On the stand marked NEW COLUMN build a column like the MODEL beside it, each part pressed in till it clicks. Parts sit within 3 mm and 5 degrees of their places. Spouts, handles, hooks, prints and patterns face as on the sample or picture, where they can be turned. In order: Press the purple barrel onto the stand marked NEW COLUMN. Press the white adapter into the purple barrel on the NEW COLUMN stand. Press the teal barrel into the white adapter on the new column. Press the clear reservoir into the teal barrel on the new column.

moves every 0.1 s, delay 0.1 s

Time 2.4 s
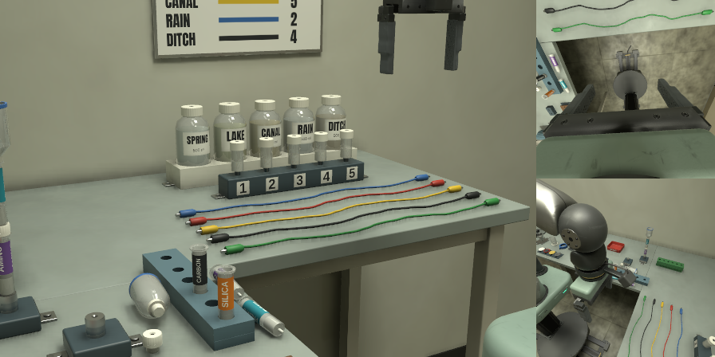C515 R557527501500600500589500546110e601446425

hold
R495505497498500499500
R486512493496500498500
R477522489492500496500
R470529484489500494500
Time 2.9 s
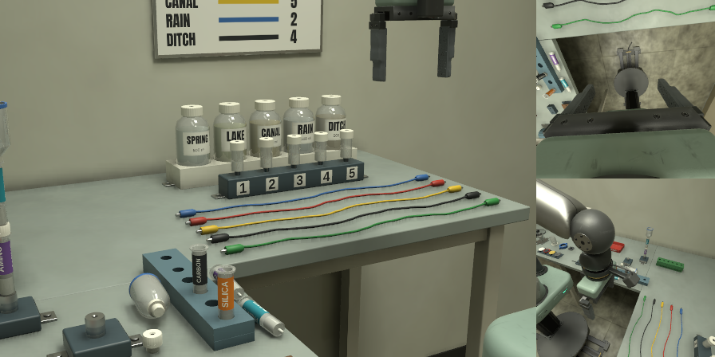C515 R551532498503600493589500546110e598448430

R465533482487501494500
R464533481488501494460
R464532481490500495460
R464532481491500496460
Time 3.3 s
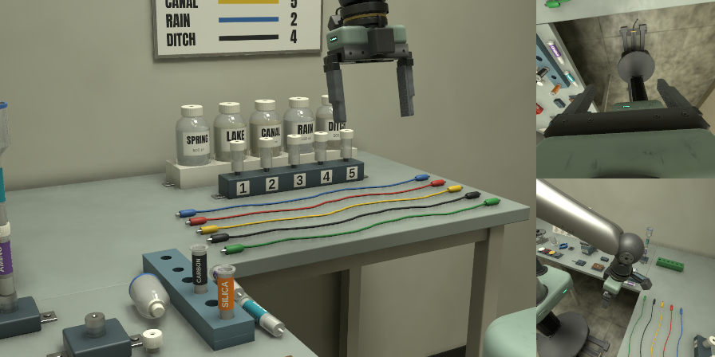C515 R535547489513596475589500545077e586455444

R464532482492500496460
R463531483492501496460
R462531482493501497500
R463531483493500497500
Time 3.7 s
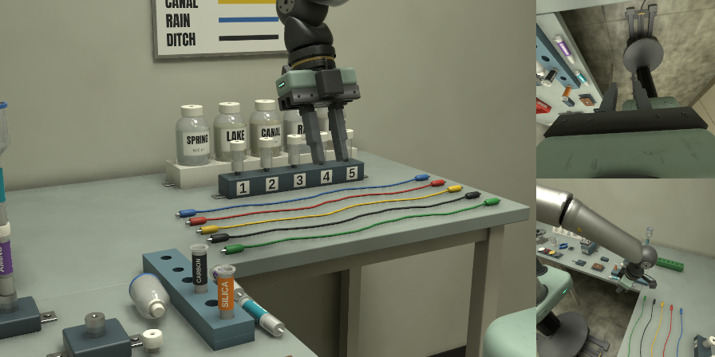C515 R519561481518591464590500544028e572465454

R463531483493500497500
R462531483493500497500
R462530482494500497500
R463531483493501497500
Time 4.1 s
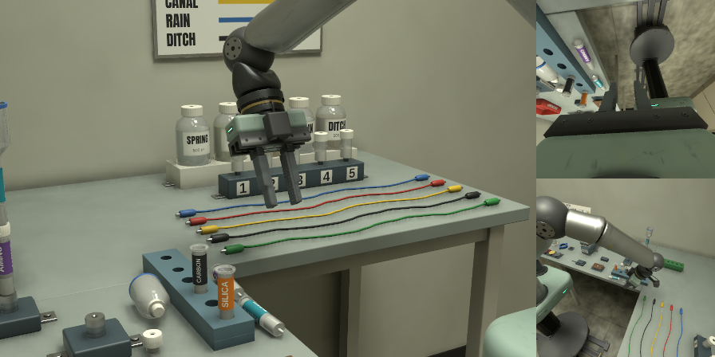C515 R502574474523586454589499545028e557480461

R465529484493501497500
R469526486493500497500
R476521489495500498500
R482516493497501499500
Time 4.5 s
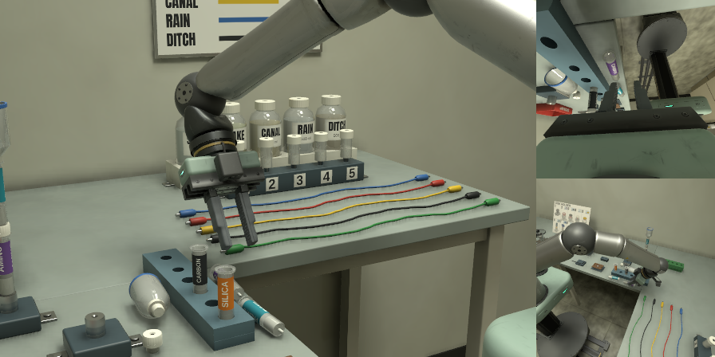C515 R489586468527580446590499544028e545497464

R489510495
hold
R500500500
hold
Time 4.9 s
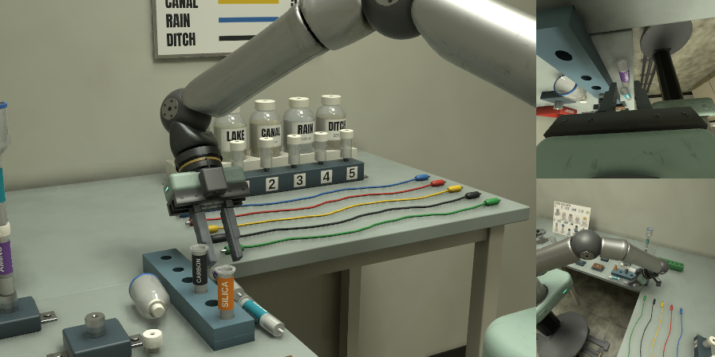C515 R486589466527579445590500544028e542500464

hold
R500504500
R499510501
R499514501
R500514500
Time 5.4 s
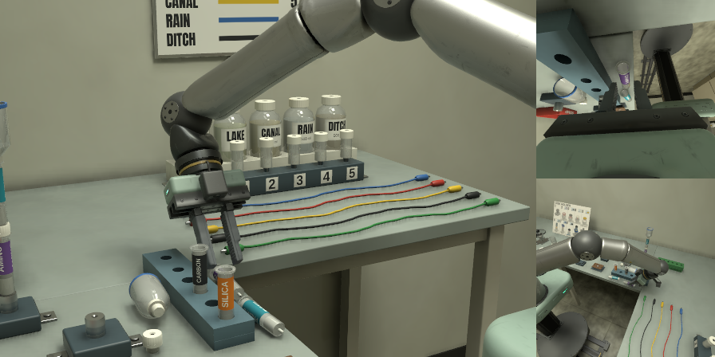C515 R486592466527579445590500544028e542503464

R500511500
R500508500
R500504500
hold
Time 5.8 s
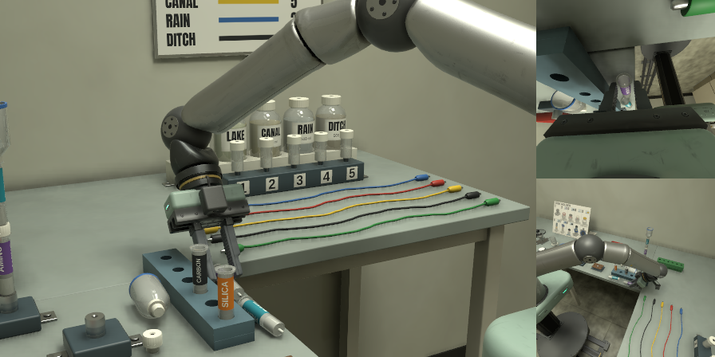C515 R486596466527579445590500544028e541505465

R500500500500500500472
hold
hold
hold
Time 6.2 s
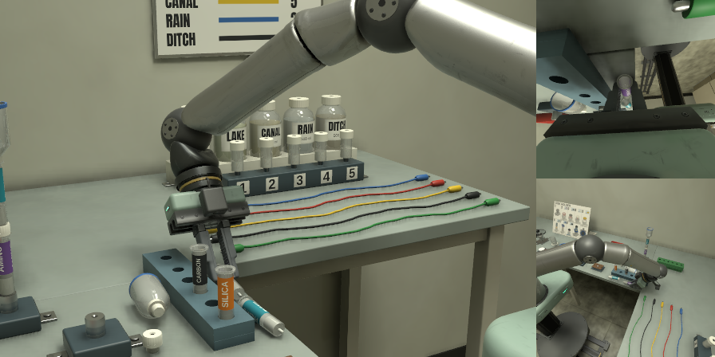C515 R486596466527579445590500544017e541505465

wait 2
R500494500
R500489499501499502500
R501488498503497505500
R501488497505494508500
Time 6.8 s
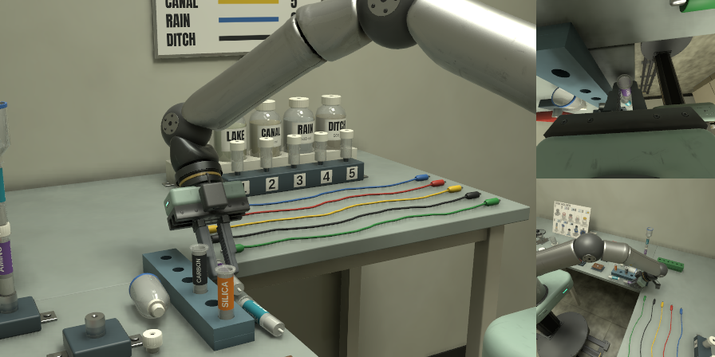C515 R486593466526580446589501545017e543500464

R502485494507493511500
R502482492509492513500
R502478490509491513500
R500477487509491513500
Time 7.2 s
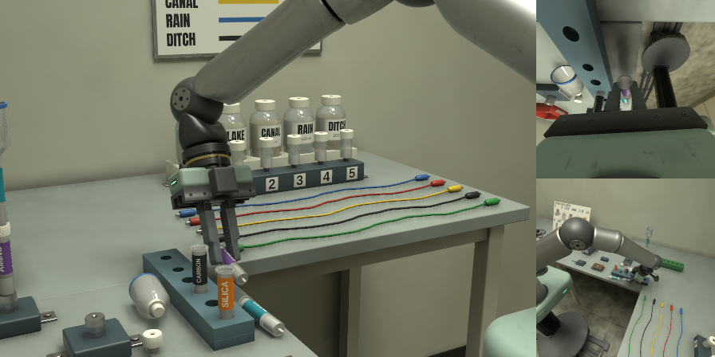C515 R486586463516590459583511555017e550484458

R499477485509492514500
R497477484508492514500
R495478482508491513500
R493480480509491513500
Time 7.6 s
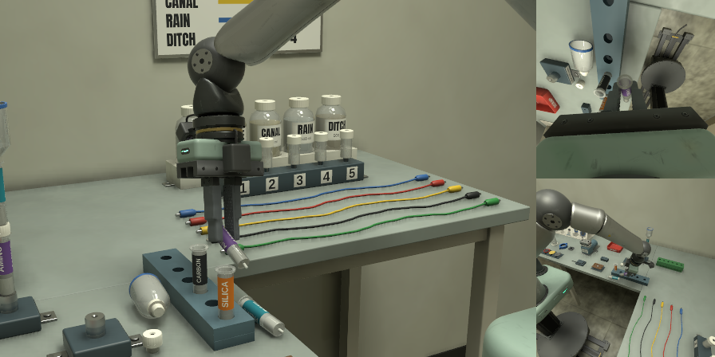C515 R486576456501596472571519567017e559470449

R491481479509491513500
R490483479509492513500
R487486479508492514500
R484488478508491514500
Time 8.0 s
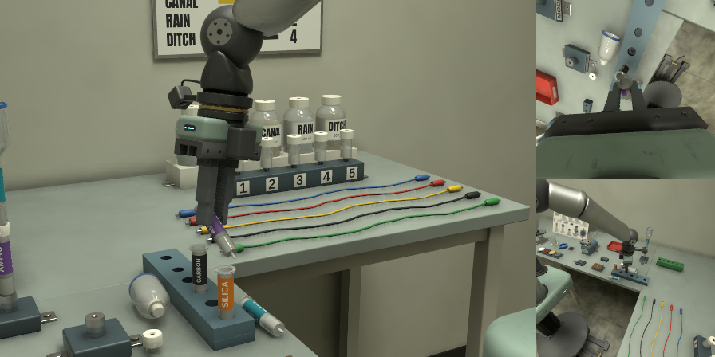C515 R481568447484598485557522579017e566461440

R482491478509491514500
R480493478509492514500
R479495479509492513500
R478498480509492513500
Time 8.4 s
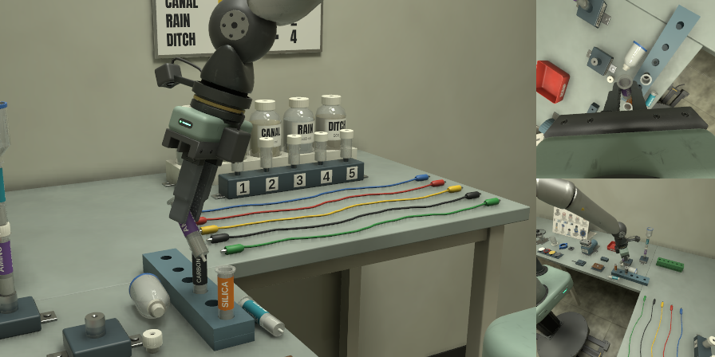C515 R473564437465593495541521589017e568457433

R477501480509491514500
R477503482509491514500
R477506483509492514500
R478507484509492514500
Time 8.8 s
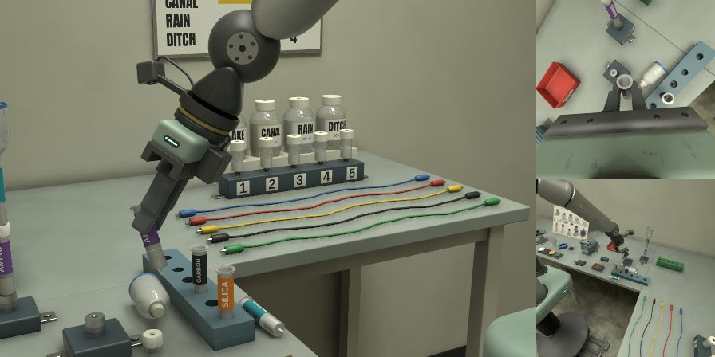C515 R463565429446584501525515596017e563458425

R479507486509491514500
R482508489508491513500
R486507492507493512500
R490505495507494510500
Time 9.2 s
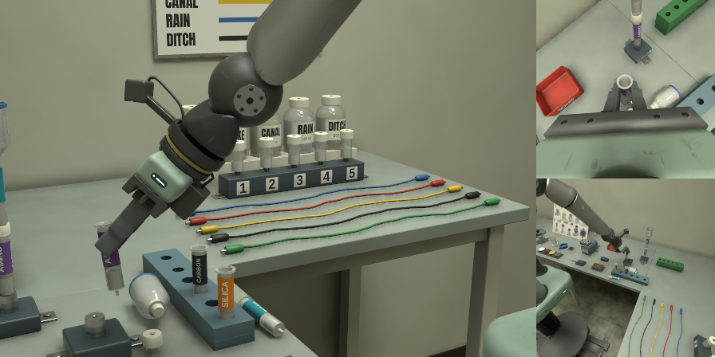C515 R454568423430572503510506599017e556461414

R494505496505496507500
R496505498503498504500
R498504500502499502500
hold
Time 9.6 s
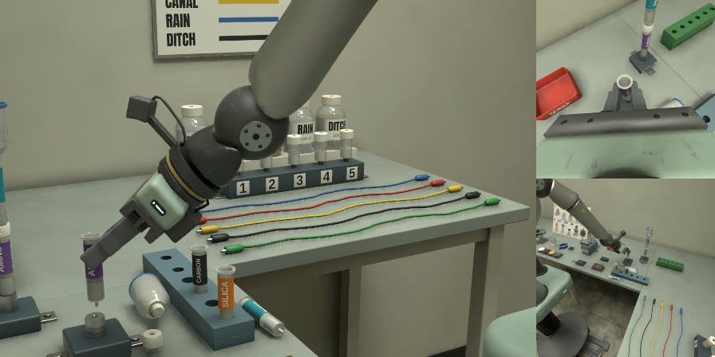C515 R452570422424564503504500600017e553463410

hold
hold
R499503500
R499507500
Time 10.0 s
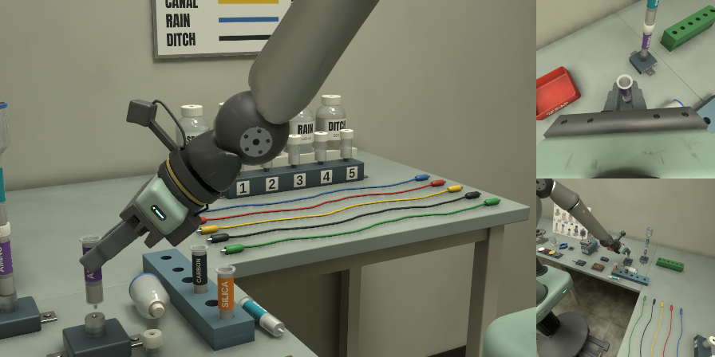C515 R451571422423564503504500600017e552463410

R499508500
R500507499
R500508499
R501510500500500499500
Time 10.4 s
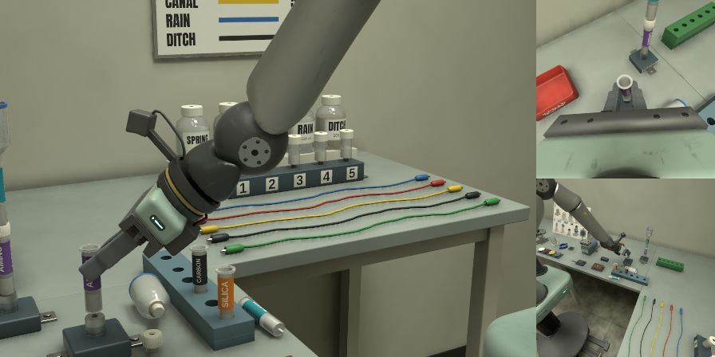C515 R451573422423563504504500600017e550464409

R501514500500500497500
R500517500
R500516500
R501513500
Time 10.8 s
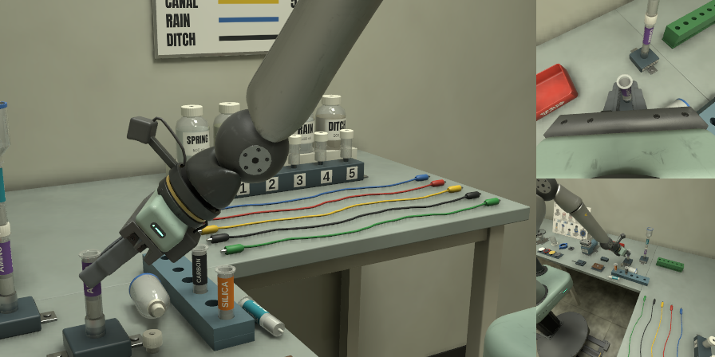C515 R451575422423563503504500600017e549465409

hold
R501513500500500496500
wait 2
R501507500500500498500
R500503500
R500500500500500499500
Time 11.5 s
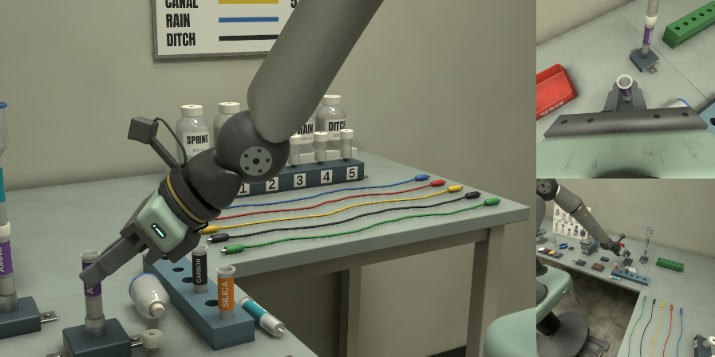C515 R451575422423564503504499600017e549465409

R501498500
hold
hold
R500500500
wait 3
R501500500500500500519
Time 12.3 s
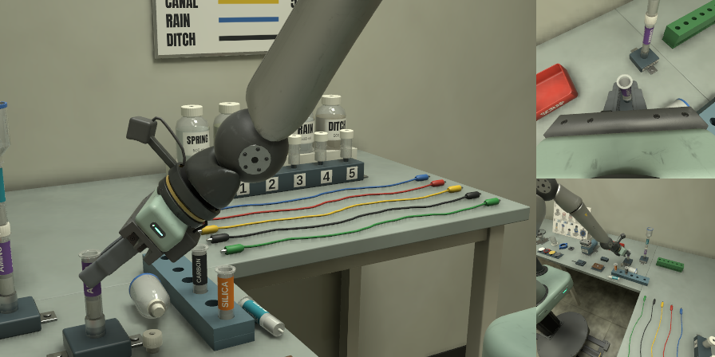C515 R451575422423564503504499600017e549465409

hold
hold
R500500500
R501497500
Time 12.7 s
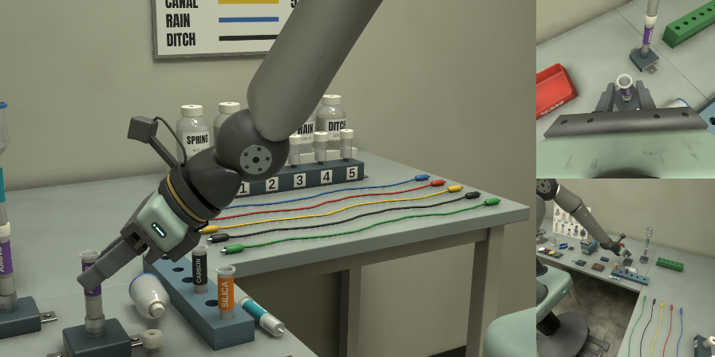C515 R451575422423564503504499600036e550465409

R506491500500500499500
R510489500500500497500
R511494500500500492500
R510501500499501487503
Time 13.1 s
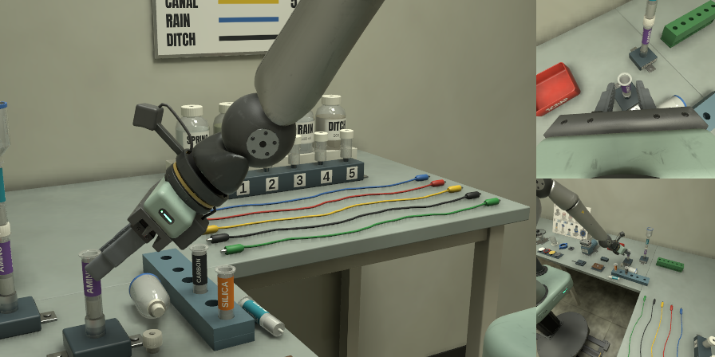C515 R455572422427568503504499600036e554461411

R513508500499501484500
R517514501499501482500
R518518501499501481500
R517522501498500481500
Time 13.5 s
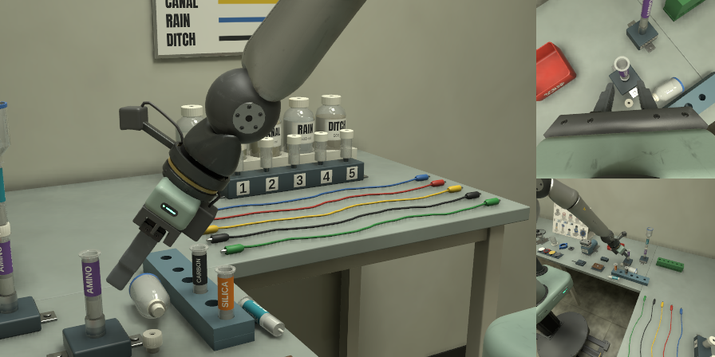C515 R462577422447585503506499600039e555462418

R515523500498500482500
R512522501499501482500
R508518499499501484500
R505514500499500487500
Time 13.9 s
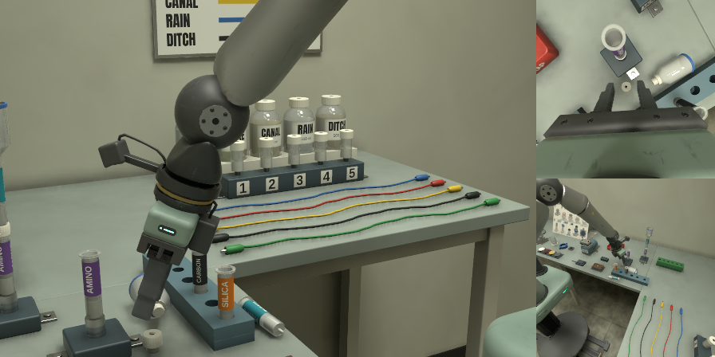C515 R467586422472596502507500600039e549467424

R503509500499500490500
R501506500499500493500
R500503500
hold
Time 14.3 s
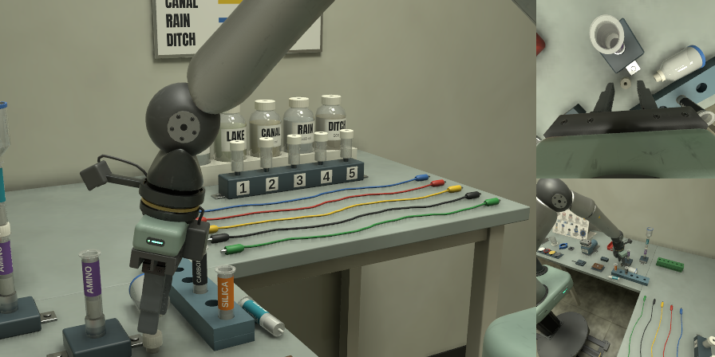C515 R468589422482598500506501600039e545471426

hold
R499505500501501500500
R499511500
R499513500
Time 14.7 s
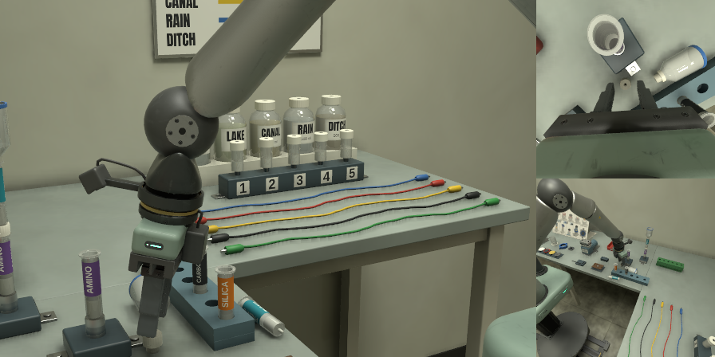C515 R468591422482598501507500600039e544472425

R500511501
R500508500
R500505500
hold
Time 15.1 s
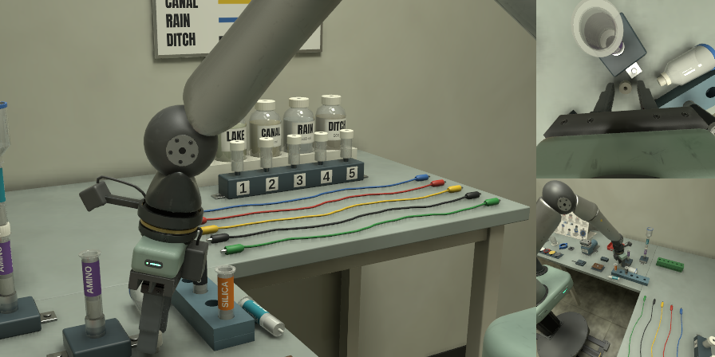C515 R468595422482598501507500600039e542474425

hold
R500500500500500500461
hold
hold
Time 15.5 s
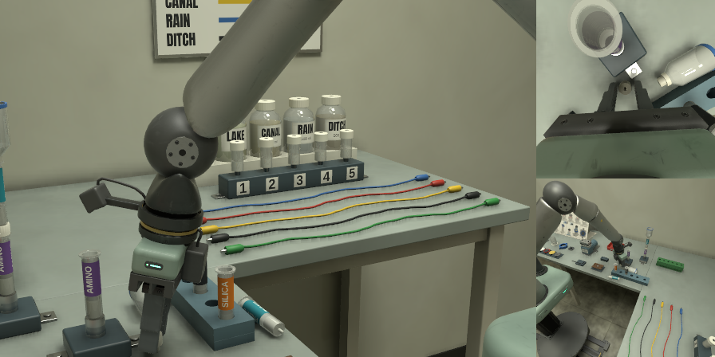C515 R468595422482598501507500600020e542474426

hold
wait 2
R500494500
R500486500
R502475500
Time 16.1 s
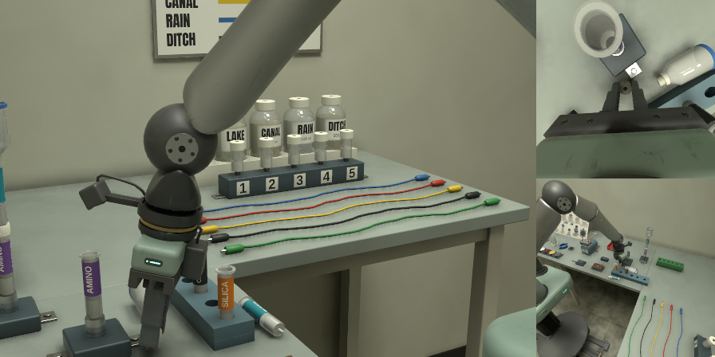C515 R468592422482598501507500600020e544472425

R503467500
R502459500
R498453500
R488453500500499499500
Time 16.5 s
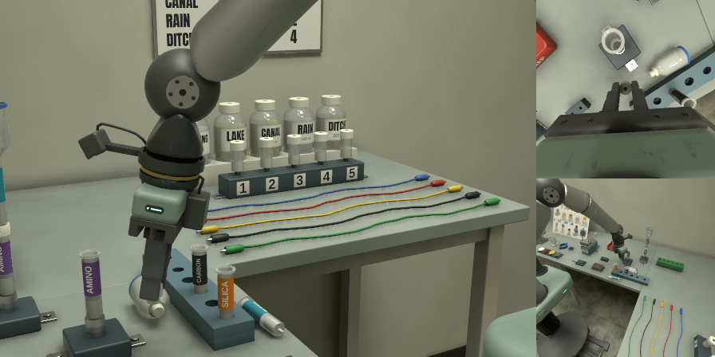C515 R468575422482598501507500600020e552465425

R478459500500498500500
R470474499500498500500
R469487499
R474499499
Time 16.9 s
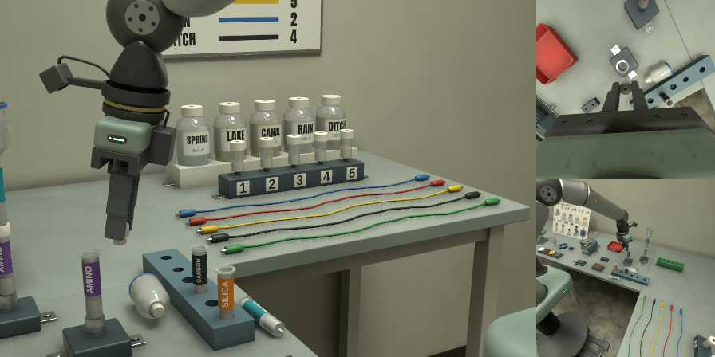C515 R456562422483599501505500600020e549467425

R483503500
R491503500
hold
hold
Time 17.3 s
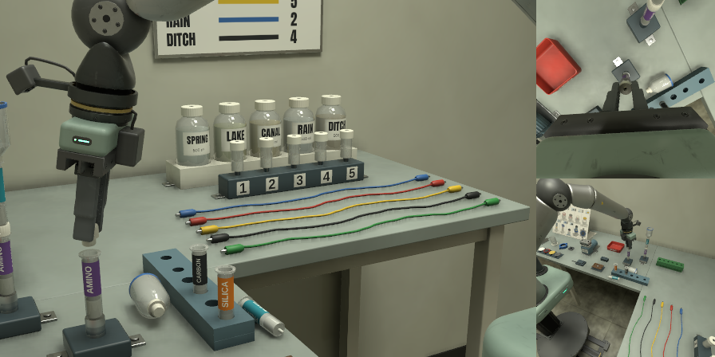C515 R452563422483598501505500600020e545471425

hold
R500504500
R500507500500500501500
R500508500
R500507500
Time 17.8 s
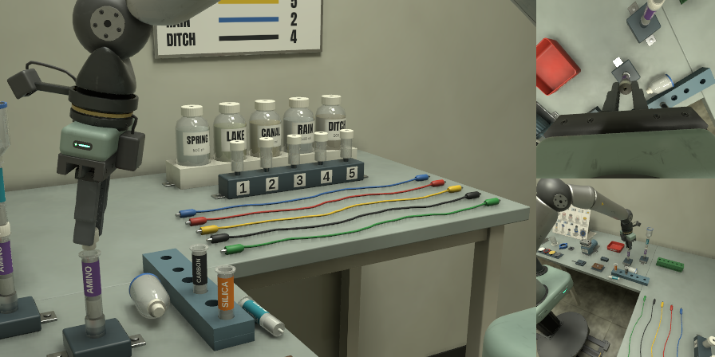C515 R451565422482598501505500600020e545471425

R500508500
R500510499
R500514500
R501516500
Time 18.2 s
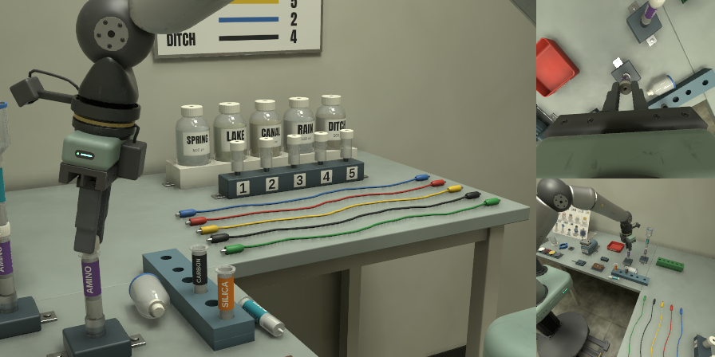C515 R452567422481598501505500600020e544471425

R500513500
R501513500
hold
R501513500499500498500
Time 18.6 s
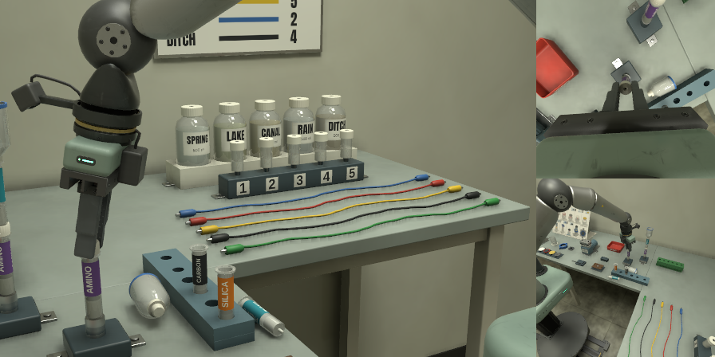C515 R452568422480598501505500600020e544471425

hold
R501512500
R500507500
R500503500500500499500
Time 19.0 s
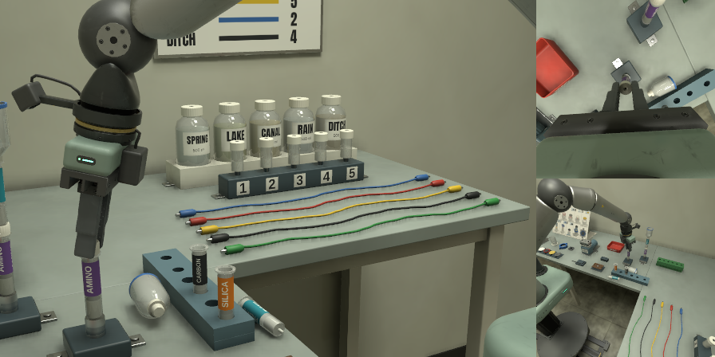C515 R452568422481598501505500600020e544472425

R500500499
R501499500
R500498500
hold
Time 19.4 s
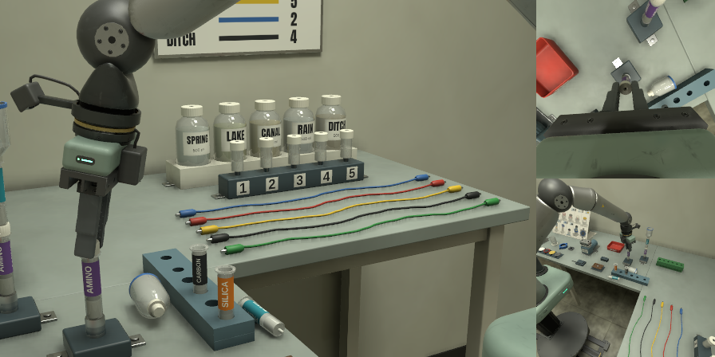C515 R452568422481598501505500600020e545471425

hold
R500498500500500500520
hold
hold
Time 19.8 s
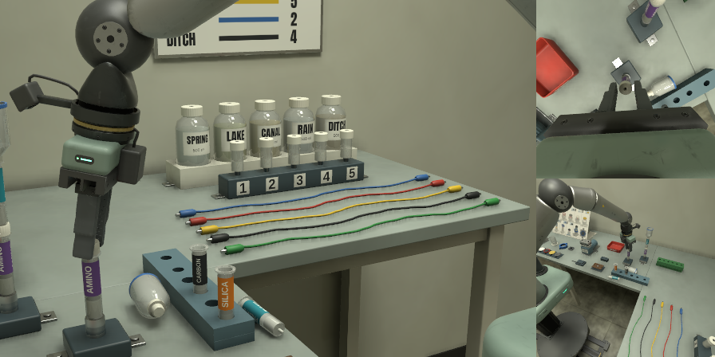C515 R451567422481598501505500600040e545471425

hold
R502497500
R503491500
R507488501499503498500
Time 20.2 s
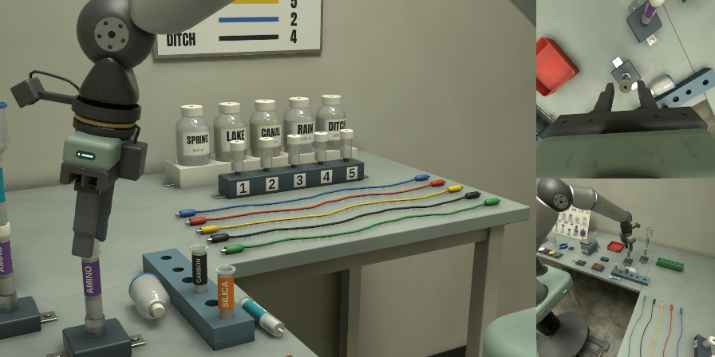C515 R452565422481598501505500600040e546470425

R513490504497507496500
R523491507495511494500
R534491511494513492500
R541492513494514491486
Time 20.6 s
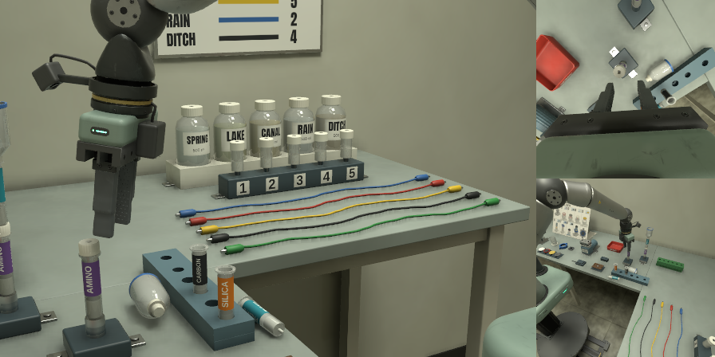C515 R462561425490599497520505598040e551466426

R546495514494515491500
R547500514495514491500
R546505514495514491500
R542512513494514491500
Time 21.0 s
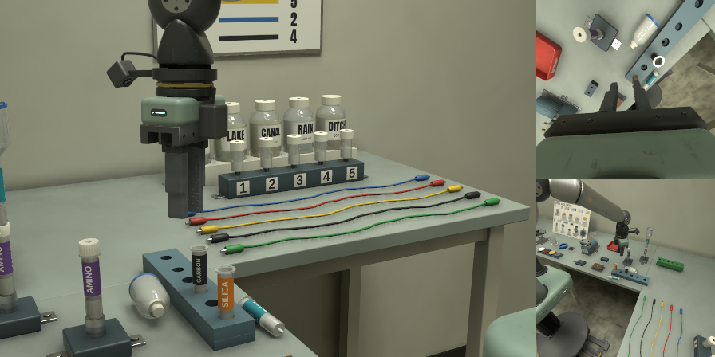C515 R483560431501599489542509590026e561460428

R537518512494514491500
R531524510494515491500
R525529507494515491500
R519532505494514491500
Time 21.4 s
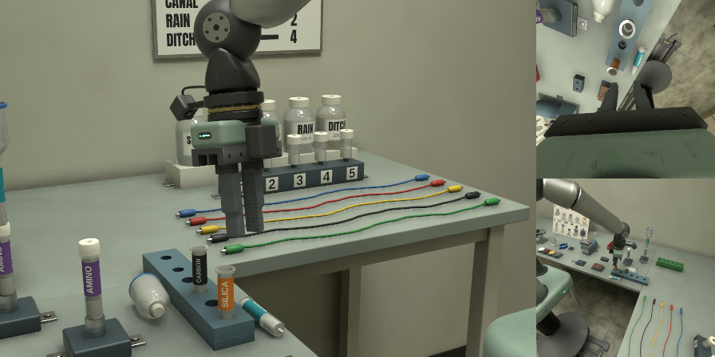C515 R497570435511597479563510577026e562460433

R512535503494514491500
R507533502495513492500
R503527501495512493500
R500520500496510495500
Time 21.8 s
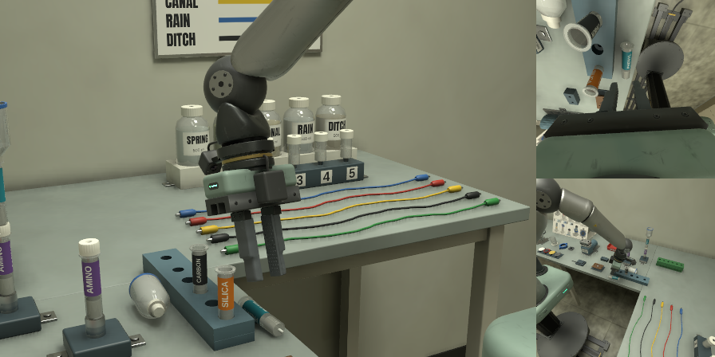C515 R501584436517593468578507562026e555468440

R499515500497507496500
R500509499
R500504500500501499500
hold
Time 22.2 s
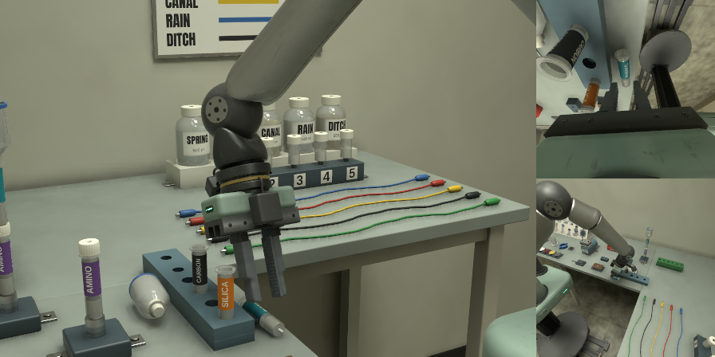C515 R501589436519591464582505556026e552471442

hold
hold
R500506499
R499512499
R499515500
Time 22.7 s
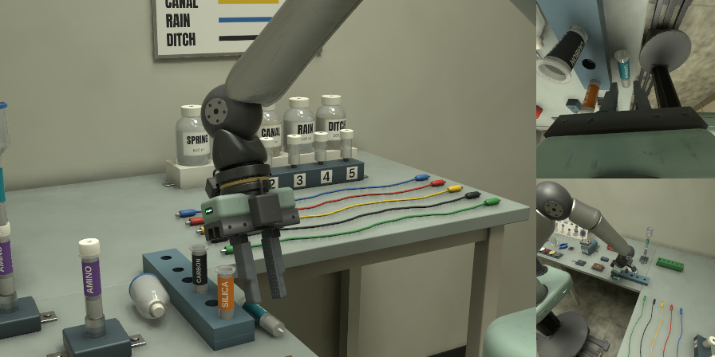C515 R500591436519591464582505556026e550473442

R499513500
R500510500
R500506500
R500503500
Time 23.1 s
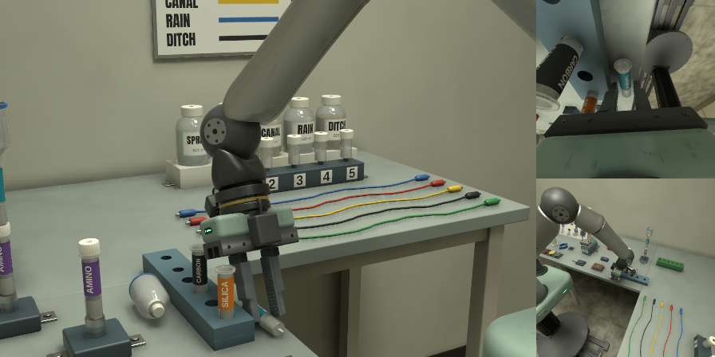C515 R500596436519591464582505556026e548475443

hold
hold
R500500500500500500474
hold
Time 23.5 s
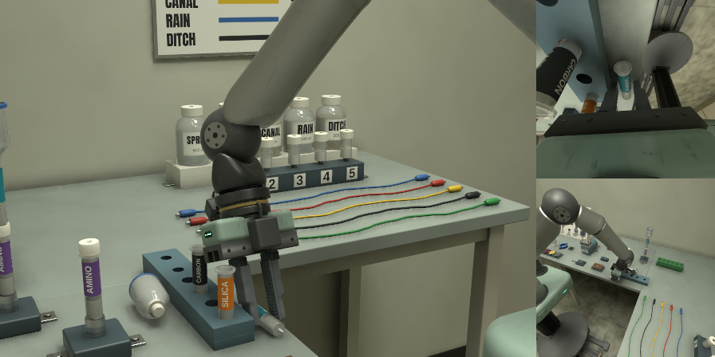C515 R500596436519591464582505556026e548475443

hold
hold
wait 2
R500494500
R501489500500500502500
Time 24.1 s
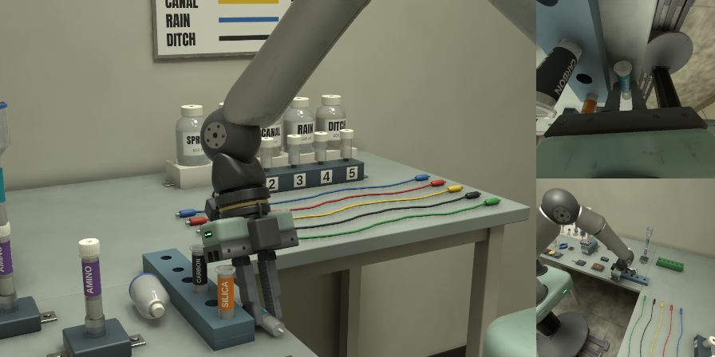C515 R500596436519591464582505556017e548475443

R502489499502498505500
R502491499505495508500
R503490497507493511500
R505488496508493514500
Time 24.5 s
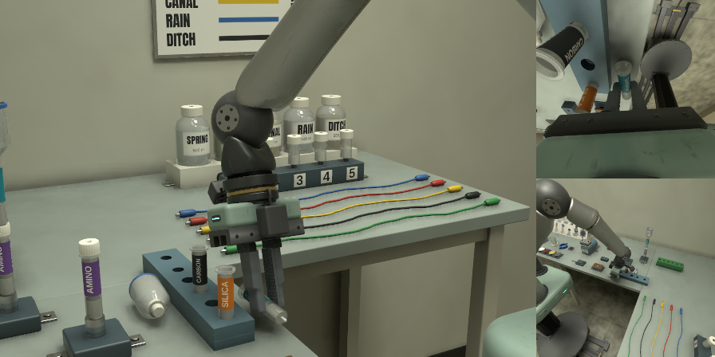C515 R501591435510595471577511562017e555468440

R505486496508493514500
R504485495508493514500
R502484495507492514500
R500483494507492514500
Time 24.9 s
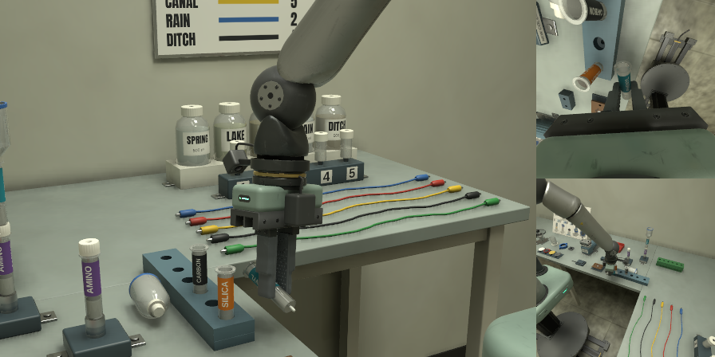C515 R503584433491598483566519572017e566458433

R496483493508493514500
R493482493508493514500
R489481493508492514500
R486481493507493514500
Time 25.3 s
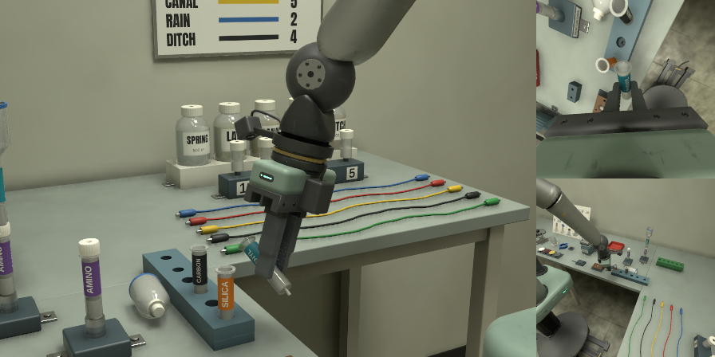C515 R500576430471595493553522582017e576452426

R482481492507493514500
R478480493508493514500
R474481493508492514500
R471481494508492514500
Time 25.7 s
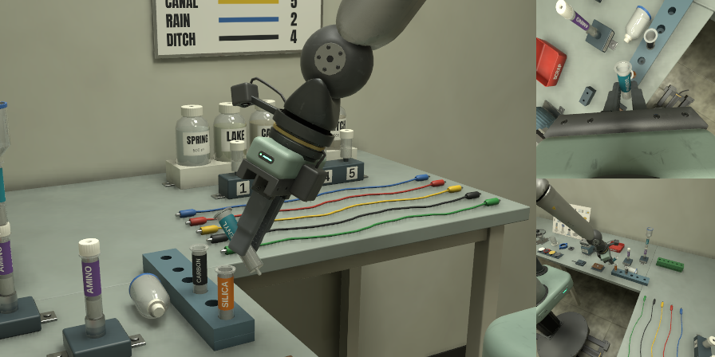C515 R490568427452588499538522590017e580450422

R468481495508493514500
R466482494508493514500
R464483494507493515500
R464484495507492515500
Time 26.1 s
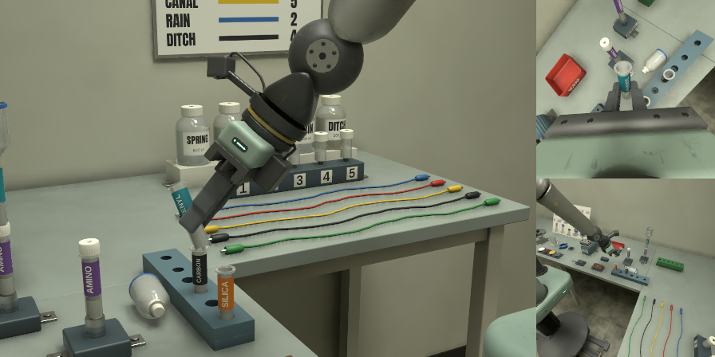C515 R475560424434575502523518596017e577451420

R464486496508492514500
R464488496508493514500
R467491497508493514500
R471493498508493514500
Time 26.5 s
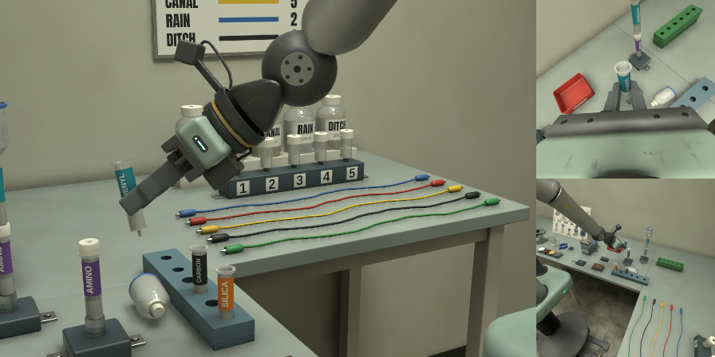C515 R460554422419559502509509599017e569454421

R478495498507494513500
R485498499505495511500
R490501500504496507500
R493504500502497504500
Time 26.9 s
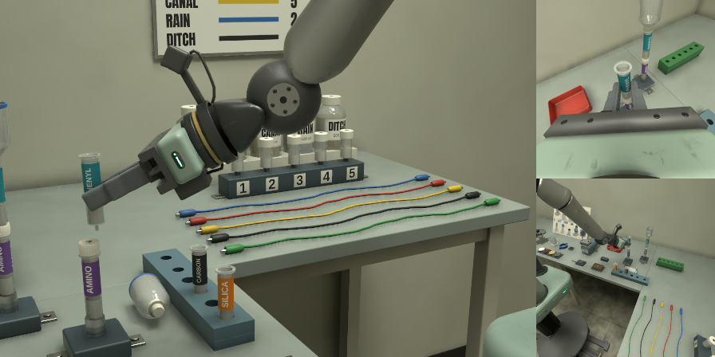C515 R452553422411546500500501600017e563458424

R496503499501499502500
R499501500500500501500
hold
hold
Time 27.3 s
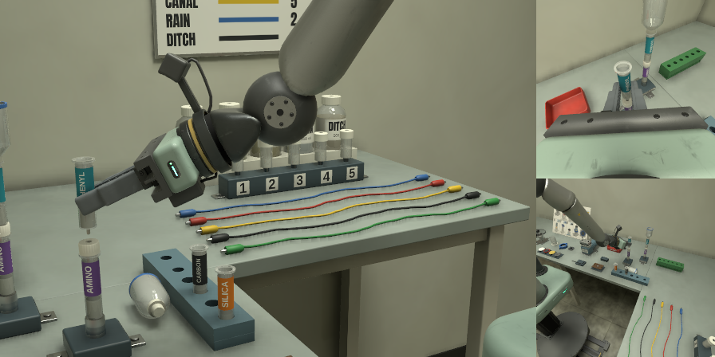C515 R451554422410543499499500600017e561459425

R500503500
R500506500
R500507500
R500507500501500500500
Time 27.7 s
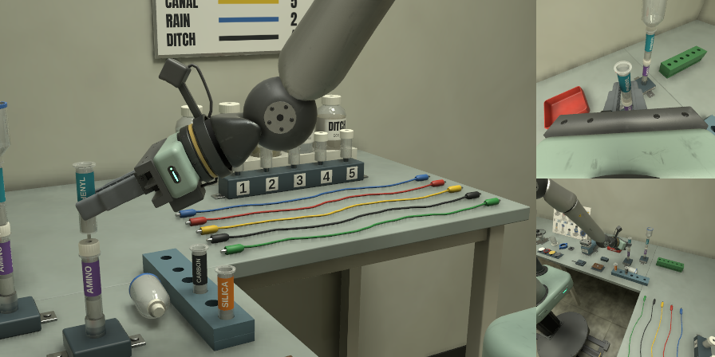C515 R451556422410544499499501600017e560460425

R500508500
R501510500500500498500
R501514500
R501517500500500496500
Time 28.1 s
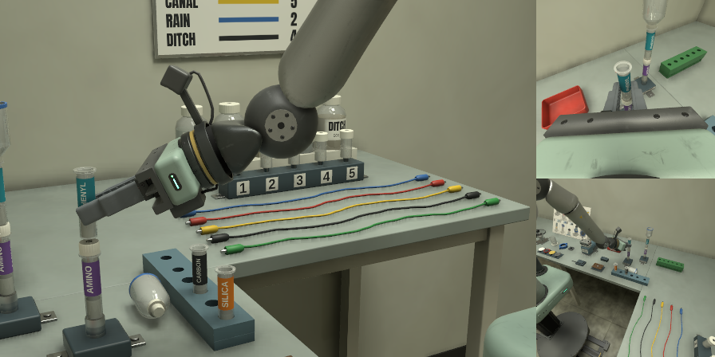C515 R451557422409542499499500600017e559460425

R501517500
R501513501
hold
hold
R501507501500500498500
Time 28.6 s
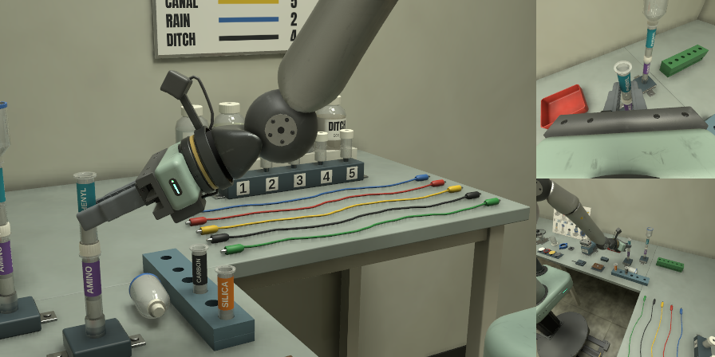C515 R451558422410543499498500600017e558461425

R500502501500500499500
R500500501
R500498501
hold
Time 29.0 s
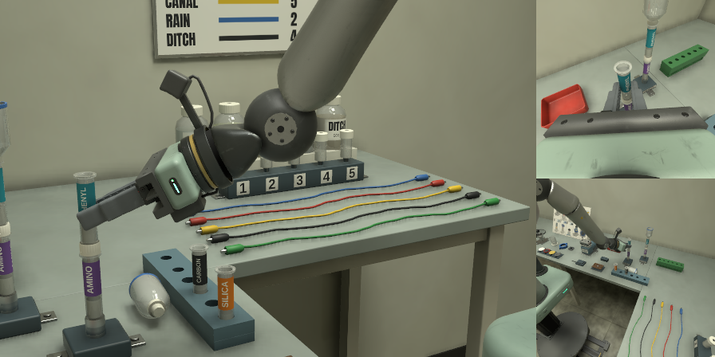C515 R451558422410544498498500600017e559461426

hold
R500500500
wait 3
R501500500500500500519
hold
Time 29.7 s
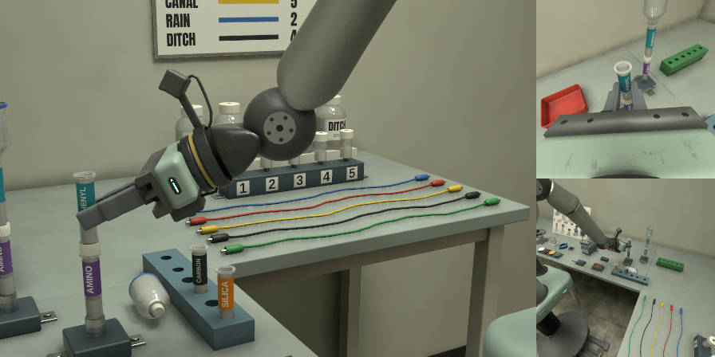C515 R451558422410544499498500600022e559460425

hold
hold
R502498500
R507493500
R511490500500500498500
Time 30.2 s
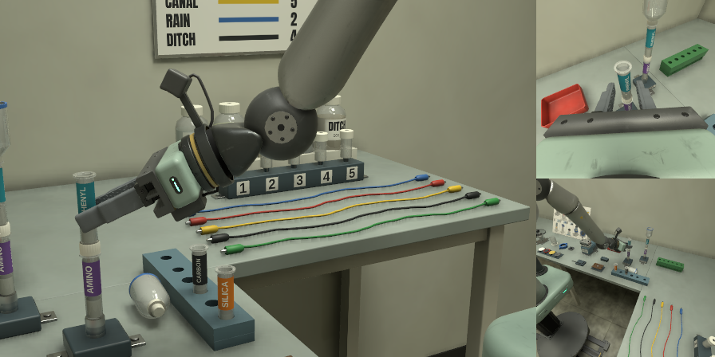C515 R452557422410544499498500600036e561459425

R510492500501498494500
R508496500502496489500
R508498502503496486500
R509501503503496484540
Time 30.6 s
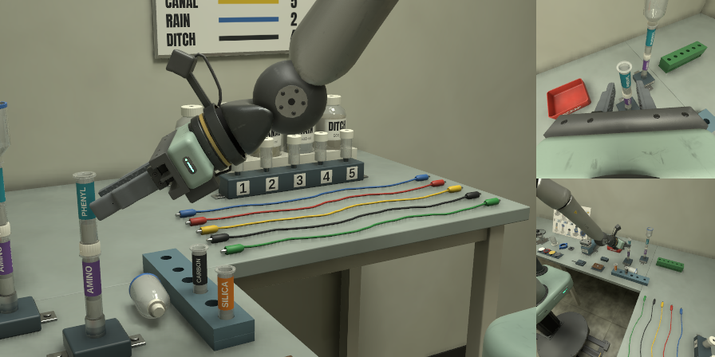C515 R456554422416554497495498600036e568455425

R509505505503495484540
R508509507504495484540
R508512510504495484500
R507516511503495483500
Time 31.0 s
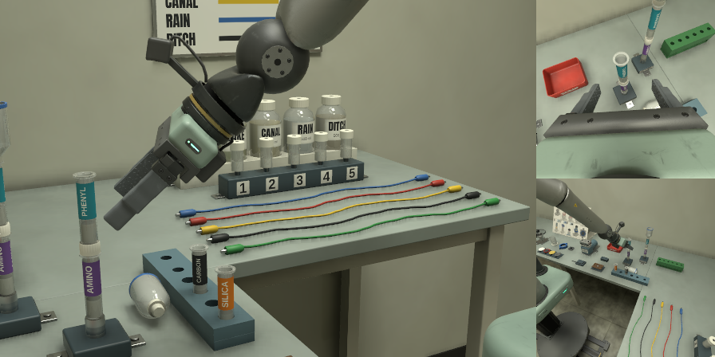C515 R460557424432573495487495599091e569456432

R507519515503495483500
R506522516503495484500
R505524518503495484500
R503526520503495484500
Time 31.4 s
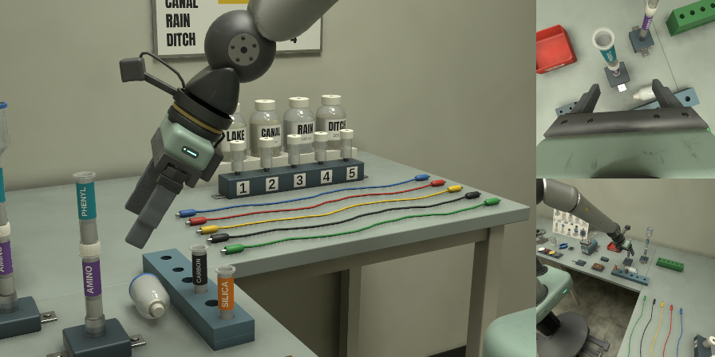C515 R463566431453588494478495597091e563463441

R502527520504495484500
R502526520504495484500
R501525518503495484500
R501522516503496485500
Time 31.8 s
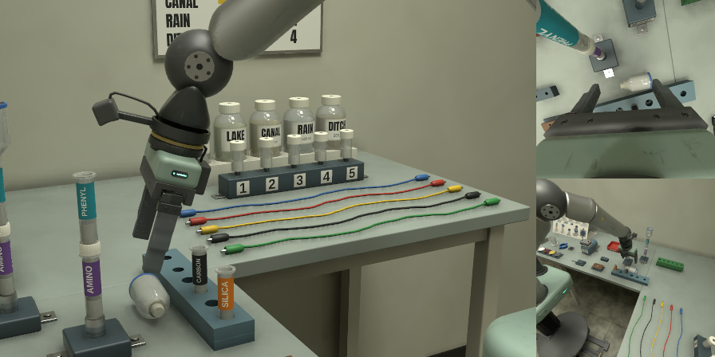C515 R464577440476597496469496595091e553473447

R500516511503496486500
R499510507503496488500
R500507504502497491500
R500503502502499494500
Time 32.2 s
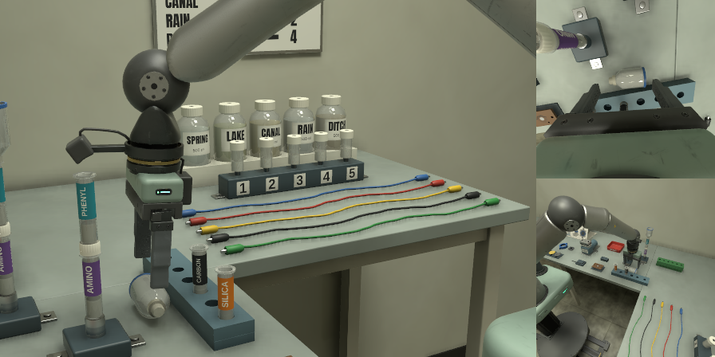C515 R464584445497600499462500593091e545482448

hold
hold
R500500500
hold
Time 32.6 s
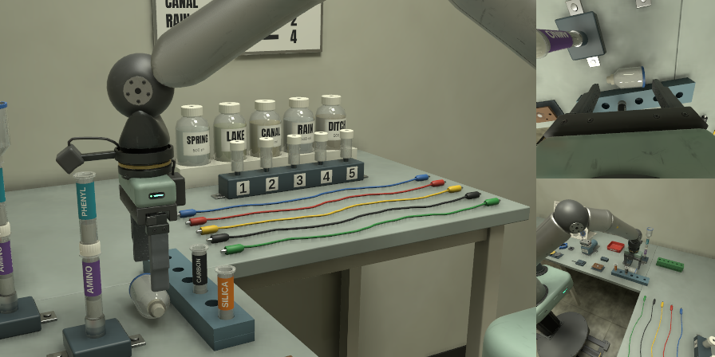C515 R464584445500600500462500592091e543482447

R500504500
R500512500
R499518499499500500500
R499519500
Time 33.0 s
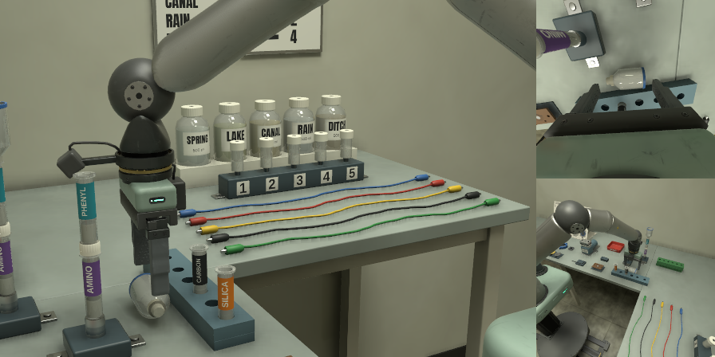C515 R464588445500600500462500592091e542485448

R500517500
R500512500
R500507500
hold
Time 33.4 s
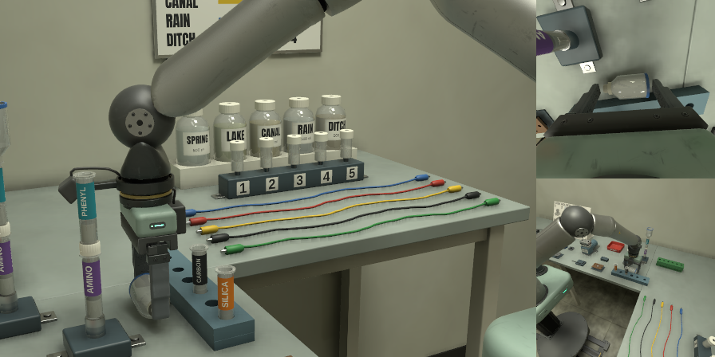C515 R464594445500600500462500592091e540487448

hold
R500499499500500500460
R500500500500500500460
R500500500500500500460
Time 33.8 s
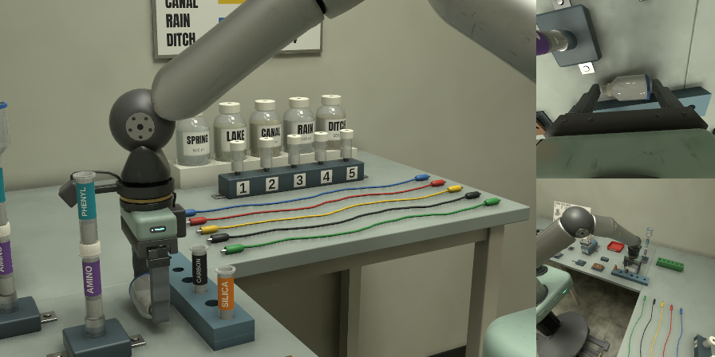C515 R464594444500600500462500592075e540487448

R500500500500500500490
R500500500500500500490
R500500500500500500490
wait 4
R500495500
R500490500500499500500
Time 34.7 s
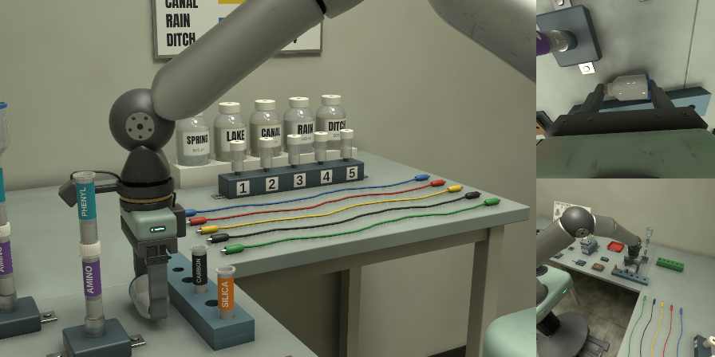C515 R464594445500600500462500592074e540487448

R498486499500495500500
R495485498500491500500
R492491499500489500500
R490499501500488500500
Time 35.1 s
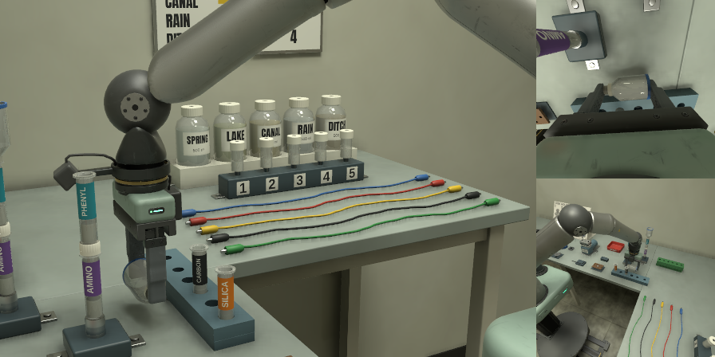C515 R462588444500600500451500587074e541486448

R491508502500489500500
R495513502500491500500
R497513501500494501500
R499510500
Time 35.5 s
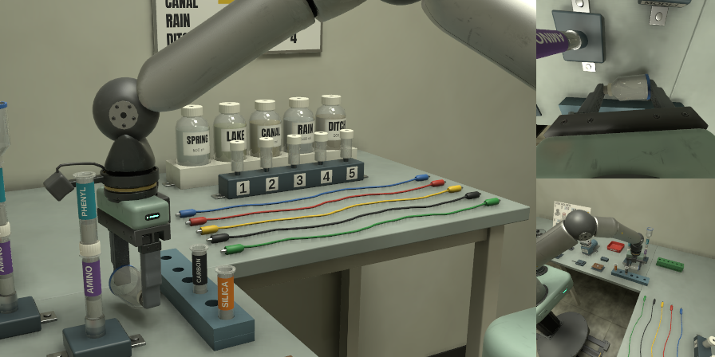C515 R459593445500600499440500580074e538491450

R500505500501499500500
R500503500
hold
hold
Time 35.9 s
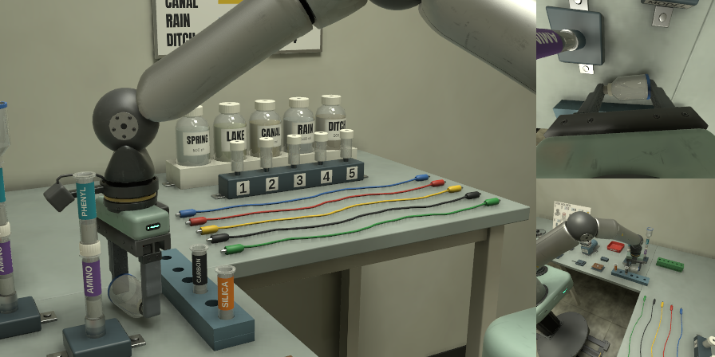C515 R459594445500600500439500579074e538491449

hold
R500500500499500500517
hold
R501500501500500500500
hold
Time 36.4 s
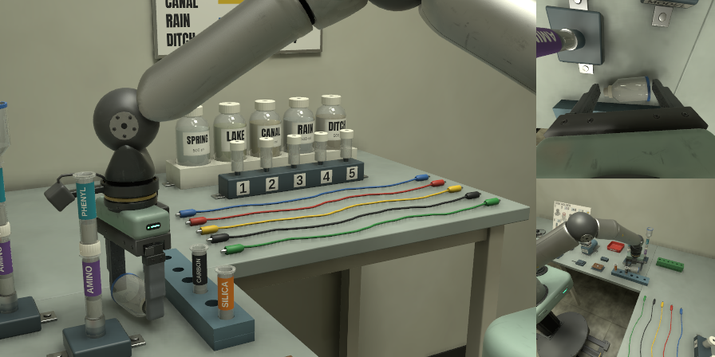C515 R459594445500600500439500579091e538491450

R500496500
R500489500
R500486500500504499500
R499489501499509498500
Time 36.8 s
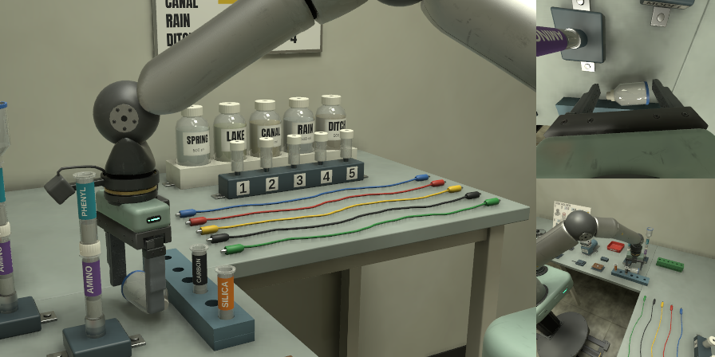C515 R459590445500600500441500581091e539490449

R498492503498514498500
R497491506498517497500
R496489507498518497500
R495489507498518497500
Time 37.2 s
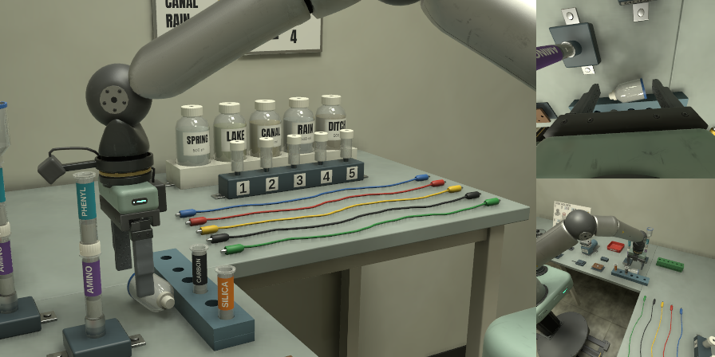C515 R458586447504600496462505592091e538490448

R496490509498518497467e497507503
R496491509498518497500
R497493508498518496500
R497494507498518496500
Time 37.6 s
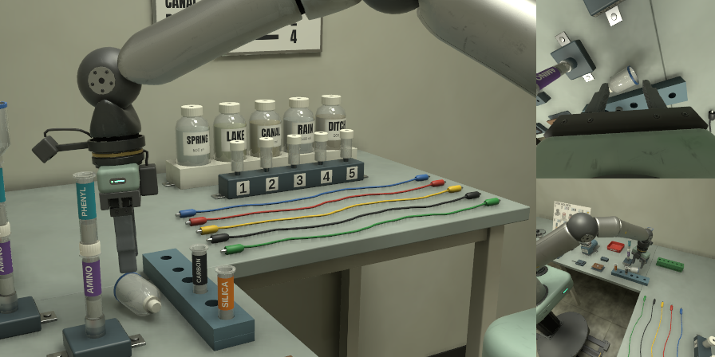C515 R456582451508599492490509599058e537493449

R497495506498518497500
R498496504498518497500
R499498502498518497500
R499500501498518497500
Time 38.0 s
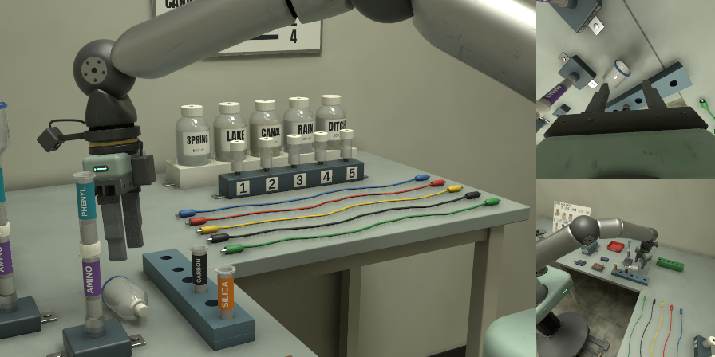C515 R455580453509599486518512598058e535495449

R501502499498518497500
R501504498498518497500
R502504496498518497500
R503505495498518497500
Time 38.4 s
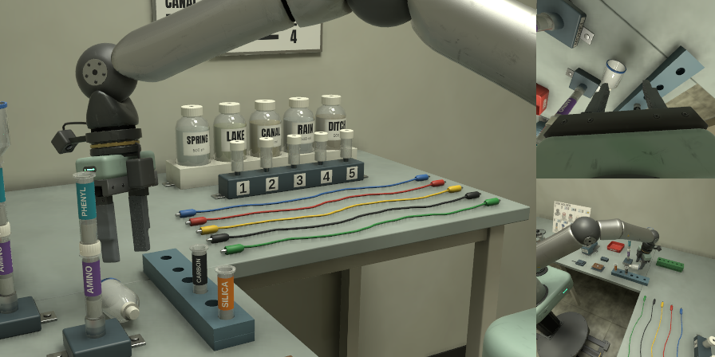C515 R455582452509598480545513588058e535496449

R503506495498518497500
R503507494498518497500
R503506494498517497500
R503505496498515497500
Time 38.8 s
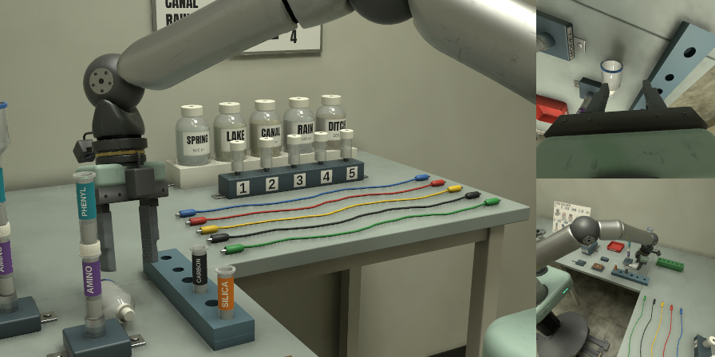C515 R457584449508597475568513572058e535495449

R502504498498512498500
R501504498499509499500
R500503498499506499500
hold
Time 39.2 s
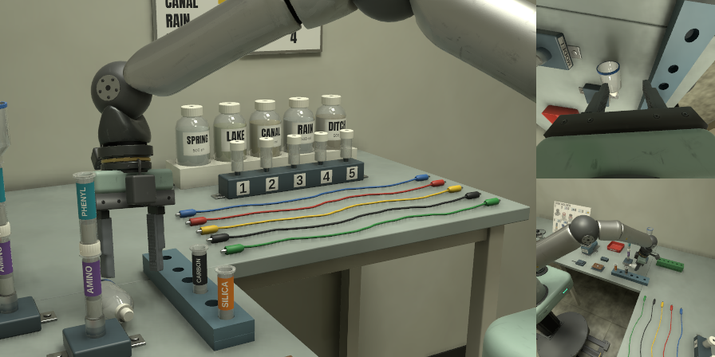C515 R457586448506596472578513561058e536495450

hold
hold
R496499497
R492497494
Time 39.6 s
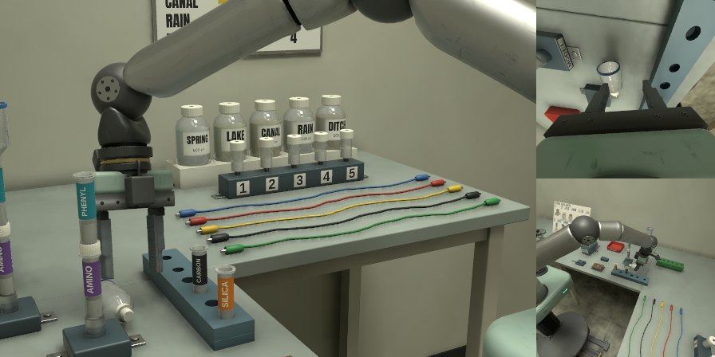C515 R457586448506596472579513560058e535495449

R489497492
R489497492
R491501493
R495504496
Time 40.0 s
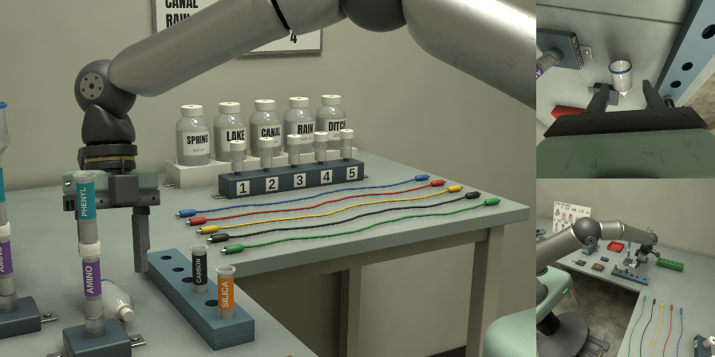C515 R452585444506596472579513561058e532498447

R498504499
hold
hold
hold
R499509499
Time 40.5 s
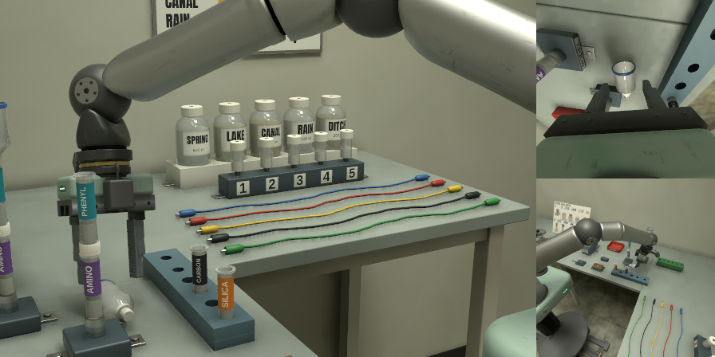C515 R452586444506596472579513561058e532499447

R498517498
R497520498
R498518499
R499513499
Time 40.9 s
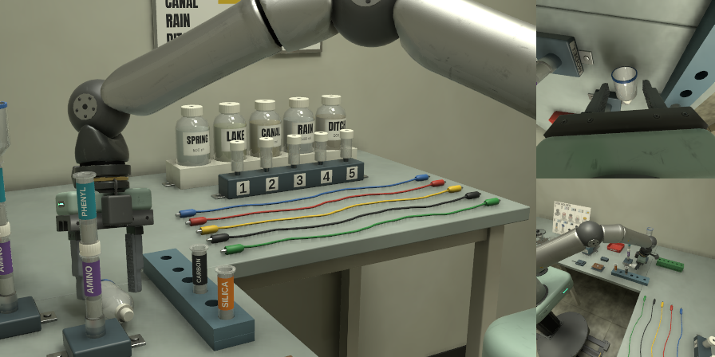C515 R451593443507596472579513561058e530503447

R499508499
hold
R500501500
R500500500501499500460
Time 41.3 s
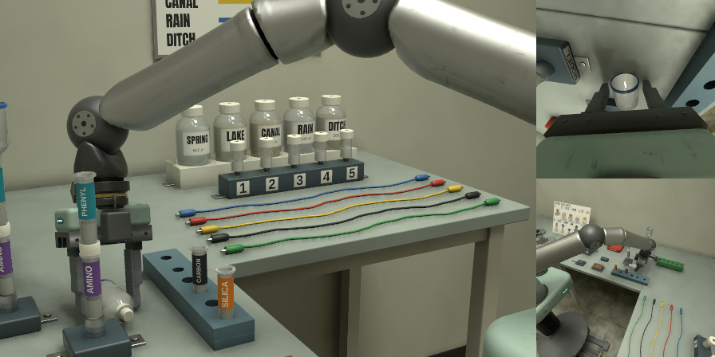C515 R450596443506596472579513561058e529505447

R500500500500499500460
R500500500500500500460
R500500501500501500490
R500500500500500500490
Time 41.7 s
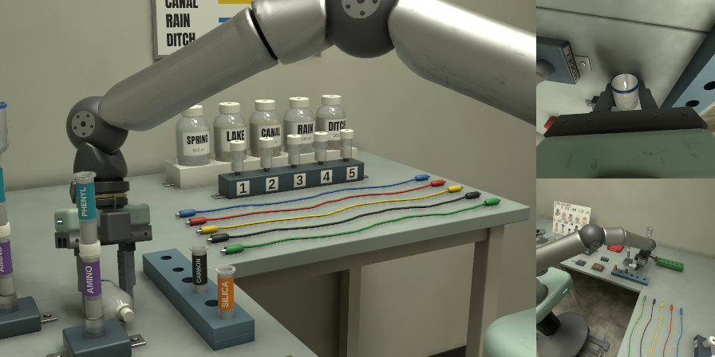C515 R450596443507596472578512561039e529505447

R500500500500500500490
hold
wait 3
R500493500
R500486500501500501500
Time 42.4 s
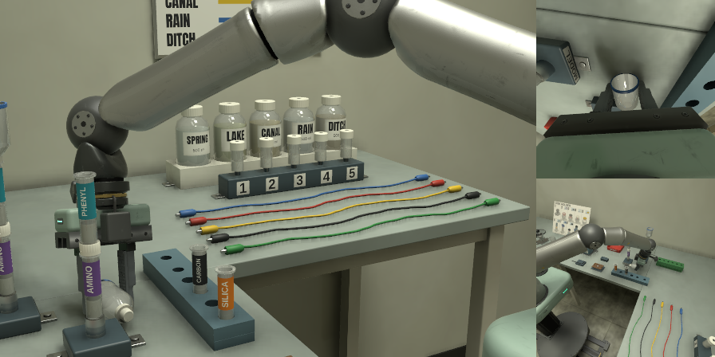C515 R450596443507596472578512561039e529504446

R501481501505500503500
R501479501510501506500
R500471501513502509500
R500463502515502509500e520458481
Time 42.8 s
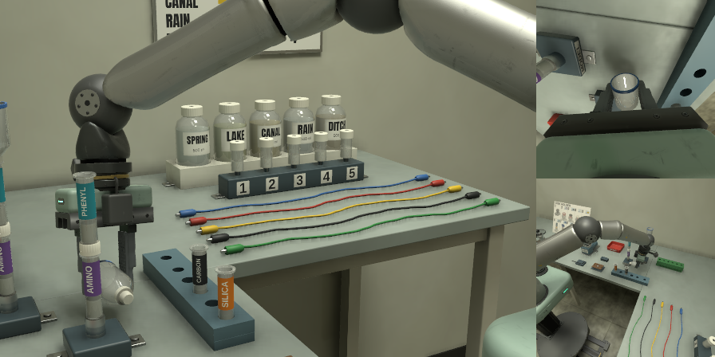C515 R451587443500598482578511561039e534491442

R501457501516501510500
R501455500516501510500
R501454499516502510500
R500454498516502510500
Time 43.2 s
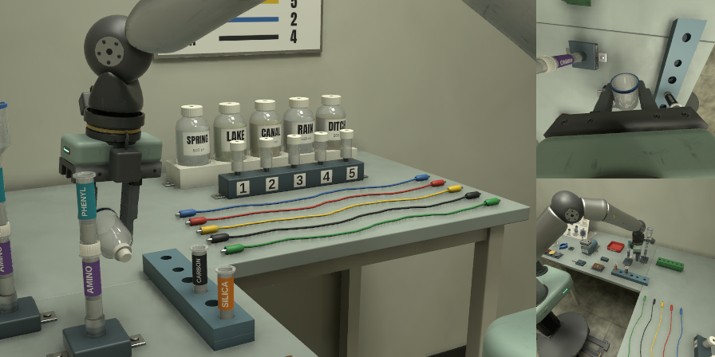C515 R451568444484599506578509562039e545473430

R500455496516502510500
R500457494516502510500
R500460491516502510500
R500463489516502510500
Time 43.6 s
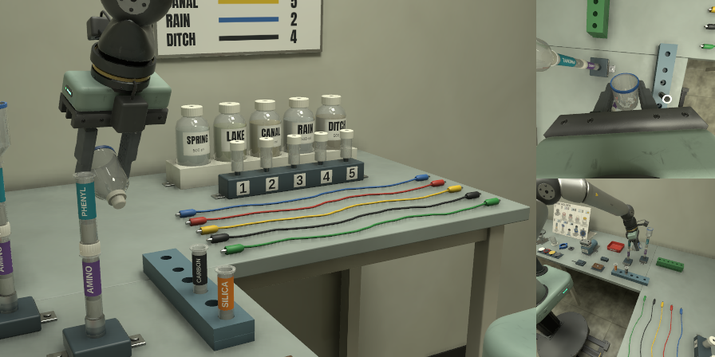C515 R451548442469590530579506561039e555462417

R499469488516502510500
R499473487517502510500
R499477485517502510500
R499482484516502510500
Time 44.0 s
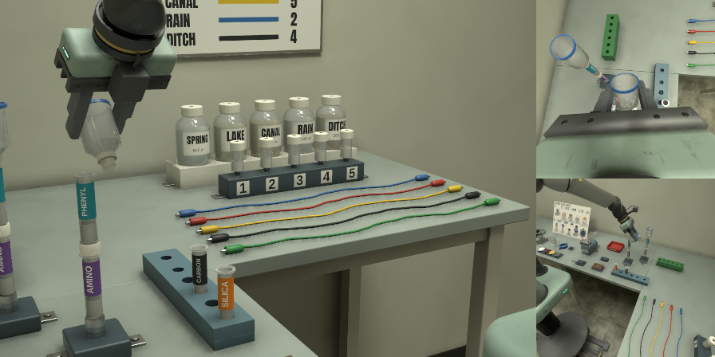C515 R451535436458574552580503560039e560458404

R499488485516502510500
R499492485516502510500
R499495485516502510500
R499498486516502510500
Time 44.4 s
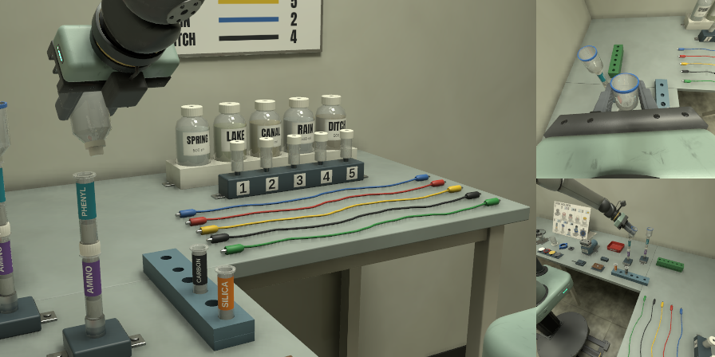C515 R450530429450552569581501558039e560459394

R499501489514501509500
R499501493512501508500
R500502496509501506500
R499503497506501504500
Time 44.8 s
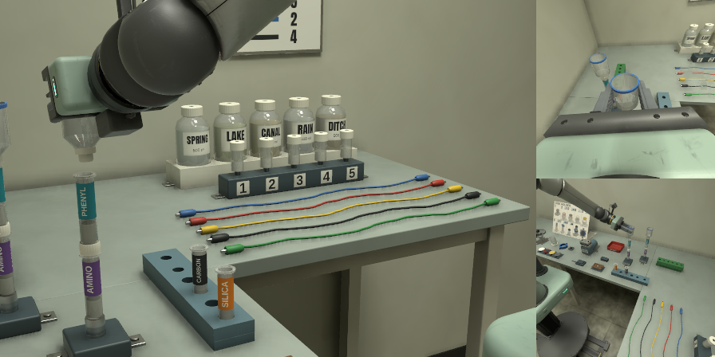C515 R450530425446530578582500557039e557463387

R500503499
hold
hold
R500500500
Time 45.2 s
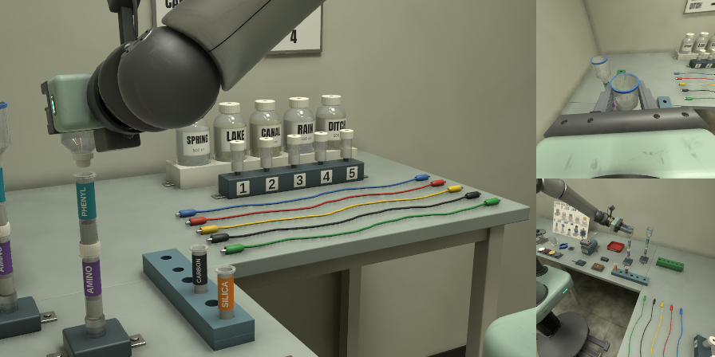C515 R450531424446526580583500556039e556464386

hold
R500503500
R500507500
R500509500
R500508500
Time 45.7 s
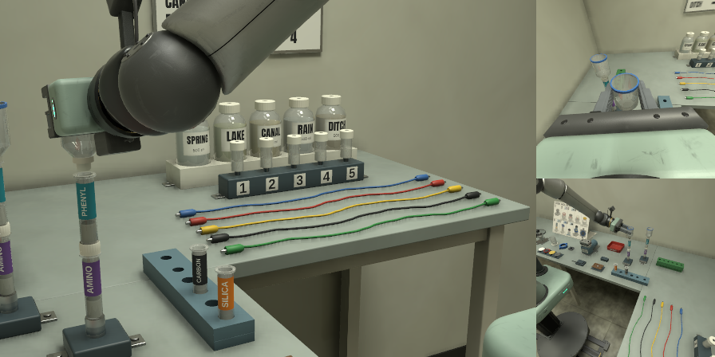C515 R450532424446526580583500556039e555464385

R500508500499500499500
R501509500
R501512500499500499500
R500518499498500498500
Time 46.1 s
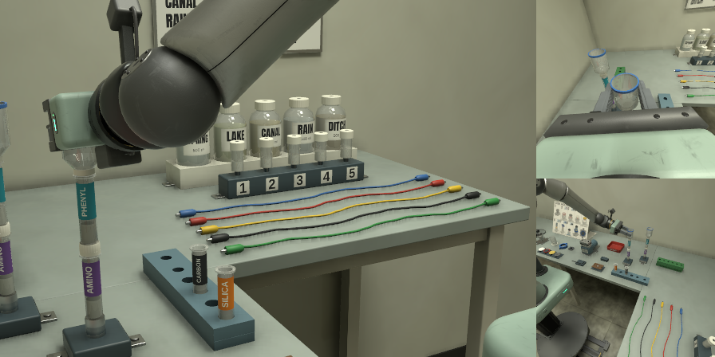C515 R450535424446526580583500556039e554465385

R500519499
hold
R499518500
hold
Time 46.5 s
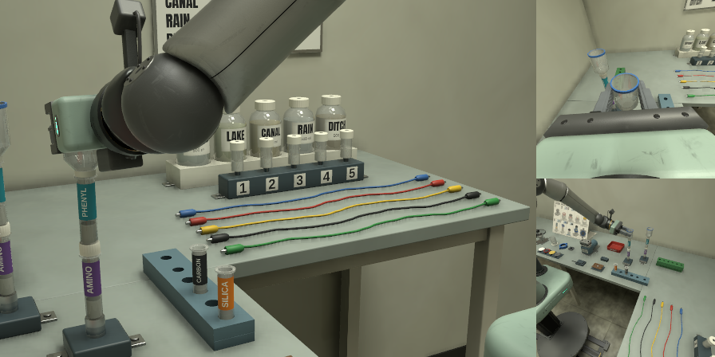C515 R450535424446525580583501556039e553466385

R499517500
R499510500498500498500
R499503500499500498500
R499500500
R500499500
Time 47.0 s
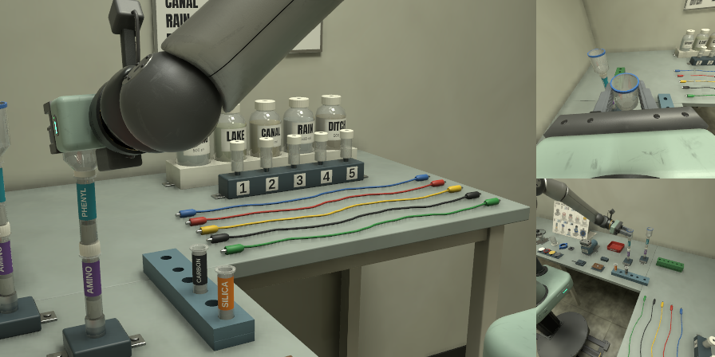C515 R450535424446526580583500556039e554465385

R501498500
R501498500500500500500
hold
hold
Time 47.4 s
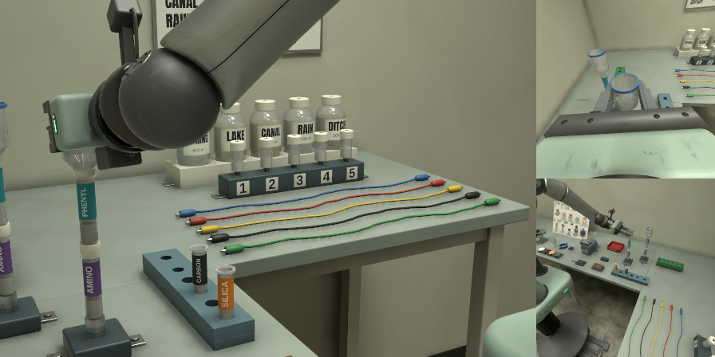C515 R450535425446527580583500556039e554465385

R500500500
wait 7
R500500500500500500520
hold
hold
hold
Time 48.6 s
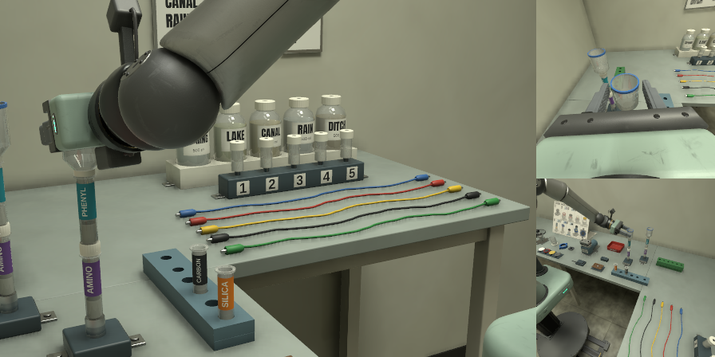C515 R450535425446527580583500556059e554465385

R501499498
R505494493
R511488485
R518479474
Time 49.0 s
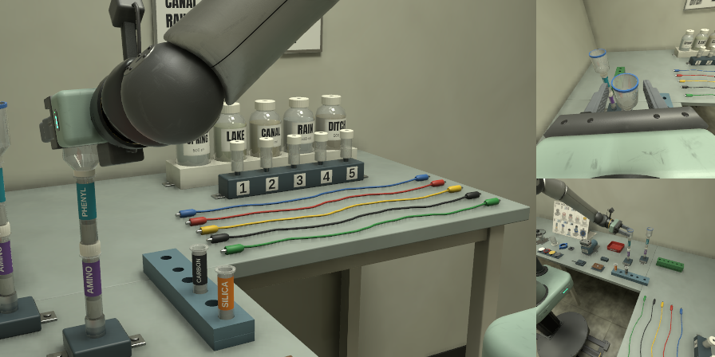C515 R452532421446527580583500556059e557463385

R521474468
R518477473
R512484482
R506491491
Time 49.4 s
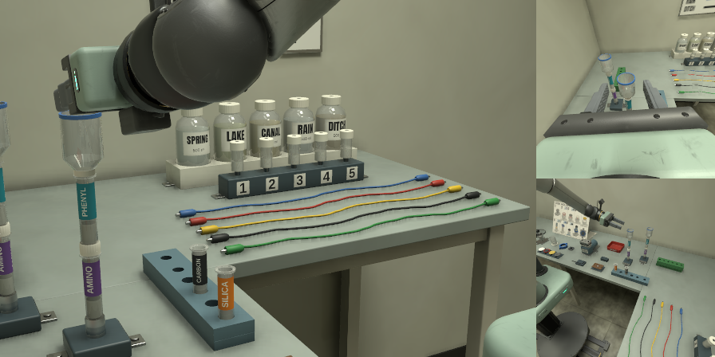C515 R460523410446527580583500556059e565458385

hold
hold
hold
hold
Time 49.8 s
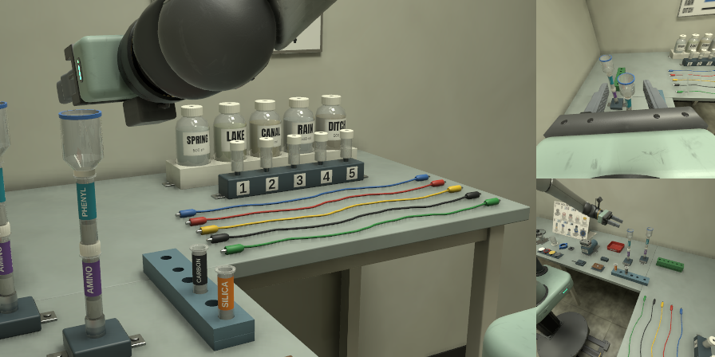C515 R461522409446527580583500556059e566458385

hold
hold
hold
hold
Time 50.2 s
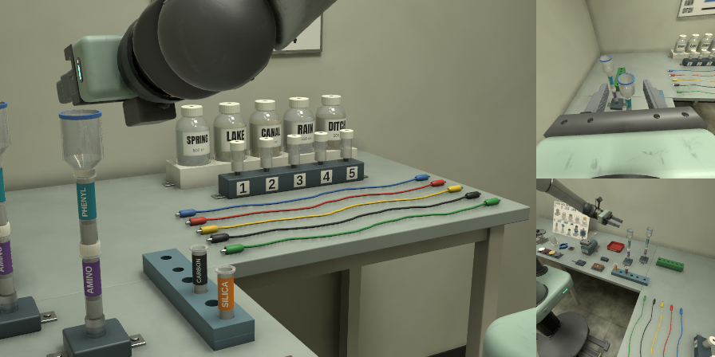C515 R461522409446527580583500556059e566458385

hold
hold
hold
hold
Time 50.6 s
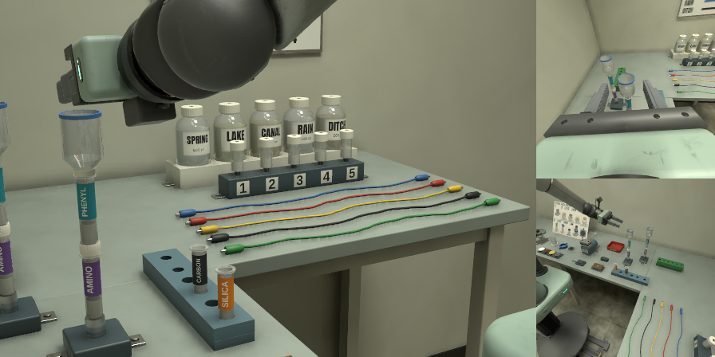C515 R461522409446527580583500556059e566458385

done
